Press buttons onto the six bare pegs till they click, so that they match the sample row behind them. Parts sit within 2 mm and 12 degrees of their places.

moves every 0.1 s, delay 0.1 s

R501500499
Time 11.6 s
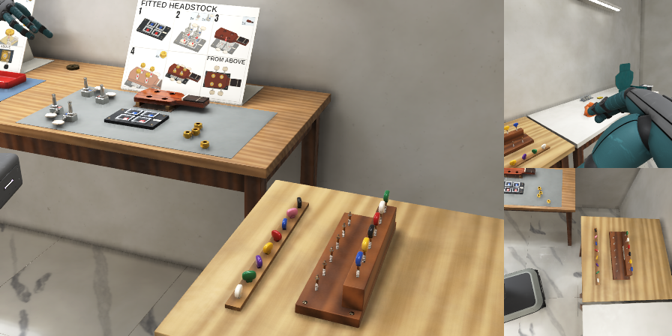C526 R389578571580557482499471404081t513490603i518589604m503590605e317542536

B504499500
B515498500
B530496500
B544494500
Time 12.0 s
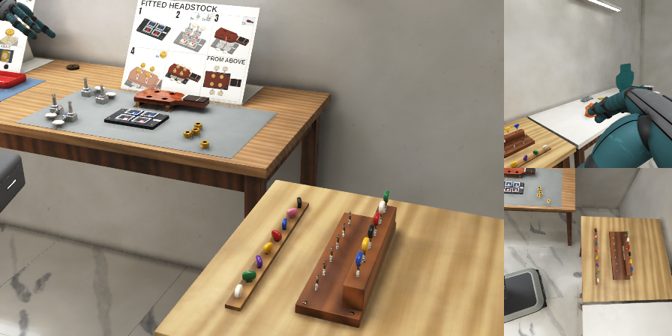C526 R395578570581557482499471404081t513490603i518589604m503590605e323542535

B553493499
B559492499
B560492500
B557492500
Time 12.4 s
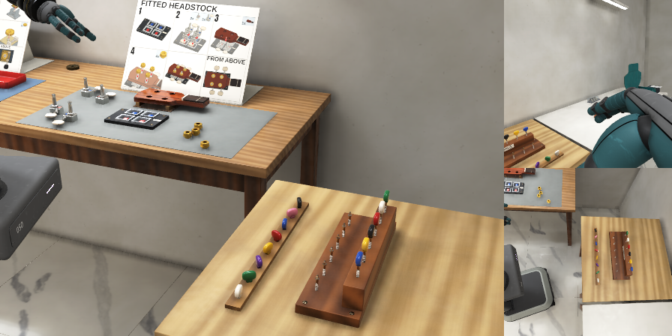C526 R419579565580557482499471404081t513490603i518589604m503590605e346542530

B549493499
B538495499
B523497500
hold
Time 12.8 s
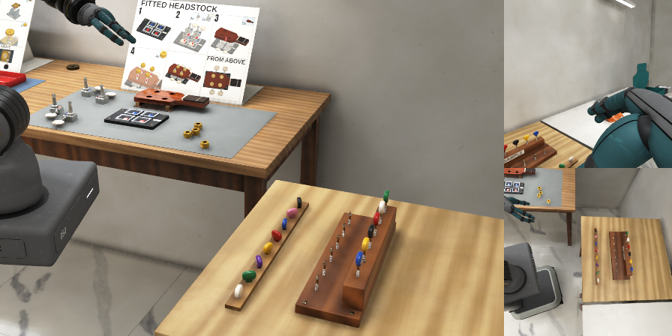C526 R435579561580557482499471404081t513490603i518589604m503590605e360542527

hold
hold
hold
hold
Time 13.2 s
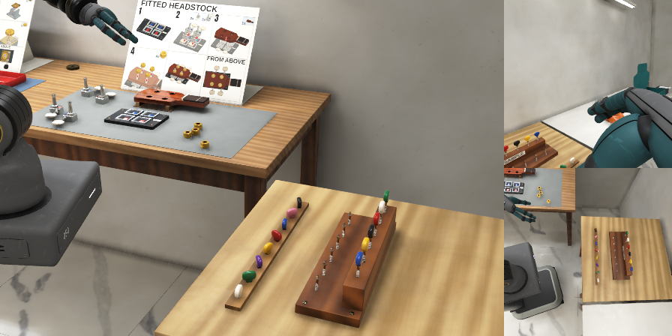C526 R435578561580557482499471404081t513490603i518589604m503590605e362542526

hold
hold
hold
Ri501500500
Rm501500500
Ri502500500m502500500
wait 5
R505500499501500501500
R516502497503499503500
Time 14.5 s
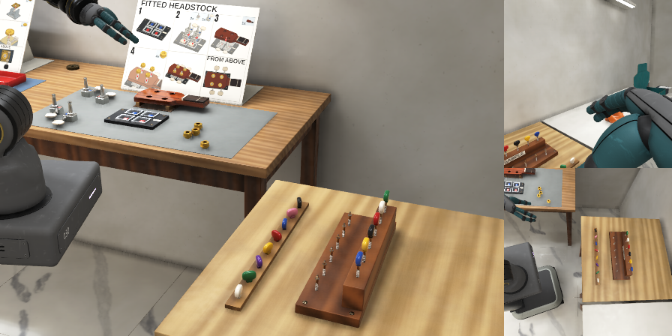C526 R435578561580557482499471404081t513490603i520589604m505590605e363542526

R537506494506498507500
R562511488509496512500
R587518479513494516500
R607526465515493517500
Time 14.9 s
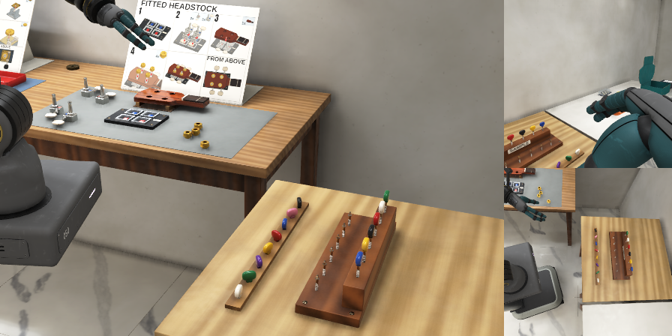C526 R450582559574566489504479402081t513490603i520589604m505590605e370540526

R619535447516492516500
R623545427514491514500
R616553408511490512500
R601560394508490510500e560508478
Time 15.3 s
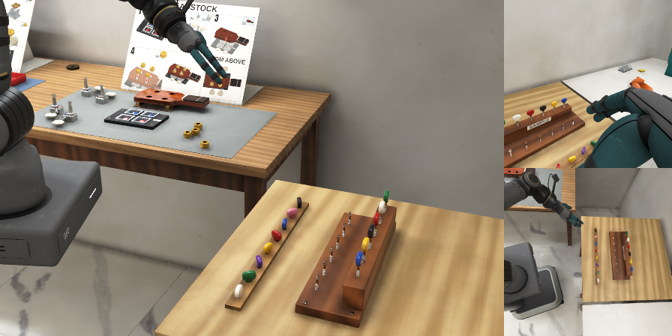C526 R488595541561579506515496401081t513490603i520589604m505590605e390539522

R581562388504491508500e554512478
R559559392501492506500e546513480
R538551406499493505500e537513482
R522539426498494504500e526511486
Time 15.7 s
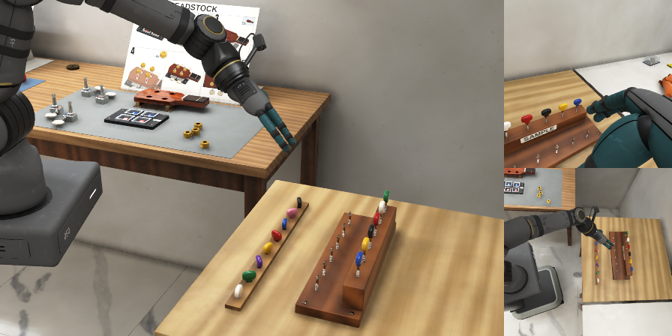C526 R510613509553584514524501403081t513490603i520589604m505590605e406543516

R511525452
R504513475
R501505489
hold
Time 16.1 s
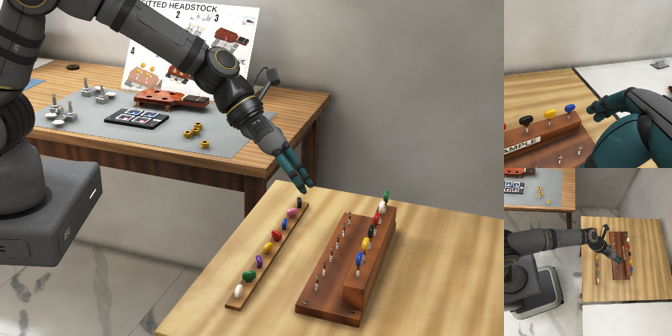C526 R512620498550585514527500404081t513490603i520589604m505590605e410545513

hold
hold
hold
R492507497t500504501i500493501m500496500
R484514494t500509501i500487501m500490500
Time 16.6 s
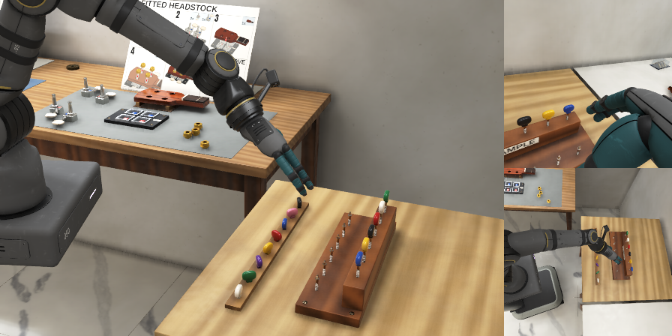C526 R512620497551585514527500404081t513490603i520587605m505589605e410545513

R478521491t500511501i500486501m500488500
R476524490t500513500i500489500m500488500
R476526490t500511500i500489500m500488500
R477527490t500512500i500489500m500488500
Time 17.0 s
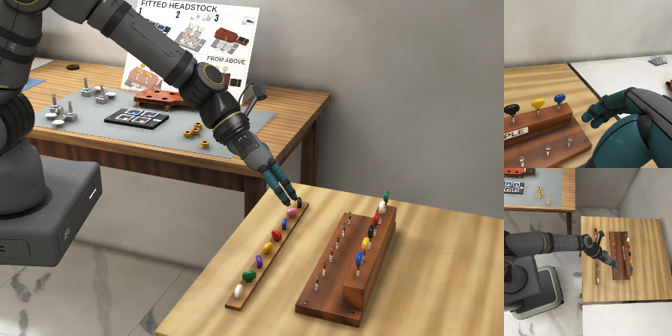C526 R505627494551585514527500404056t513504605i520571606m505574605e408544514

R477528491t500513500i500489500m500488500
R479529491t500511500i500495500m500490500
R480530491t500503500i500496500m500495500
R481531491500500500500t500503500m500496500
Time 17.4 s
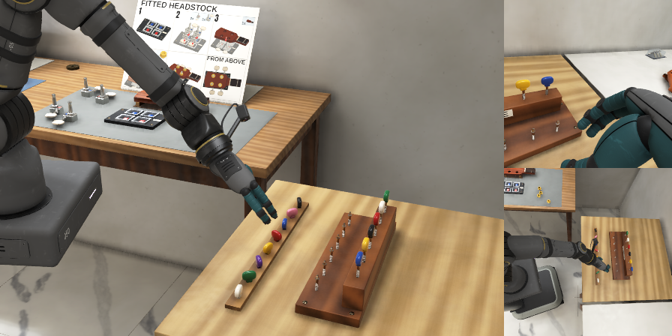C526 R499635492551585514527500404034t513516605i520562606m505563605e408544513

R482531492i500496499
R483532492t501511498i500493499m500494499
R484532493t500501500i500499500m500499500
R485532493t499500500i500502500m500501500
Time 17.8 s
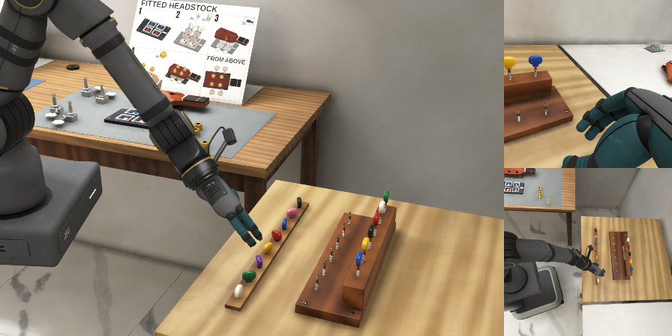C526 R493646489551585514527500404023t513522604i520557605m505558605e412546512

R488527494
R491521497t500498500i500502500
R495512498
hold
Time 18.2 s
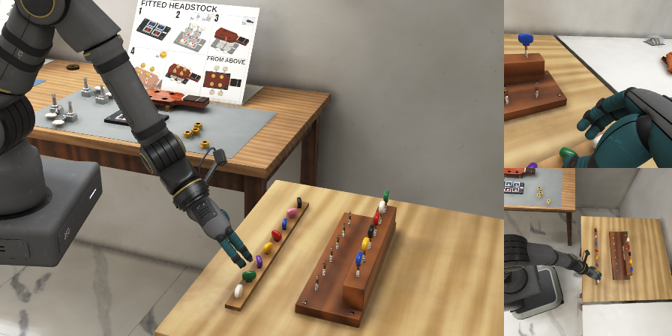C526 R489653487551585514527500404029t513519604i520560605m505560605e416548509

hold
hold
hold
R506513498500501500500t500505500i500496500m500495500
R512524496500502500500
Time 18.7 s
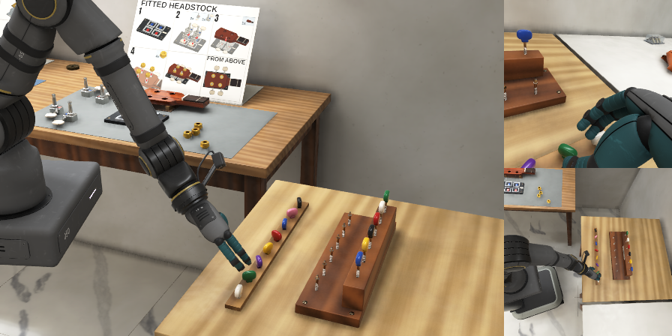C526 R489654487551585514527500404030t513518604i520560605m505560605e416548509

R513527496i500495500m500495500
R509521497500502500500t500504500i500495500m500495500
Rt500504500i500496500m500495500
Ri500495500m500495500
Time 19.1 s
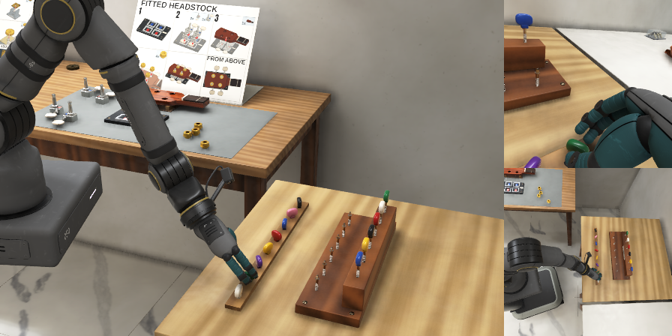C526 R493661486551585513525500403018t513524604i520554605m505554605e423553507

Rt500503500i500495500m500495500
R500501500t500504500i500495500m500495500
Ri500495500m500495500
Rt500504500i500495500m500495500
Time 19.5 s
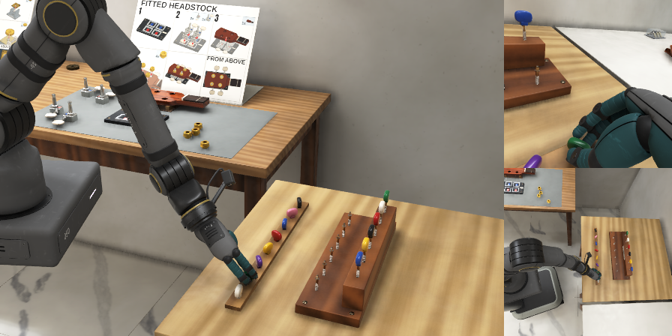C526 R493662486551585513525500403008t513528604i520549605m505548606e424554507

Ri500495500m500499500
Rt500505498i499498499m500497498
Rt501511496i498496497m500495496
R500499500500499500500t501516493i498494496m499492495
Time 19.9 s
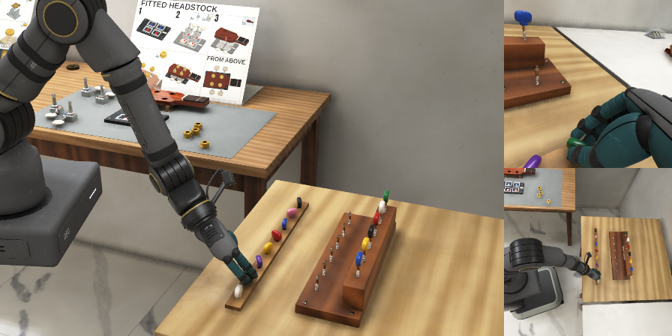C526 R493662486551585513525500403005t513529604i520547605m506546605e424555507

R500493499500496500500t501515494i499493497m499492496
R501486500500492500500t501514495
R505477502500485500500i499492497
R511472507500480500500
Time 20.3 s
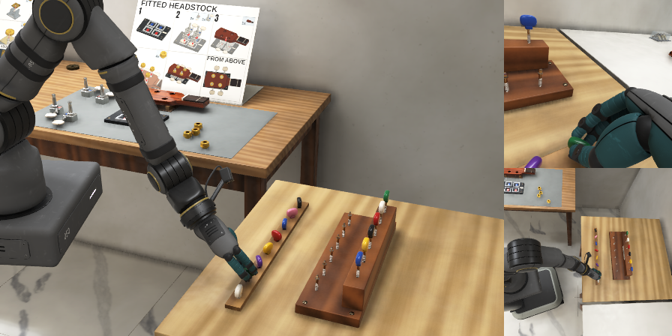C526 R493660486550585515530500404004t513531604i520547605m505546605e423553507

R519473515500478500500
R527478524500479500500
R535484534500480500500
R540488541501480500500
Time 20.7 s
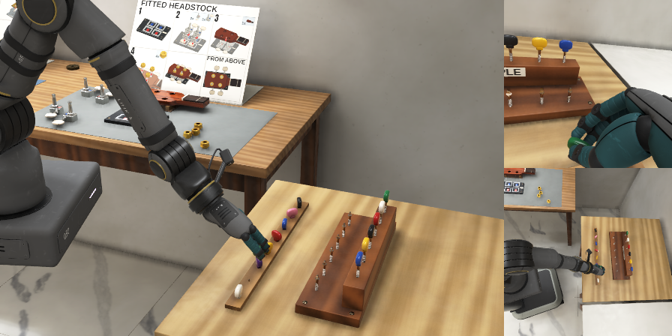C526 R500652493545585527552500415004t513530604i521546605m505546605e418550506

R543492545500480500500
R544494547500480500500
R545495548500481500500
R545497547501481500500
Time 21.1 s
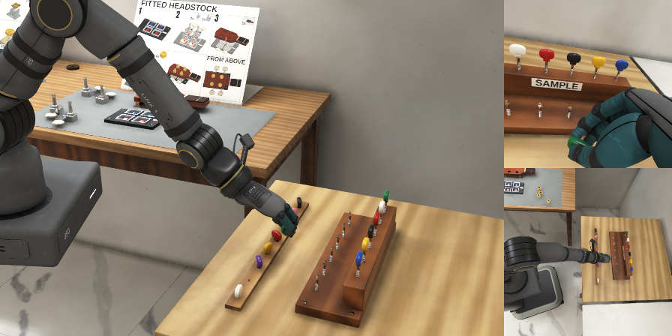C526 R512650506539585535568500426004t513530604i521546605m505546605e421552508

R546498546501481500500
R548500544501481499500
R550501541500481499500
R552502536500481499500
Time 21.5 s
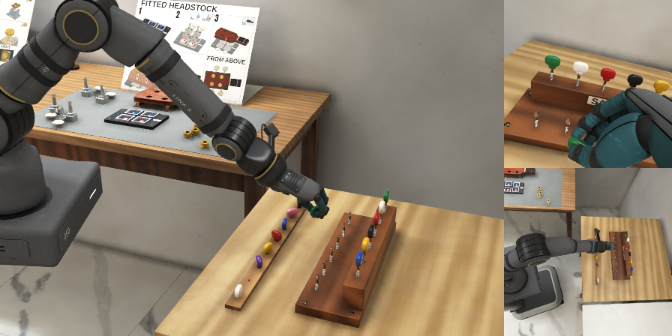C526 R528649523529585544583500444004t513530604i521546605m505546605e431561511

R548503525500481500500
R540504513500481500500
R526503504
R514501499501493499500
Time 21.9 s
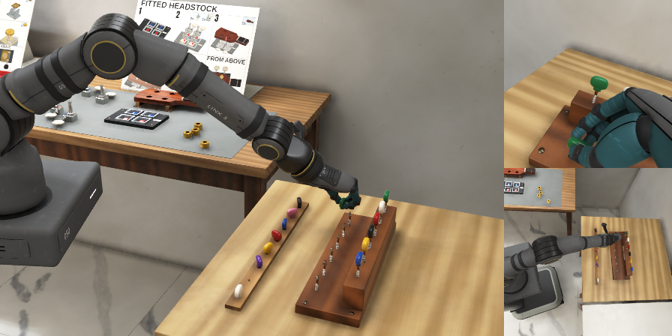C526 R541650530519585548592501462004t513530604i521546605m505546605e439572510

hold
R502499499501499499500
hold
hold
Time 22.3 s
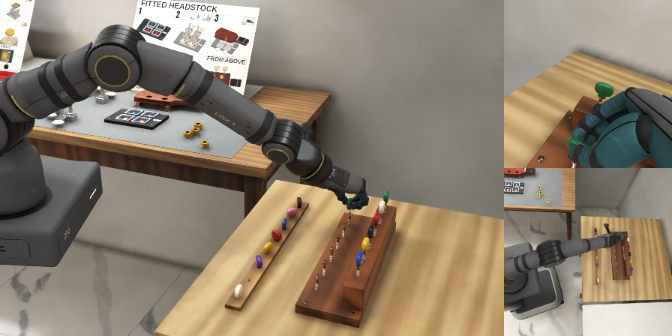C526 R542650530519585549593500464004t513530604i521546605m505546605e440574508

R501502499501498499500
R502504499502497499500
R502506498
R501506498
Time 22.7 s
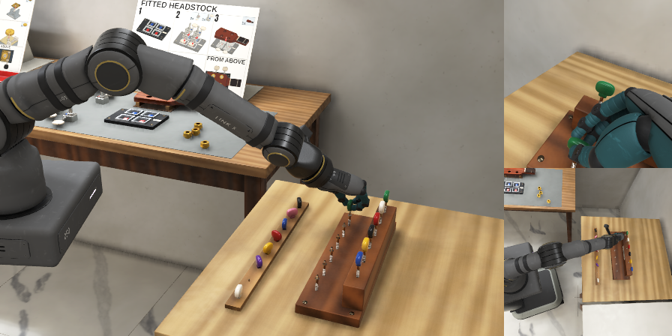C526 R543652530518584551594500466004t513530604i521546605m505546605e440576506

R500508499
R500509500
R500510499
R500510499
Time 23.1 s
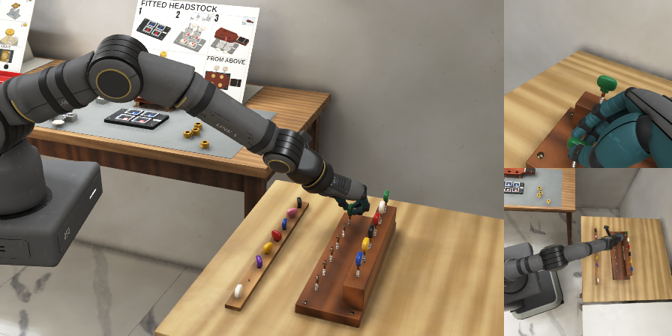C526 R543654530519584551594500466003t513530604i521546605m505546605e441577505

R500509499
hold
R500503500
R500498500
hold
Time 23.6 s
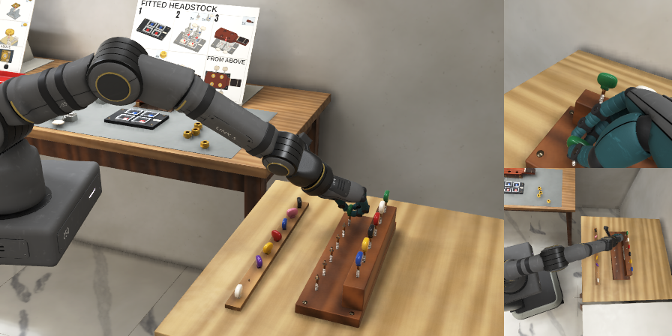C526 R543654529519584551594499466003t514530604i521546605m505545605e441578505

R500498500
hold
hold
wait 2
R500499499
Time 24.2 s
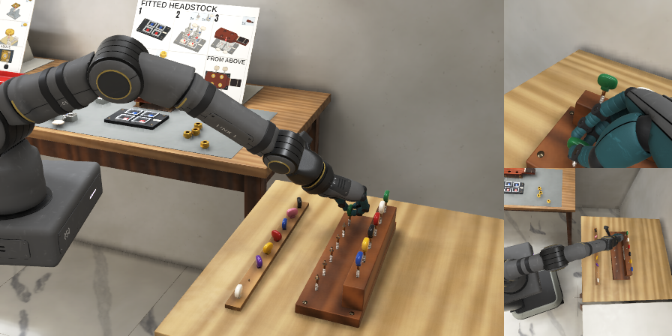C526 R543654530518584551594500466004t513530604i521546605m505546605e441577505

hold
R500498499
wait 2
R500494498t501511496i498495498m500495498
R499488497501500500500t500504499i499498499m500498499
R499479495507498498500t500499500i500501500m500501500
R496472491513496495500
R487475484513495495500t500497500i501504501m500502500
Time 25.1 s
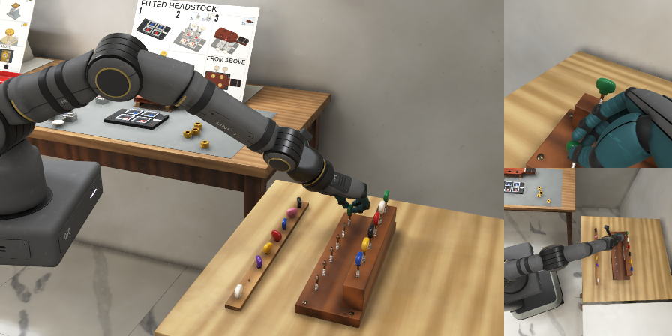C526 R543650529518582554594500467003t513530604i520546604m505546605e439576501

R477482476t500492500i501509500m500509500
R465489467505498498500t500489500i500513500m500513500
R456495459i500511500
R450498453
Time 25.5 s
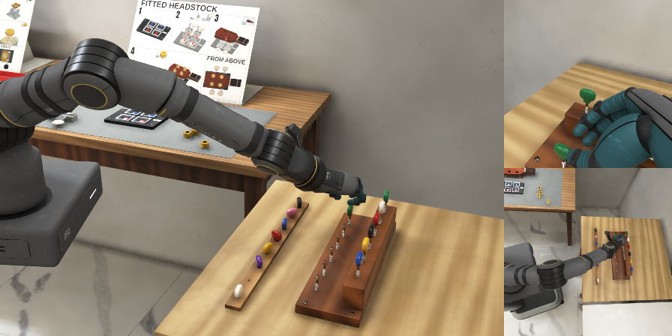C526 R535645521520576562595500470022t513522604i521556605m505556605e431574485

R448500450
R448502449m500501500
R448504449
R448507448
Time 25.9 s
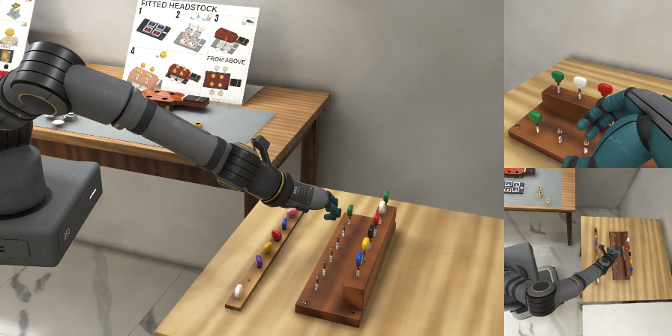C526 R520645506520575563595499470029t513518604i521560605m505560605e416572471

R449508448
R450510448
R450512448501499500500
R451516448
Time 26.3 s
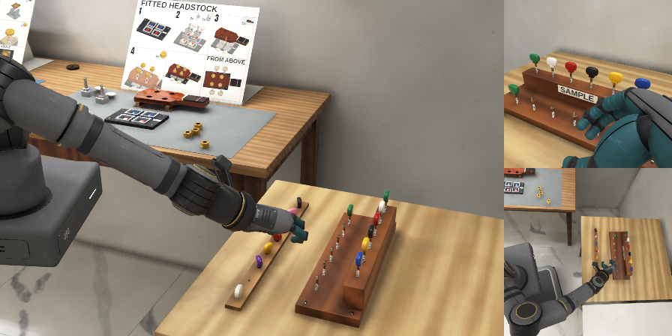C526 R504647489520575563595500470030t513518604i521560605m505560605e400574462

R452518450
R459519457
R467518466
R479512479
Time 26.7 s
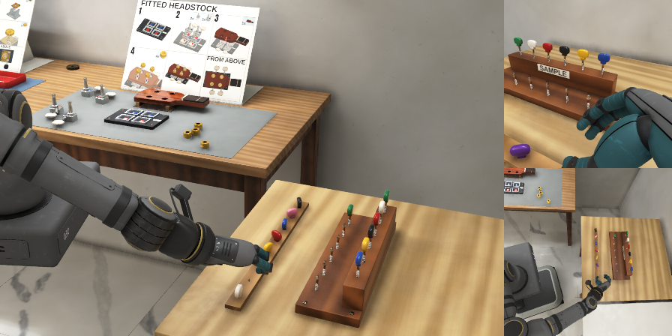C526 R490653474520575563596499471030t513518604i521560605m505560605e388578458

R489507489
hold
hold
hold
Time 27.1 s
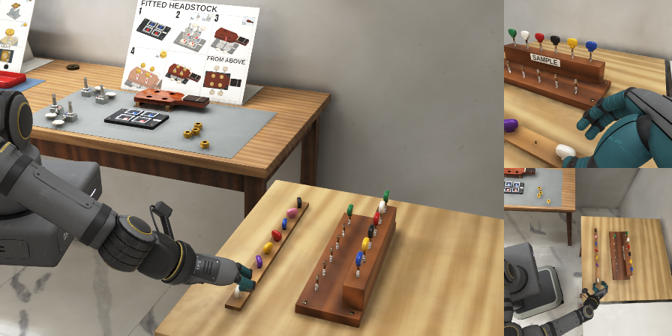C526 R486655470520575563596500471030t513518604i521560605m505560605e386580457

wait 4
R501500501
hold
hold
R506511507t500504500i499496500m500495500
R511521513
R512524514m500495500
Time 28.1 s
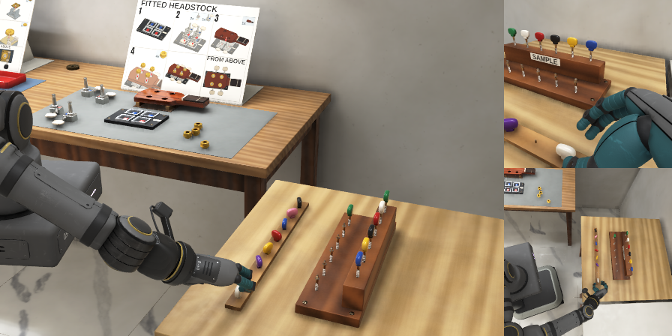C526 R486657471519575564596500471026t513519604i520558605m505558605e388581456

R508518510t500503500i500497500m500495500
R504510506i500497500m500495500
R501505502500500500500t500502501i500497501m500495500
R501502501t500503501i500497501m500495500
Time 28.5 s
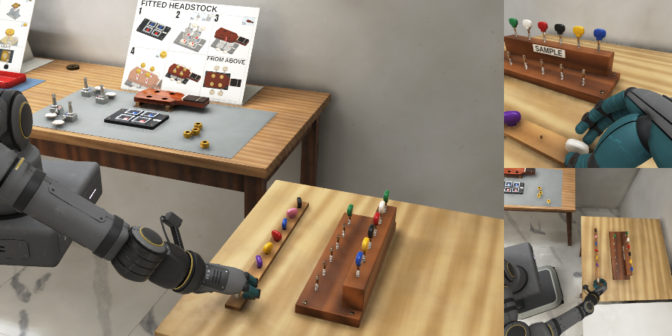C526 R489662474519575564596500471018t513523604i520554605m505552605e390585455

Rt500503500i500496500m500495500
Rt500505500i500494500m500495500
Rt499506500i500494500m500495500
Ri500494500m500495500
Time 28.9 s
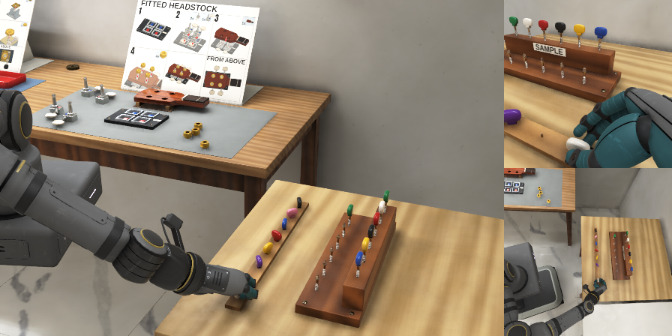C526 R489663474519575564596500471009t513527605i520550606m505546605e390585455

Rt499500500i500493500m500499500
Rt500505498i500497498m500498498
R500499500t501511496i499495497m499495496
R499494500500504500500t502518494i498494497m499492496
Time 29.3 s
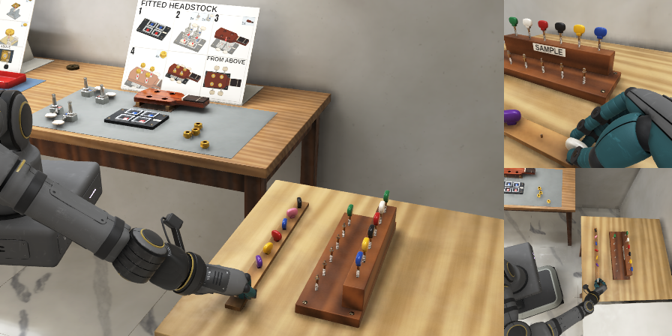C526 R489662474519575564596500471006t512527605i520545606m506545605e390585455

R500486501500507500500t502518494m499492496
R504477504500508500500t502516494i498493497
R510471509500506500500m500491495
R519473518
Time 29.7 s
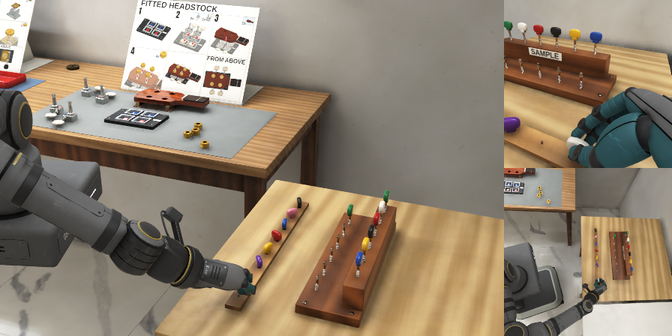C526 R489659474523575563594500466004t513530604i520546606m505545605e389582456

R527479528
R535485537
R539489544
R542491547
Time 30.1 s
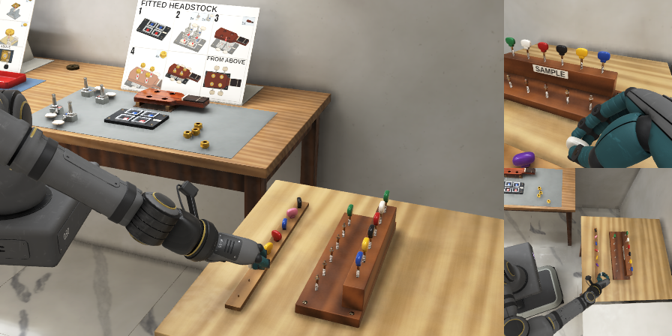C526 R498651483524575562593500464004t513530604i520546605m507545605e397575460

R543493549
R544495550
R545497549
R546499548
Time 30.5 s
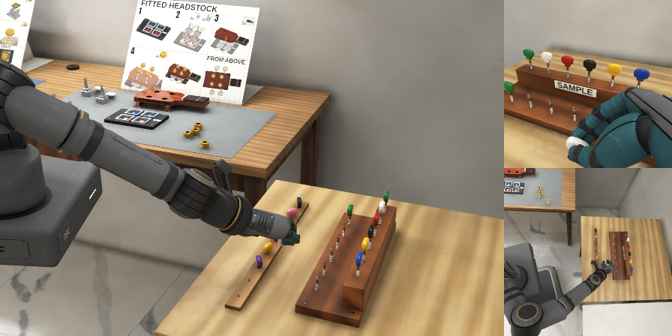C526 R511649499524575562593500464003t513530604i520546605m507545605e412574467

R547500547
R549501543
R551502538
R547503527
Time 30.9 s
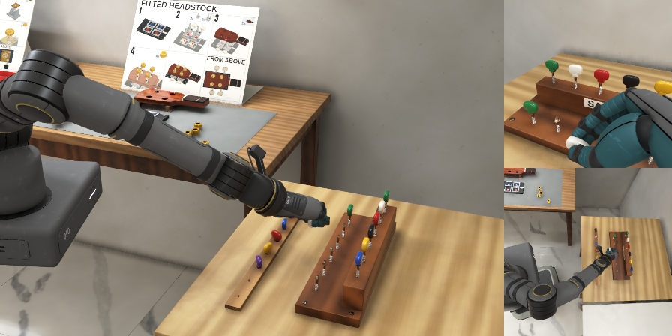C526 R526650513524575562593500464003t513530604i520546605m507545605e426575478

R539504516
R526502507
hold
R505500500t503516495m497490495
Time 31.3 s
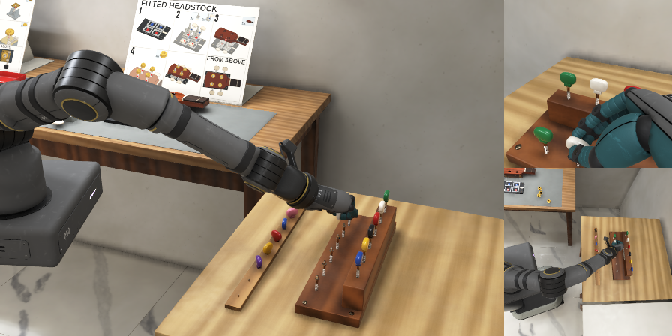C526 R538651519524575562593500464003t513530604i520546605m507545605e434579487

R501500499
hold
Rt502516494m500492496
hold
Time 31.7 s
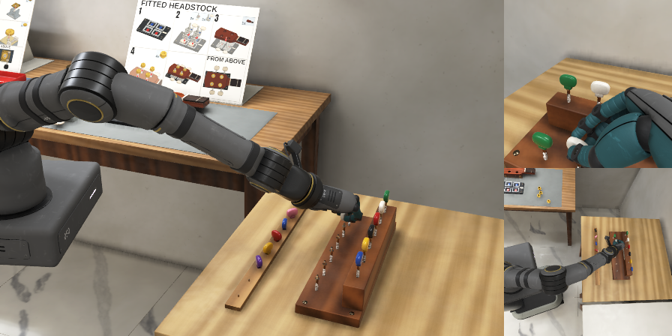C526 R538651519524575562593500464003t514529605i520546605m504544605e434579487

hold
hold
R499499499
hold
hold
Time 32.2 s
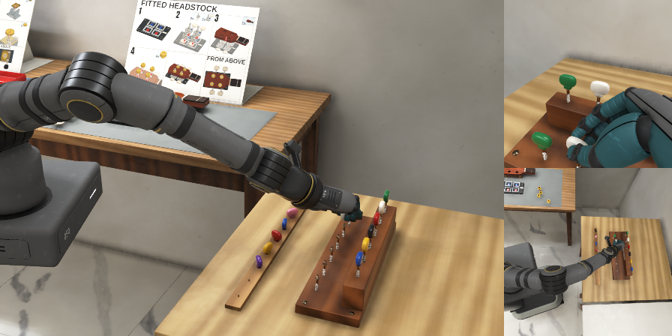C526 R538651519524575562593500463003t514529604i520546605m505544605e434579487

hold
R500501499500493497500
R501502499499486494500
R502502498499485493500
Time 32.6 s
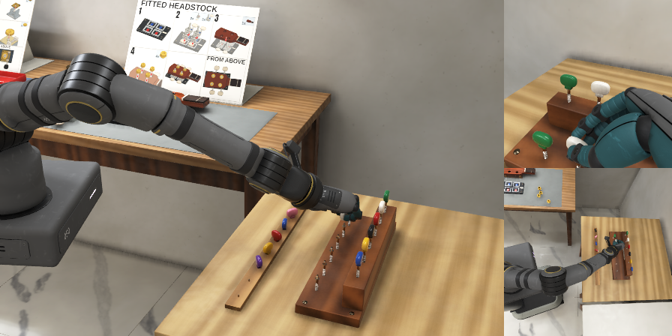C526 R538651519523574563595498469003t514529604i520546605m505544605e434581484

R502502498500488494500
R501503498t500516494i499493498
R500505499
R500507500
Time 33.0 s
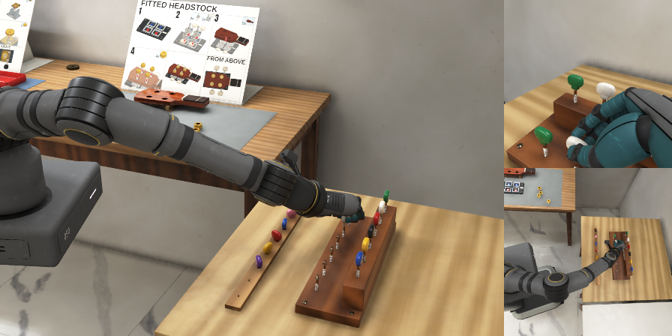C526 R539652518520573565597493478004t514530604i520547605m505544605e434586481

R500509500
R500510499
R500510499
R499509499
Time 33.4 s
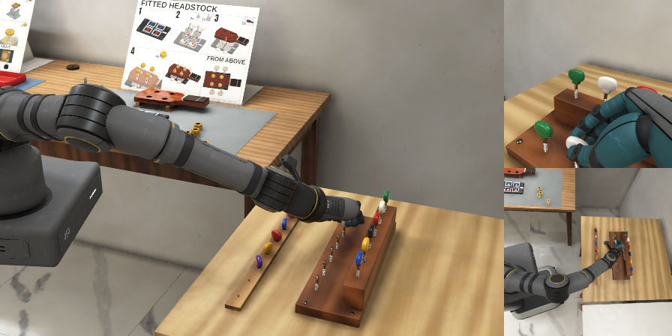C526 R539654518520573565597492479003t514530604i521547606m505544605e434589480

R500507500
R500502500
R500498500
R500497500
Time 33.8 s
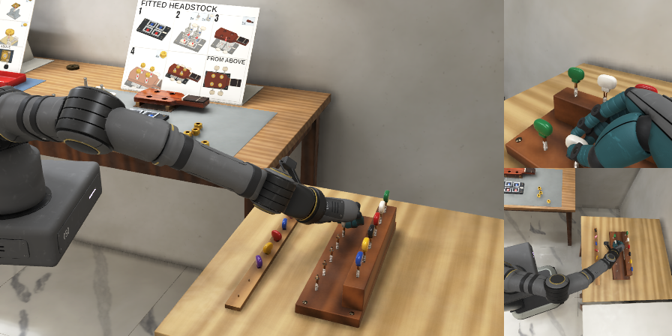C526 R538654518520573565597492479003t515530604i521547606m506544605e434589480

hold
hold
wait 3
R500494498t499508498i499496499m500496498
R500488497500498500500t501500500i500500501m500499500
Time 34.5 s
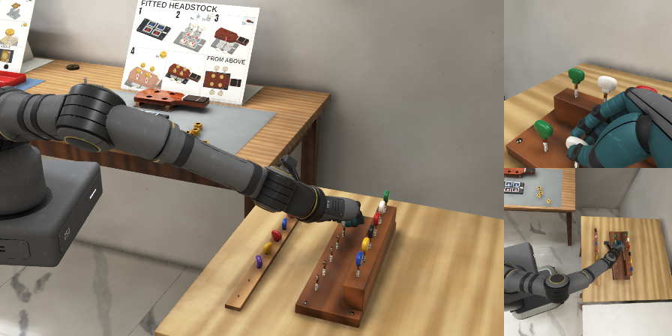C526 R538654518520573565597493479003t514530604i521547606m505544605e434589480

R500478495500492501500t500499500i500501500m500501500
R498470494500484501500t501499500i500502500m500502500
R492475495499479502500t500498499i500503499m500503499e502494507
R484483497499477502500t500493500i500509500m500510500e502498503
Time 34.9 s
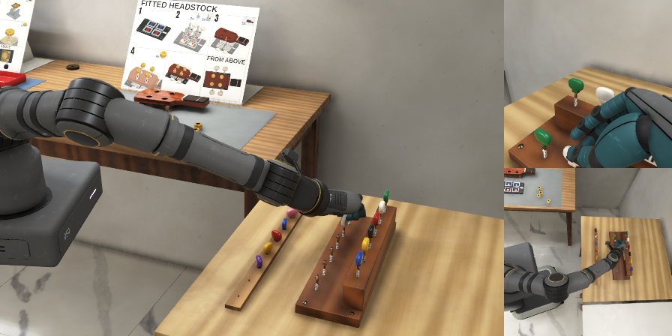C526 R538648517513573567599493488006t514528605i521547606m506546605e434586482

R475492498499477502500t499489500i500513500m500514500
R468496498500477502500t499492500
R464501497500478502500i499506499
R462505497500478502500
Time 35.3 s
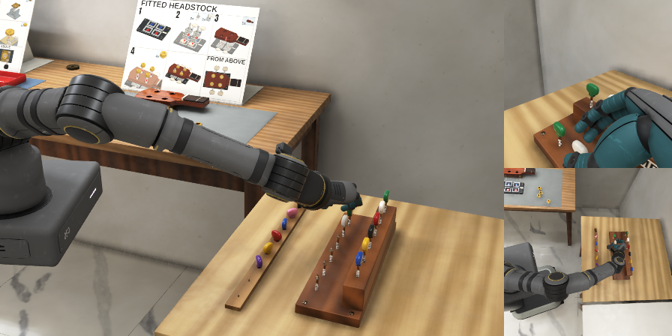C526 R530645516495574567599495513028t513519604i521559606m506559605e433586480

R463509496500478502500
R464513497500477503500
R466518496500477503500
R469521497500477503500
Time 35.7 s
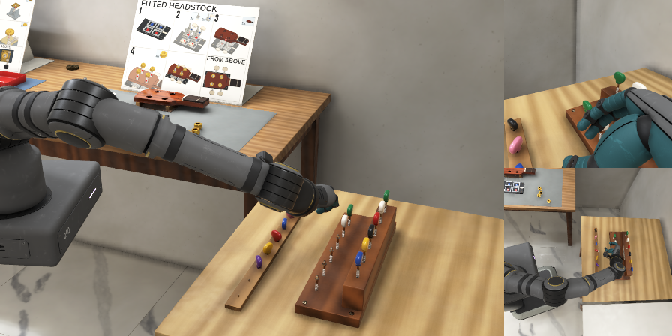C526 R518648515478574563593497536029t513519604i520560605m506560605e432588478

R474522498500477502500
R481519499500478502500
R488514500500484502500
hold
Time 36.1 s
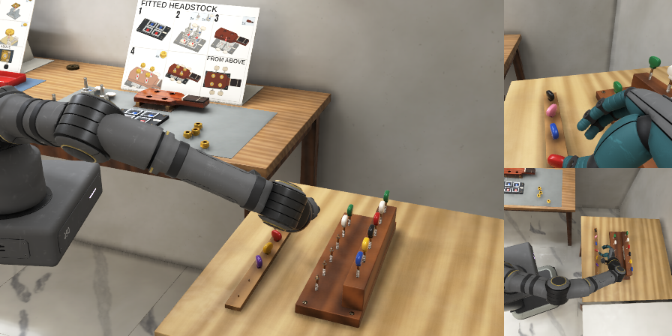C526 R510654514462574556582499557029t513518604i520560605m506560605e435595480

R497503500
hold
hold
hold
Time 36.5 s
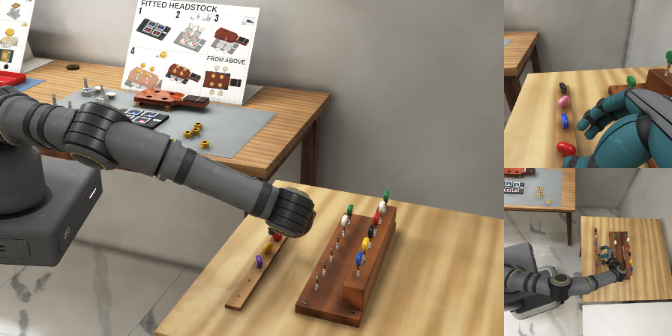C526 R508656514458573553579500562029t513518604i520560605m506560605e436596481

R498510509t500503500i500499500m500497500
R496519516t500505500i500496500m500495500
R495522518m500495500
R496517513t500504500i500496500m500494500
R498510506500500499500t500503500i500496500m500494500
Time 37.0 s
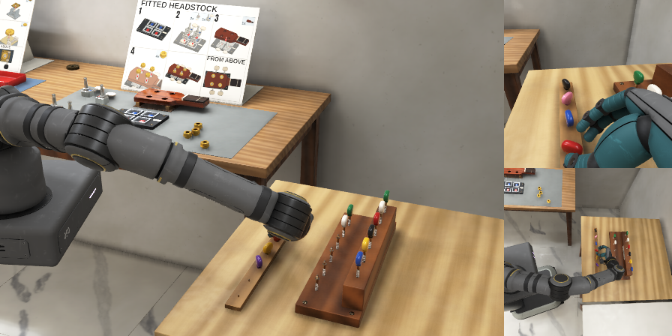C526 R507661518458573553579500562021t513523604i520557605m506556605e436597481

Rt500503500i500496500m500494499
Rt500503500i500496500m500494499
Rt500503500i500496500m500495500
Rt500504500i500496500m500496500
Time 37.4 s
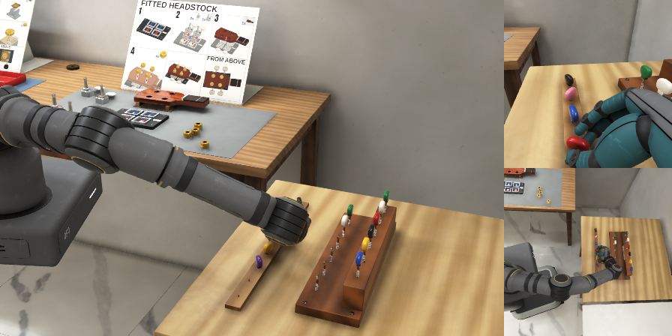C526 R507663519458573553579500562012t513526604i520552605m506549605e436598481

Rt500504500i500496500m500496500
Rt500504500i500496500
Rt500499500m499500500
Rt500506498i499498499m499497498
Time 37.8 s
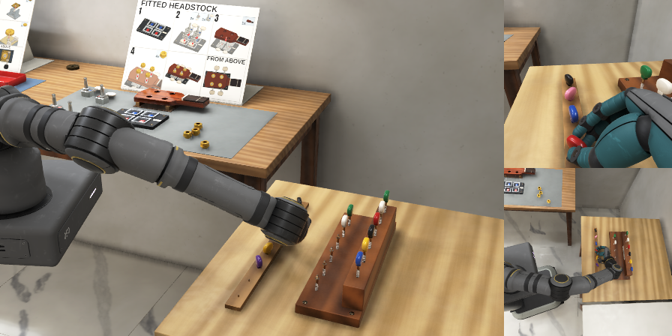C526 R507663519458574553579500562007t513528605i520549605m506546606e436598481

R499499500t501512496i499496498m499494497
R499493500500504500500t501517494i499494497m499492496
R500486499500508500500
R504477497500515500500m500491496
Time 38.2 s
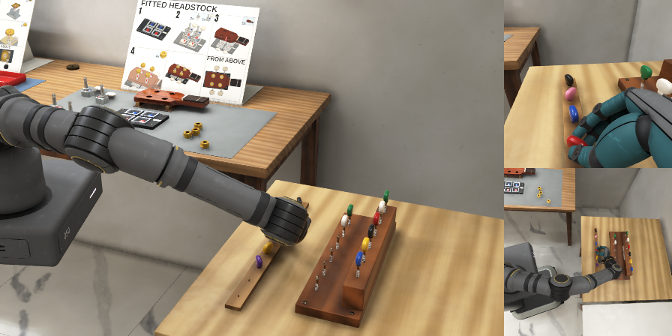C526 R507662519459574554580500560004t513531604i520548605m505546605e435595479

R509471494500520500500
R513473492500524500500
R516477491500525500500
R519483489500525500500
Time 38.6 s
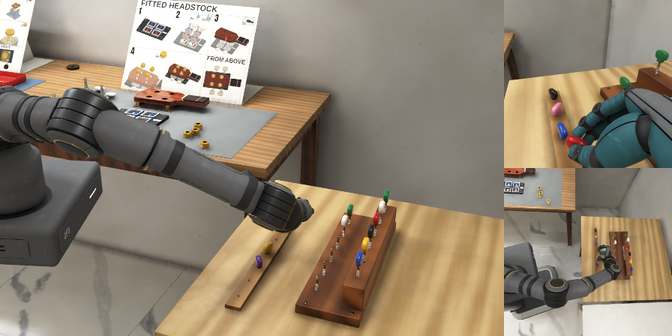C526 R510654518472574561591500542004t513531604i520548605m507546605e430586476

R522487488500525500500
R525491487500525500500
R527494487500526500500
R528498486500526500500
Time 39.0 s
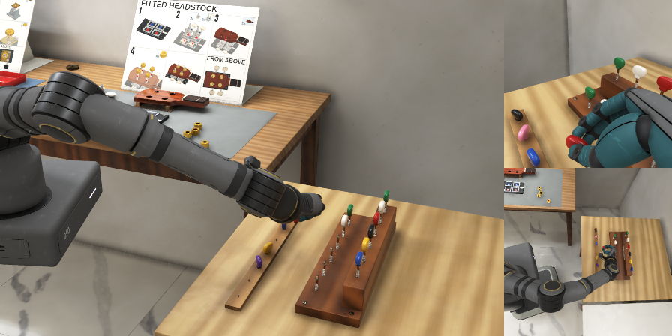C526 R517650515487574566598500520004t513531604i520548605m507546605e428582475

R528500486500526500500
R528502487500525500500
R527503488500525499500
R523503491500525499500
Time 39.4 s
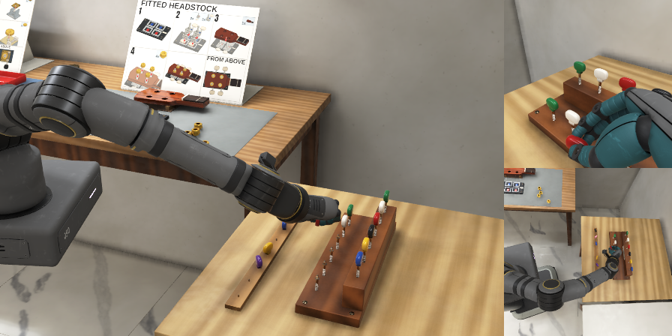C526 R527650510507573567599500489004t513531604i520548605m507546606e429581477

R518503492500524500500
R511502495500518500500
hold
Rt502513495m498490495
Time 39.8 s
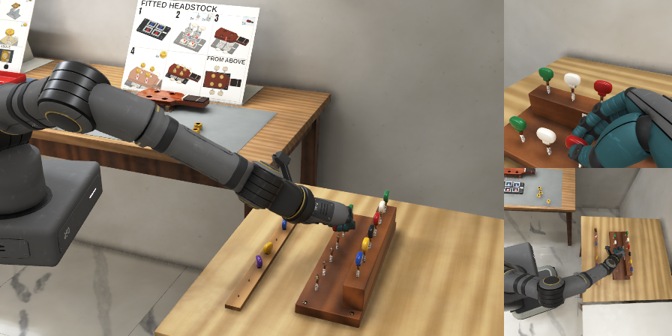C526 R533651508523573564594500466004t513531604i520548605m507546606e429579479

hold
hold
hold
R501501499497494496500
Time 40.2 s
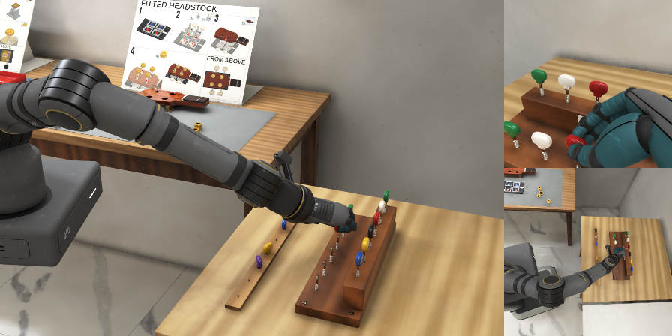C526 R534651508525573563593500464004t514530604i520548605m507545605e429579479

R501503499494488494500
R501505498494488494500
R500507499
R500508500
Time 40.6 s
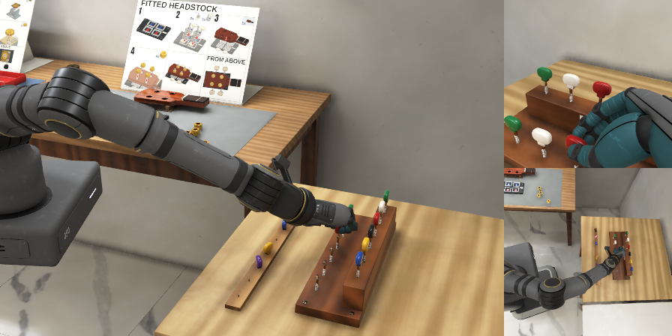C526 R534652507522575562596494473004t514530604i520548605m507545605e429583476

R500509500
R500510500
R500510500
R500509500
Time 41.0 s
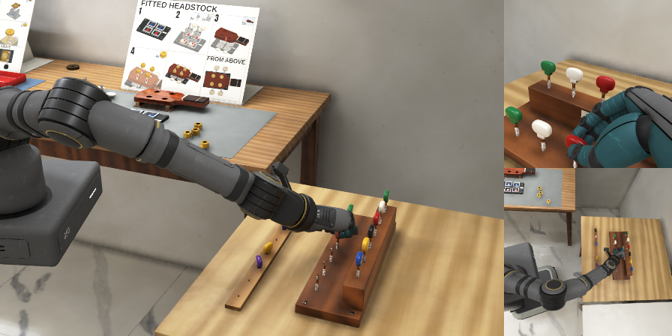C526 R534654507522575562596492475004t515530604i520548605m507545605e429585476

R500507500
R500502501t498513495m498491495
R500498501
R500497501
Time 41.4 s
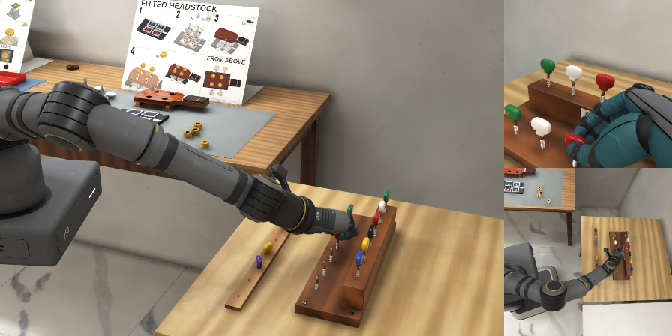C526 R534655507522575562596492475004t515530604i520548604m507545605e429586475

hold
hold
hold
hold
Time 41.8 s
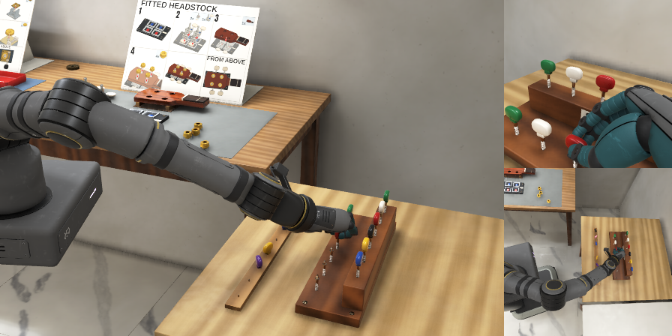C526 R534654507522576562596493475004t514530604i520548604m507545605e429585476

hold
R500494499t500507498i499498499m499495497
R500488498500498500500t501500500i501500500m500499500
R500478496500492502500t500499500i500501500m500501500
R499470496500485503500t500499500i500502500m500502500
R493474508500485504500t500498499i500503500m500503499
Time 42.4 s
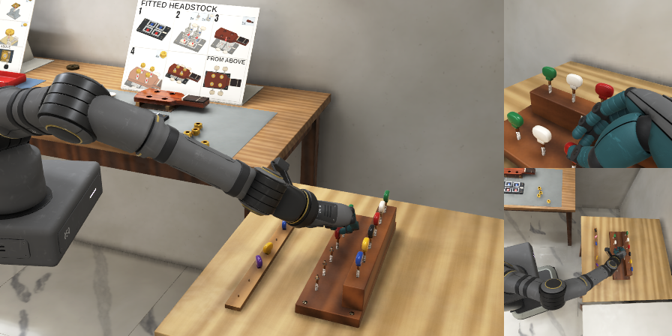C526 R534649507517576563598494481006t514529604i520548604m507546605e430582477

R488483524500488504500t499492500i500508501m500511500
R482492541500492503500t499490500i500511501m499513500
R478498554500493502500t499492501i500509501
R477504562500494501500m499506500
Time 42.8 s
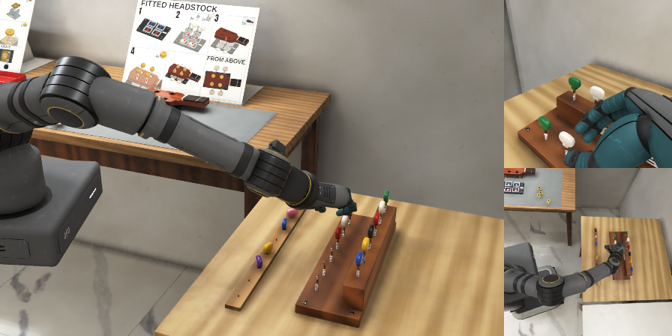C526 R529645517507576564600497493025t513521604i520558605m506558605e429577480

R477509565500494501500
R478516565500494502500t500499500
R479521562500494502500
R482524553500494502500
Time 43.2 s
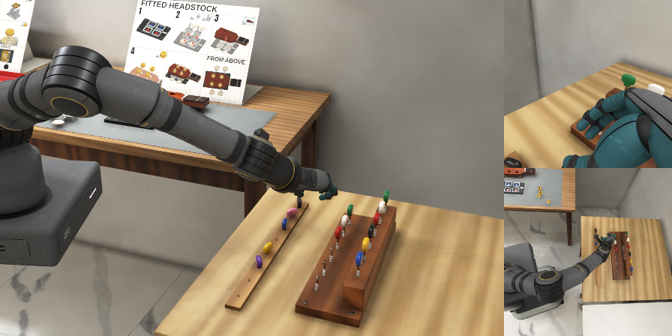C526 R522648534503576564600498498029t513519604i520560605m506560605e430575482

R486523541500495501500
R491516526501496501500
hold
hold
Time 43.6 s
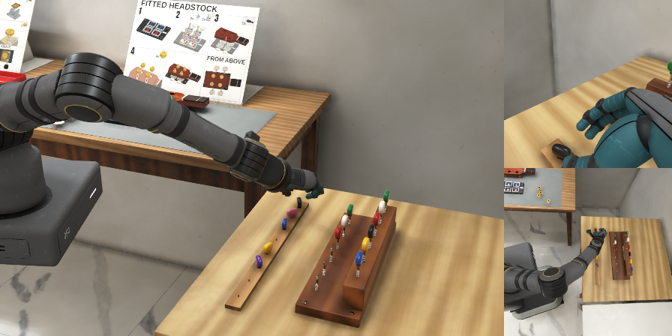C526 R518655547498576565600500504029t513519604i520560605m506560605e433579485

hold
R500500500
hold
R501502501t500503500i500497500m500497500
R504511507t500505500i500494500m500495500
R506520514
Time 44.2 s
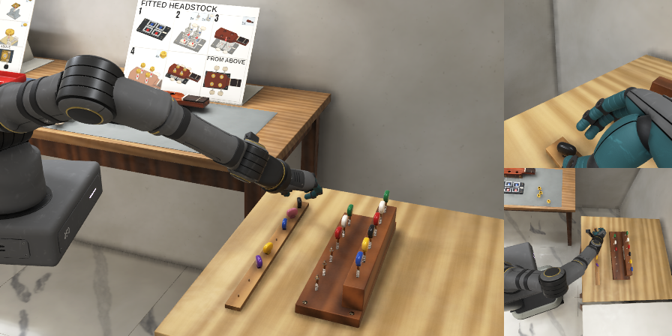C526 R518656548497576565600500504027t513520604i520559606m506559605e434580485

R506522515t500504500i500494500m500495500
R504517511t500504500i500494500m500495500
R502510505499500500500i500494500m500495500
Rt500503500i500494500m500495500
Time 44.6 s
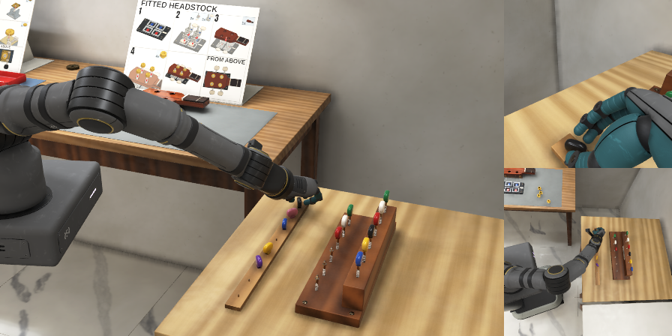C526 R519661552497576565600500504016t513524604i520552606m506554605e437584487

Rt500504500i500494500m500495500
R500500500500500500500t500504500i500494500m500495500
Rt500504500i500494499m500495500
Rt500501500i499497499m499499500
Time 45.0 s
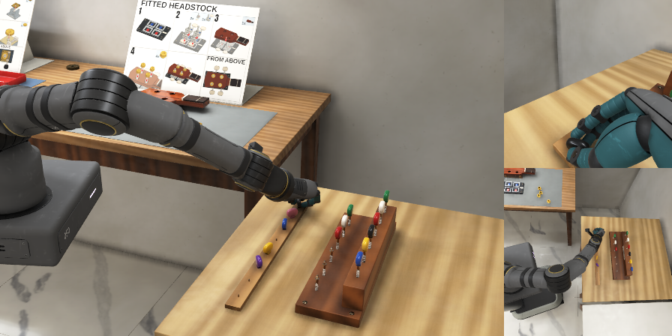C526 R520663553497576564600500504006t513528605i521546606m506548606e438585487

Rt500507498i498496498m499497498
Rt501514495i498494497m499495496
Rt502517494i498492497m499493496
R500499499
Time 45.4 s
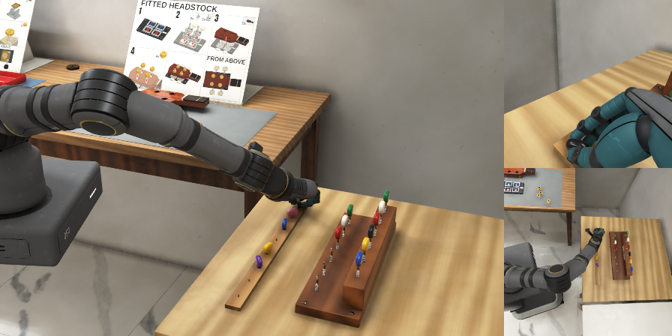C526 R520663553497576565600500504004t513529604i520544606m505547605e438585487

R500493499500504500500i497491497m500492497
R499486498500508500500i497490496
R499477494500515500500
R500471487500519500500
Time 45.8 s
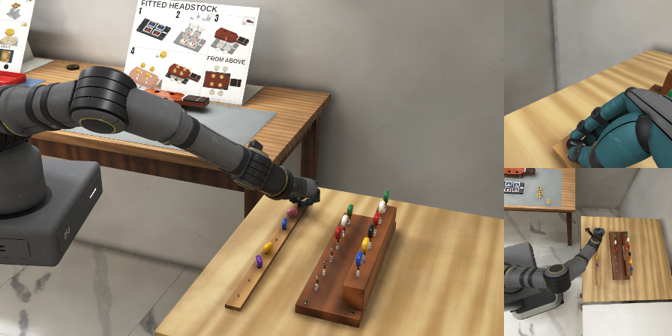C526 R520661552499576565600500501004t513529604i520544606m506546605e437584487

R501472475500518500500
R502477462500514500500
R502484449500510500500
R502488441500507500500
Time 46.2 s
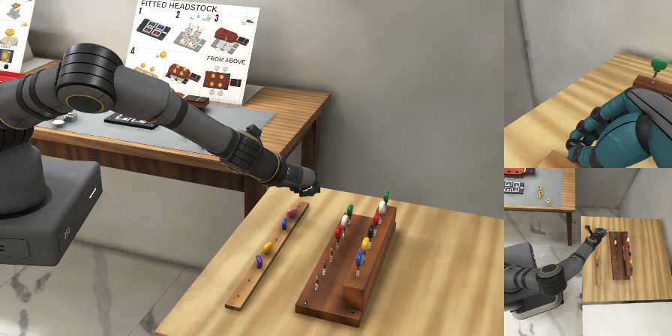C526 R520652544512576563598500481003t513529604i521544606m506546605e431574485

R501491436500506500500
R502494434500506500500
R503497434500506500500
R505499434500506500500
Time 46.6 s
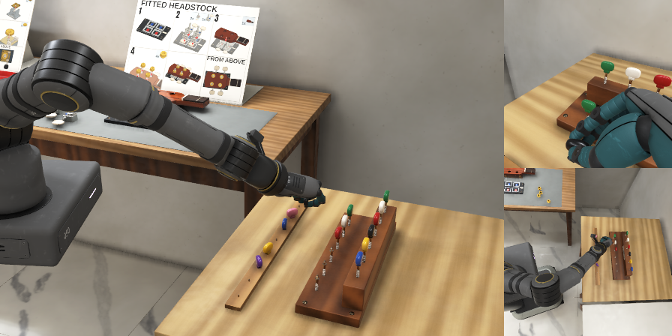C526 R521650527516576563597500475003t513529604i521544606m506546605e426573480

R509501435500506500500
R514502438500506500500
R519503449500507500500
R520504463500506500500
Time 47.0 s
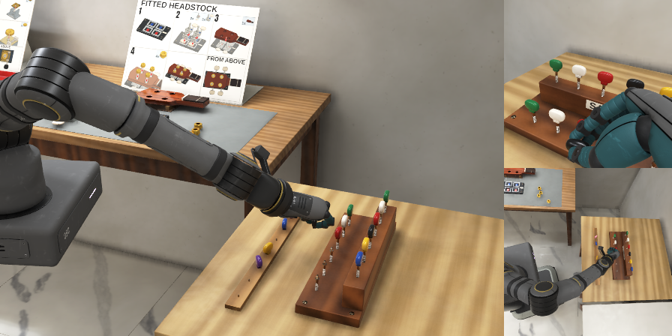C526 R525650505521576561595500468003t513529604i521544606m506546605e423576475

R515503478500505500500t503516494i497492497
R509502490
hold
hold
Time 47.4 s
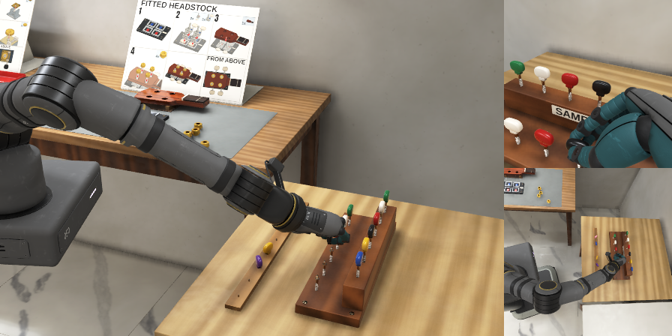C526 R529651497523576561593500464004t513530604i520545606m506546605e425578476

hold
hold
R500501499501505500500
R500503499502509501500
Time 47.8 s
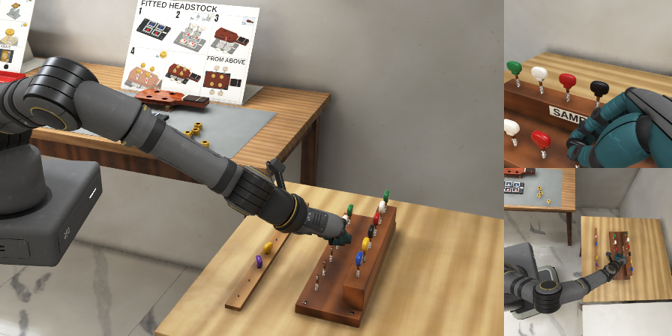C526 R530651497524576560593500463003t514530604i520545606m506546605e425578476

R500505499502509501500
R500507500
R500508500501503500500
R500510500
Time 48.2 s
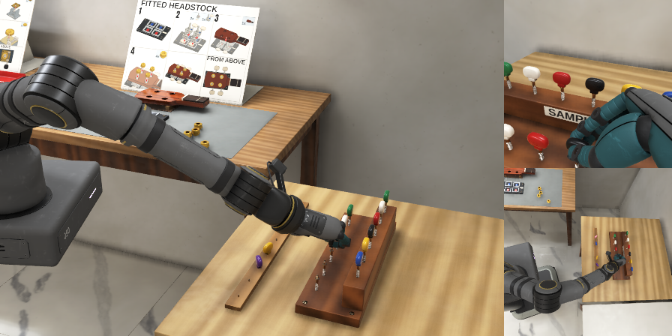C526 R530652497528575560590502456003t514530604i520545606m506546605e426577476

R500510500
R500510500
R500508500
hold
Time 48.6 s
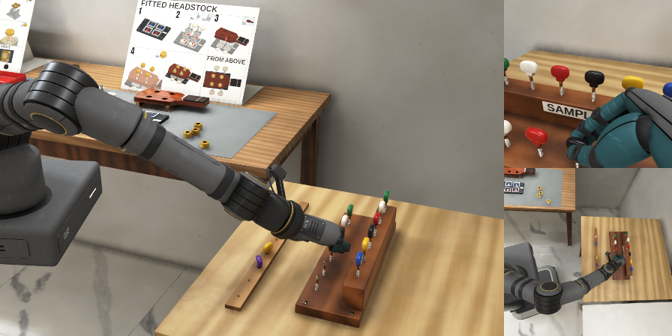C526 R530655497529575560589502455003t515530604i520545606m506546605e426580475

R500502500t500515494i498490496
R500498500
R500497500
hold
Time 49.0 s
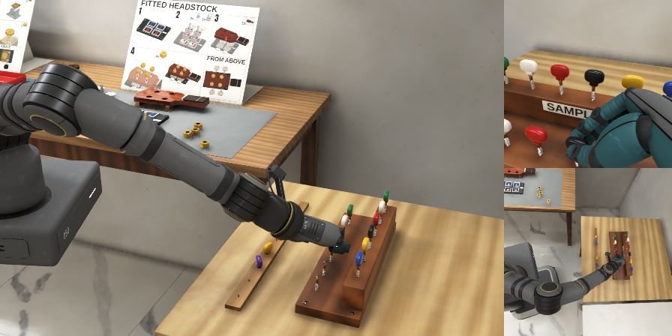C526 R530655497529575560589502455003t515530604i521545606m506546605e426580475

hold
hold
R499493499t500512496i498493497m499495497
R499487498500501500500t500504499i499498499m499498499
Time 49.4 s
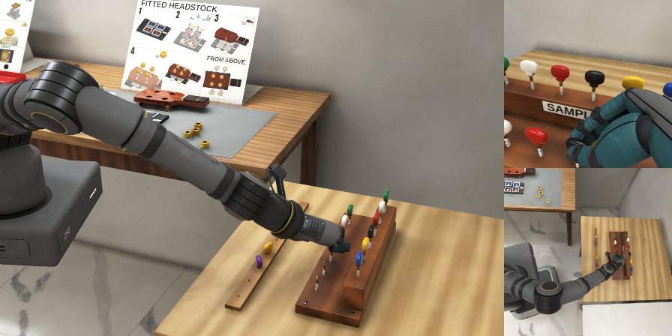C526 R530654497529575560589502455004t514530604i521545606m506546605e426579475

R498477497500508499500t500499500i500501500m500501500
R493469496500514498500t501499500m500501500
R482474500500514498500t501497500i500504501m501502500
R469484506500510499500t500492500i500512500m500508500
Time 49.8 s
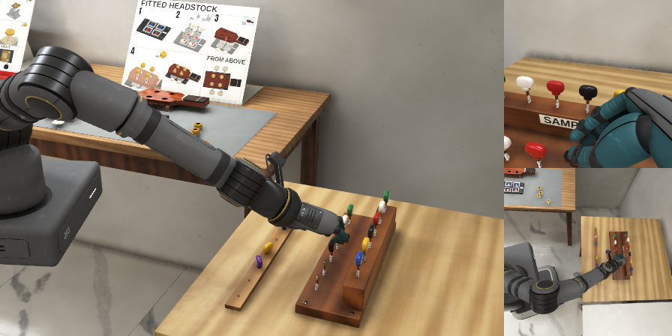C526 R529647496535574557585501447005t513529604i521545606m506547605e424574476

R454496513t500488500i500515499m500513500
R442504517500502500500t499490500i499512499m499511500
R437514520500501500500t499495500e457505471
R437521520e460514469
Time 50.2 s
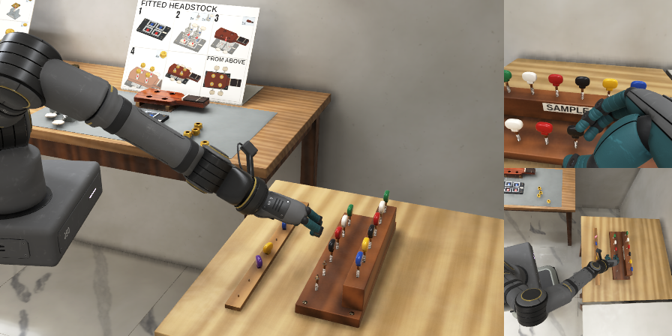C526 R512647500539574554581500441029t513518604i520559605m506559605e411568470

R448526517i500501500
R460525513500500500500
R476519509
hold
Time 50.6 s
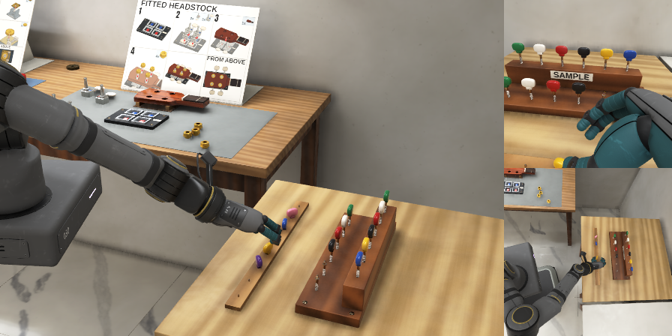C526 R499654504540574554581500441030t512518604i520560605m505560605e403573464

hold
R499501500
hold
hold
R508511504t500504500i500495500m500495500
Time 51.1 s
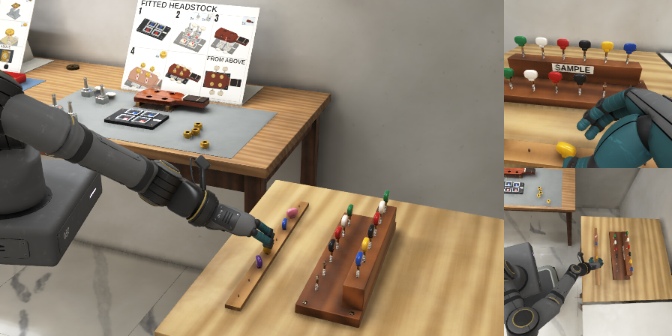C526 R497655505539574554581500441030t512518604i520560605m505560605e402575462

R515521508
R516523509t500504500i500495500m500495500
R511518507t500504500i500495500m500495500
R505510504i500495500m500495500
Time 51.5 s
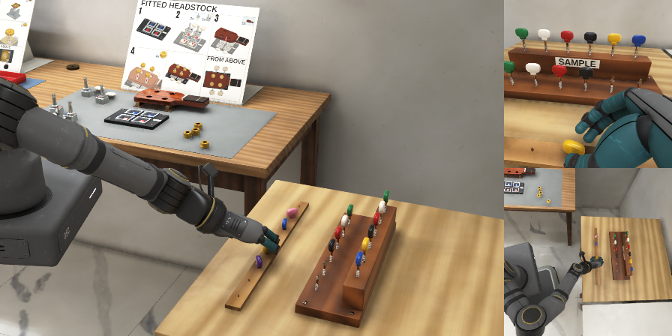C526 R501661507539574554581500441020t513522604i520555605m505554605e408581462

Rt500503500i500495500m500495500
Rt500503500i500495500m500495500
Rt500503500i500495500m500495500
Rt500504500i500495500m500495500
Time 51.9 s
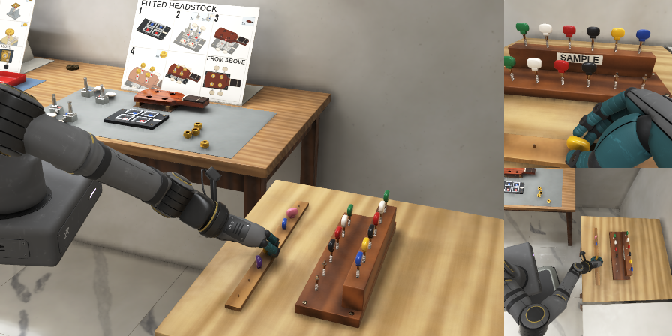C526 R501663508539574554581500441011t513526604i520549606m505548605e409582462

Rt500504500i500494500m500495500
Rt500504501i500494500m500500499
R500500500t500502500i499498499m500498499
Rt501509497i498496497m499495497
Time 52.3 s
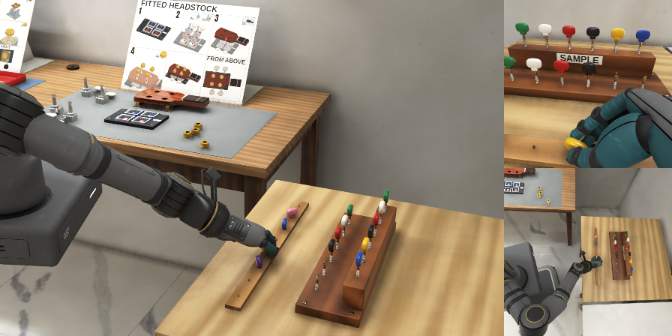C526 R501662508539574554581500441006t513527605i521545606m506547606e409582462

R500499500t502515494i498494496m499492496
R501494500500496500500t502516494i498493497m499492496
R502487499501492500500i498491497m499491496
R506477495500485500500
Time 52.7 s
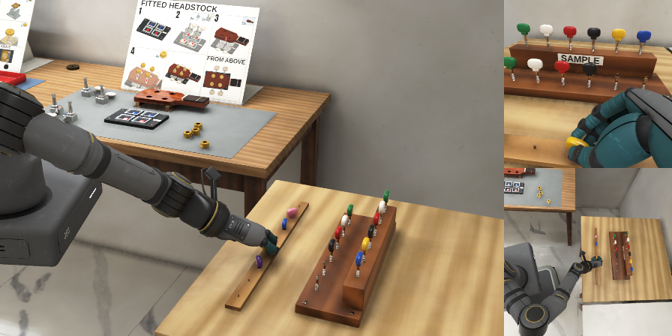C526 R501662508538574555582500442004t513530604i520546605m505546605e409582462

R511471489500481500500
R517470482500483500500
R523474475
R529481468500494500500
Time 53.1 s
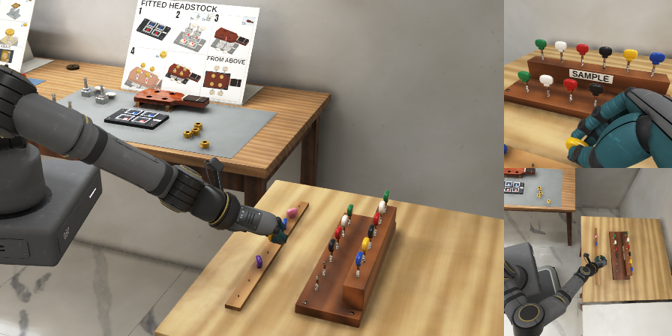C526 R506653504527574561591500459003t513529604i520545606m504545605e407575464

R534487462
R538494460500498499500
R541499462500498500500
R538503469500498500500
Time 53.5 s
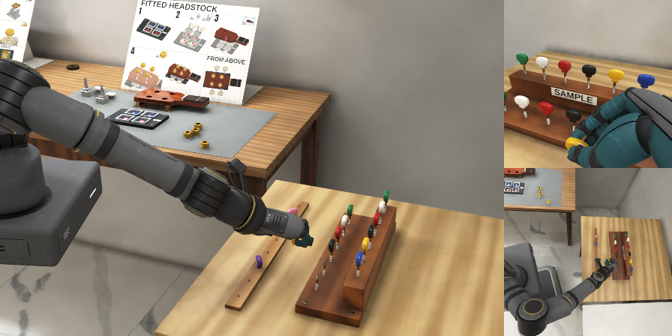C526 R515650493526574562592500461003t513529604i520545606m504545605e411575466

R532504478500498500500t500515494
R521503487
hold
hold
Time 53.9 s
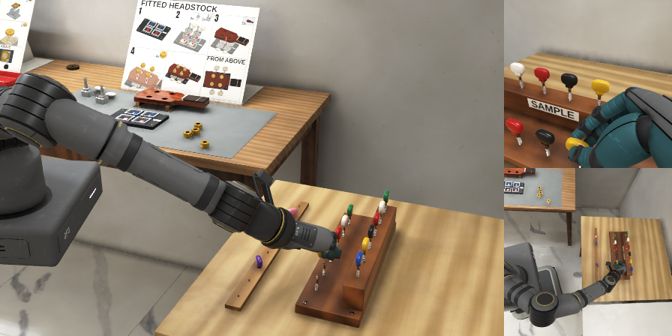C526 R525651487524574563593500464003t512529604i520545606m504545605e419582468

R501500499
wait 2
R501501500500500499500
R501503499500499498500
R502505499
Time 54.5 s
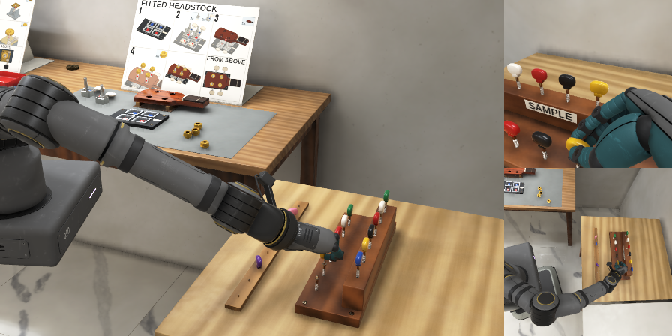C526 R526651486525574563593500464003t512529604i520545606m504545605e419583468

R501507499
R501508500
R500509500
R500510500
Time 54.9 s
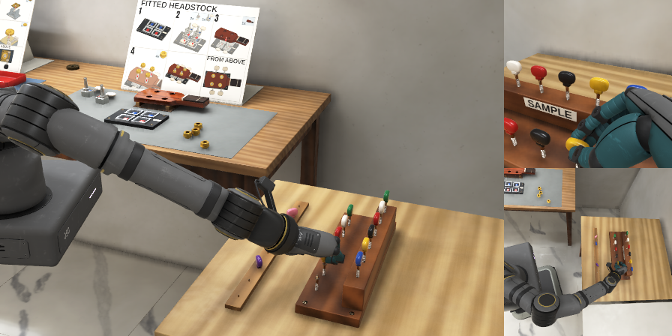C526 R526653486525574563593499464003t512529604i520545606m504545605e419585467

R500510500
hold
R500507500
R500502500
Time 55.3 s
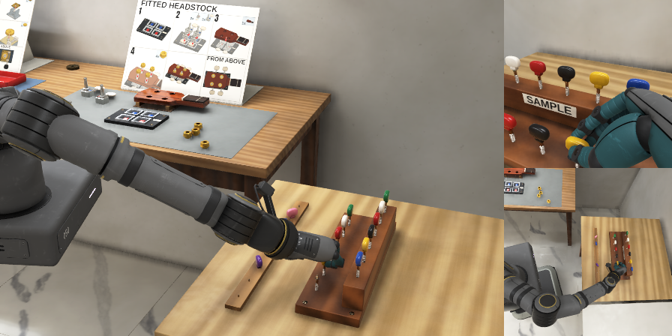C526 R526655486526573563593498464003t513529604i520545606m504545605e420586466

R500498500
R500497500t498514495
hold
hold
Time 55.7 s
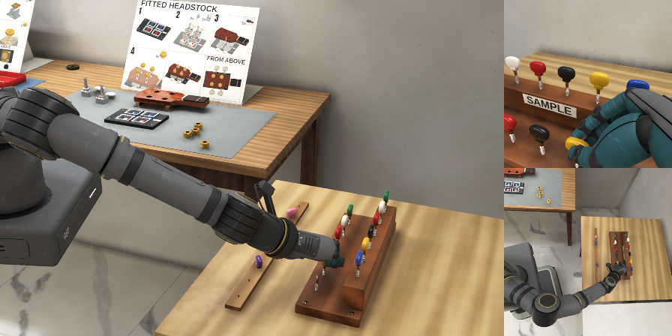C526 R526654486525574563593499464003t512529604i520545606m504545605e420585467

hold
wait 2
R499494499t500507498i499495498m500496498
R499488498501499500500t501500500i500501500m500499500
R499478496501492500500t500499500m500501500
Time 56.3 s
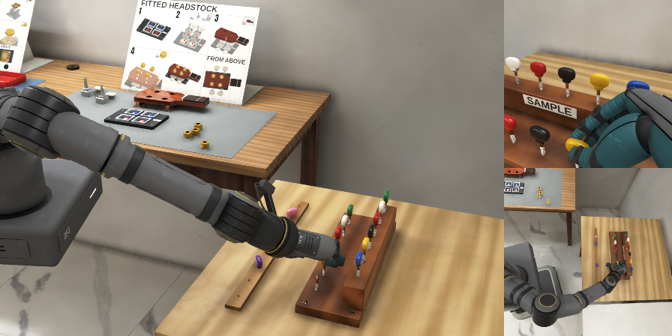C526 R526654486525574563593499464004t512529604i520545606m504545606e420585467

R498471496501486501500t500499500i500502500m500502500
R493475507501486501500t500498500i500503500m500502499
R487484523500490501500t500493500i500510500m500509500
R480492541t501489500i500514500m500513500
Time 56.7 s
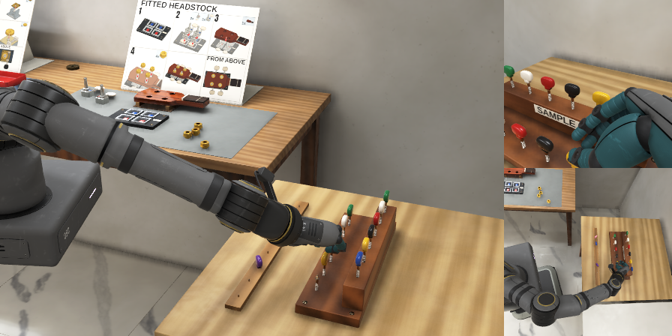C526 R525646486517573566597500476008t512527604i519547605m504547605e419583468

R475498553t501491500m501512500
R473505561t501496500m501507500
R473510564501499500500i500502500
R474517564
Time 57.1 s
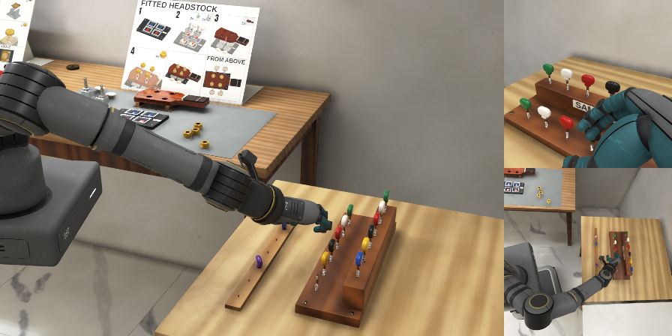C526 R517646503515573566598500478029t513518604i520560605m505560605e416577468

R476522561
R479524552500498501500
R484523541
R490517525
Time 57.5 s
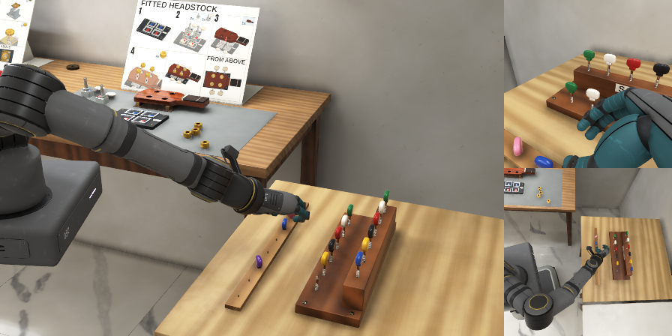C526 R509653522514573567598500480029t513519604i520560605m505560605e416578468

hold
R498504505
hold
hold
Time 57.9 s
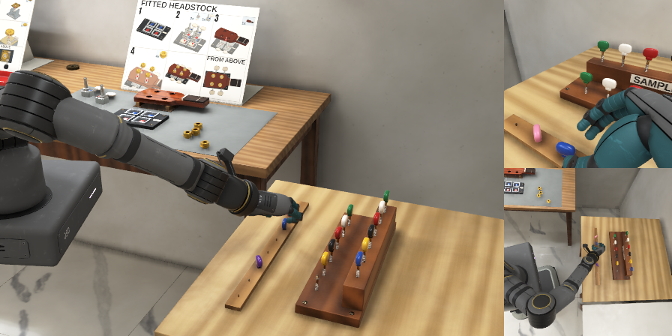C526 R508656526513573567598500480029t513519604i520560605m505560605e417580467

hold
R505510507t500502501i500497500m500497500
R510519514t500504501i500495500m500495500
R511522515t500504500i500495500m500495500
R507517511t500506500i500494500m500495500
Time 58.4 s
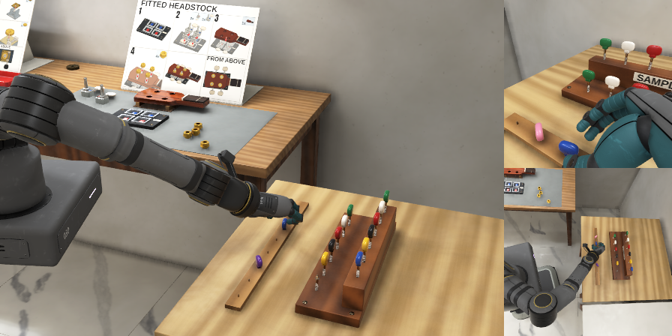C526 R509658527513573567598500480025t513520605i520558605m505558605e419582468

R503510505t500505500i500495500m500495500
R501504502i500494500m500495500
Rt500505500i500494500m500495500
Rt500505500i500494500m500495500
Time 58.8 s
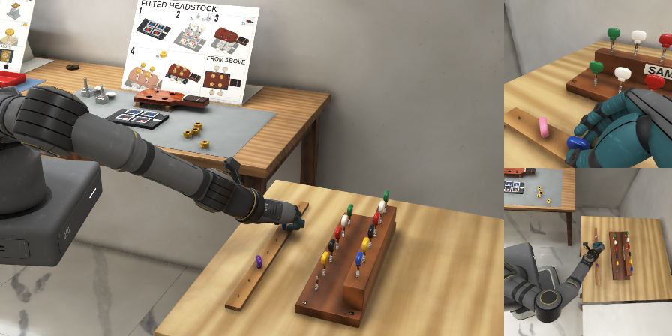C526 R510663530513573567598500480012t513526605i520551606m505551605e422586469

Rt500505500i500494500m500495500
Rt500505500i500494500m500494500
Rt500504499i500497499m500498499
Rt500510496i499495497m500496497
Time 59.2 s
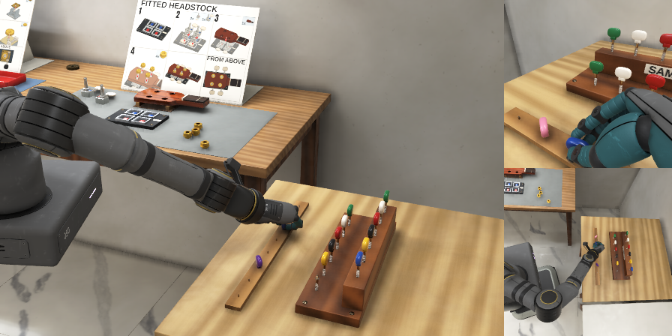C526 R511662530513573567598500480005t513529605i520546607m505547606e422586469

Rt501516493i498492495m499494495
R500499500500501500500t502518493m499492496
R500494500500504500500i498492496
R500487499500508499500
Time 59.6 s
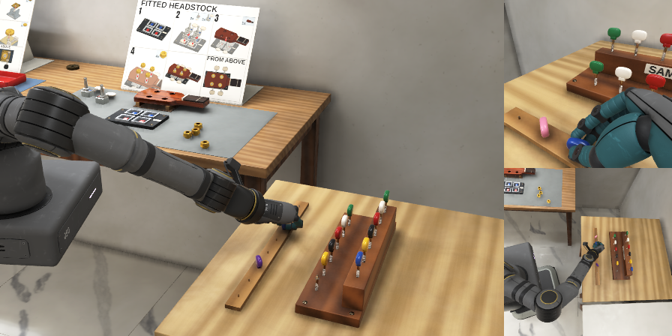C526 R510662530514573567598500480004t513531604i520546605m505547605e422585469

R500478495500513499500i498491497m500492496
R500471487500515500500
R501472475500512500500
R503477463
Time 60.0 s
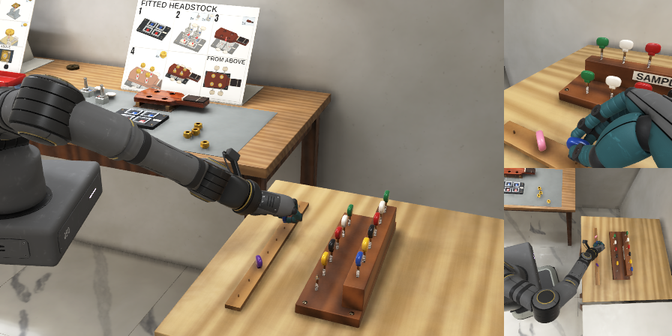C526 R511657529521573565595500469003t513531604i521546605m506547605e421580470

R503484451
R503488442
R503491437
R503494435
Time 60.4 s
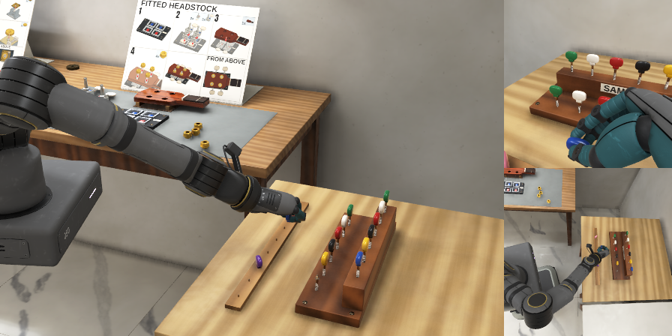C526 R512650513525573563593500463003t513531604i521546605m506547605e413575467

R504497434
R506499434
R511501435
R515502439
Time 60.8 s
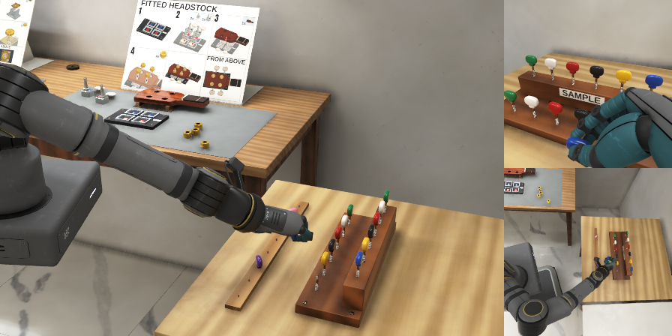C526 R514649492525573564593500464003t513531604i521546605m506547605e410578464

R519504451
R520505464
R515504479
R509502490
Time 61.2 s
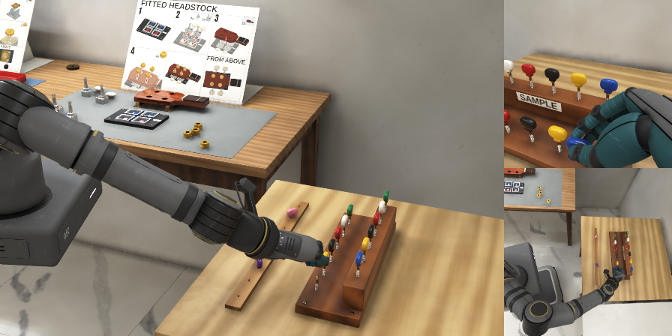C526 R520651477525573564593500464003t513531604i521546605m506547605e414584464

hold
Rt503517494
hold
hold
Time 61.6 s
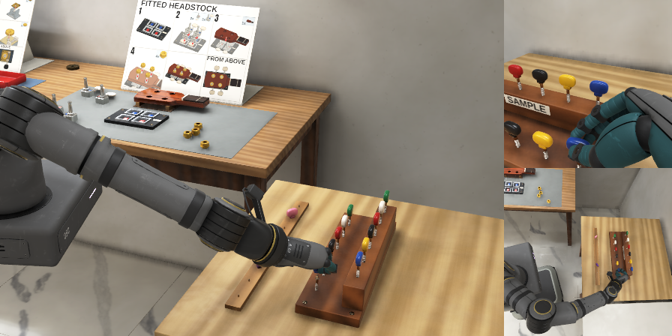C526 R521651476525573564593500464003t513531604i521546606m506547605e415584464

hold
R501501500501504502500
R501503499502507503500
R500505500502507503500
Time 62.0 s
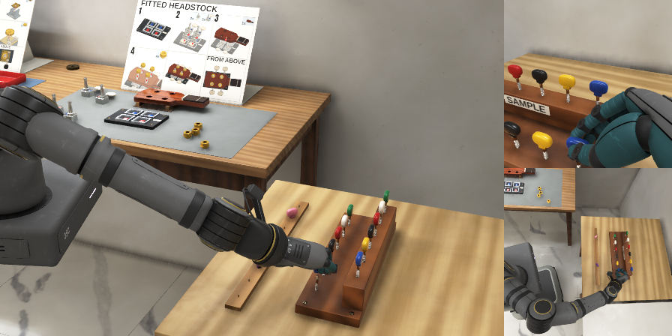C526 R521651476525573563593500463003t514531605i521546606m506547605e415584464

R500506500
R500508500
R500509500
R500510500
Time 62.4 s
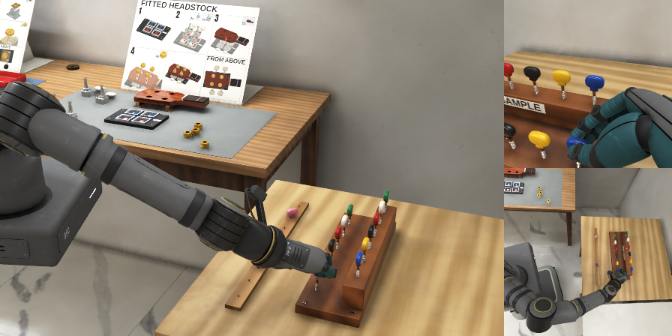C526 R521653476527573563590503457003t514531605i521546606m506547605e415583465

R500510500
R500508500
hold
R500501500i497490496
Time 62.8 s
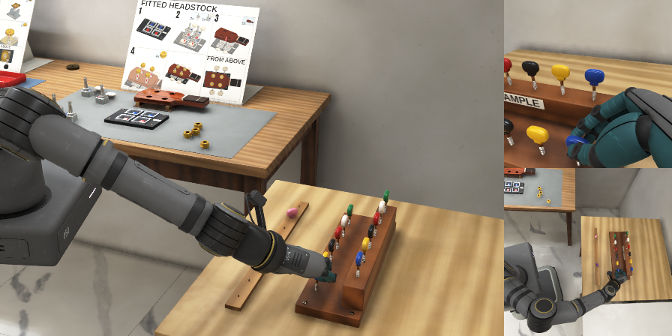C526 R521655475528572563590503457003t515531605i521546606m506547605e415585464

R500497500
hold
R500497500
hold
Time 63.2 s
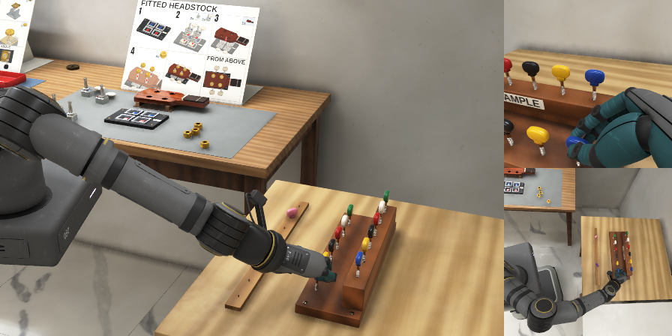C526 R521654476527573563590503457003t514531605i521546606m506547605e415584464

hold
hold
R499494499t501509497i499495498m499496498
R499488498t501500500i501500500m500499500
R498478496t500499500i500501500m500501500
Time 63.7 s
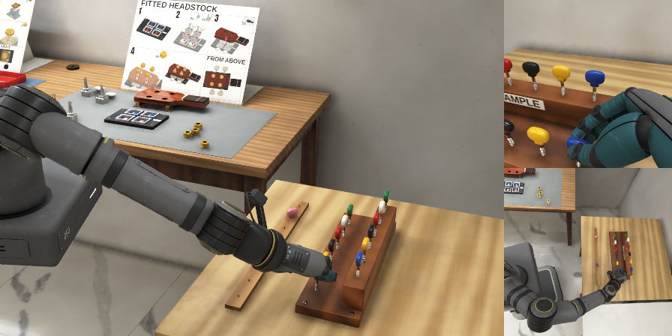C526 R521654476527573563590503457004t513531605i521546606m506547605e415584464

R496468495t501499500i500502500m500501500
R491464497t500497500i499504500m500502499
R485463500t500493500i500509500m500507500
R474464503t499488500i500513500m500512500
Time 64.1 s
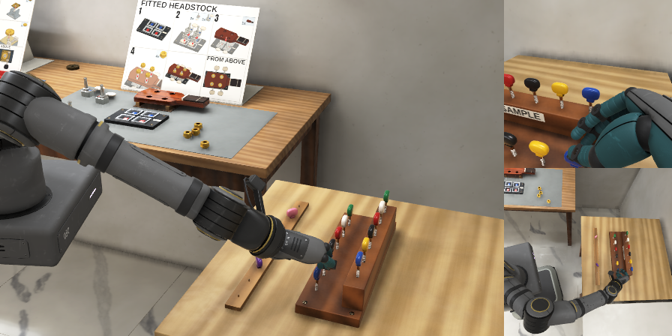C526 R520644474528573563590503457008t514528605i520548606m506549605e412576466

R463468506t499484500i500516500m500516500
R455472508t499483500i499517500m499517500
R451477509t500489500
R455483509
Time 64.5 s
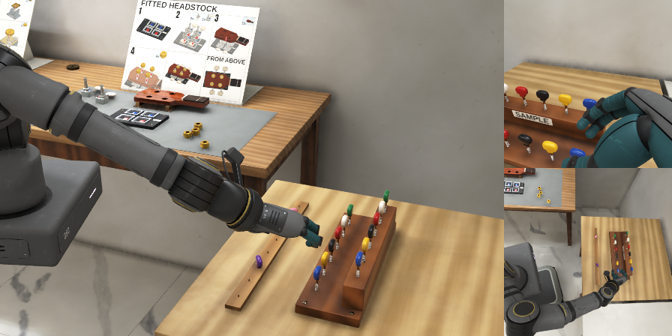C526 R509634476528573563590503457043t513512605i520567606m506567605e400566467

R463488507e467481508
R476493505
R487497503
hold
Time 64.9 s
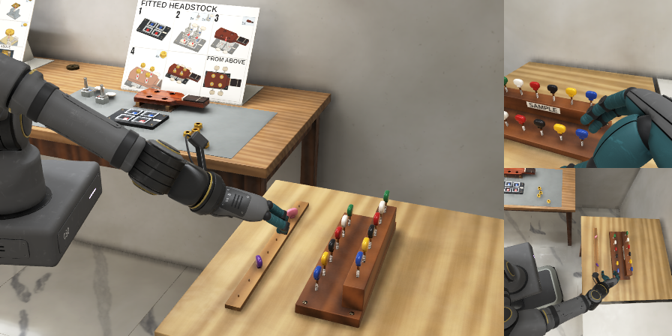C526 R498631478528573563590503457050t513508605i520571606m505570605e392562468

hold
hold
hold
hold
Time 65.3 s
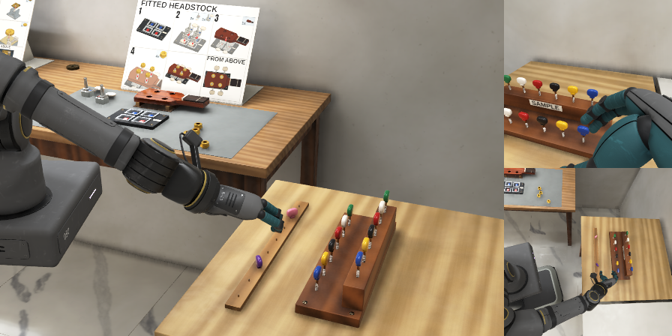C526 R496630478527573563590503457050t513508605i520571606m505570605e391561469

hold
hold
hold
hold
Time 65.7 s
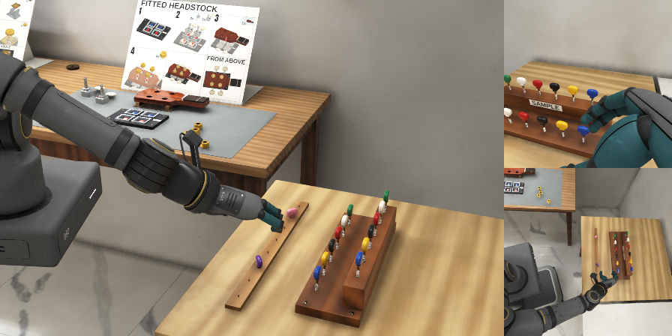C526 R497630478527573563590503457050t513508605i520571606m505570605e391561469

hold
hold
hold
hold
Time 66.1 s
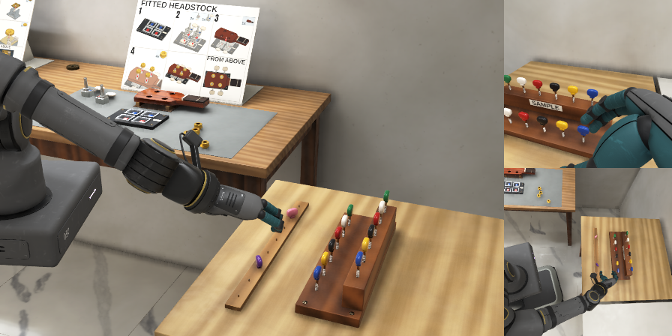C526 R497630478527573563590503457050t513508605i520571606m505570605e391561469

done
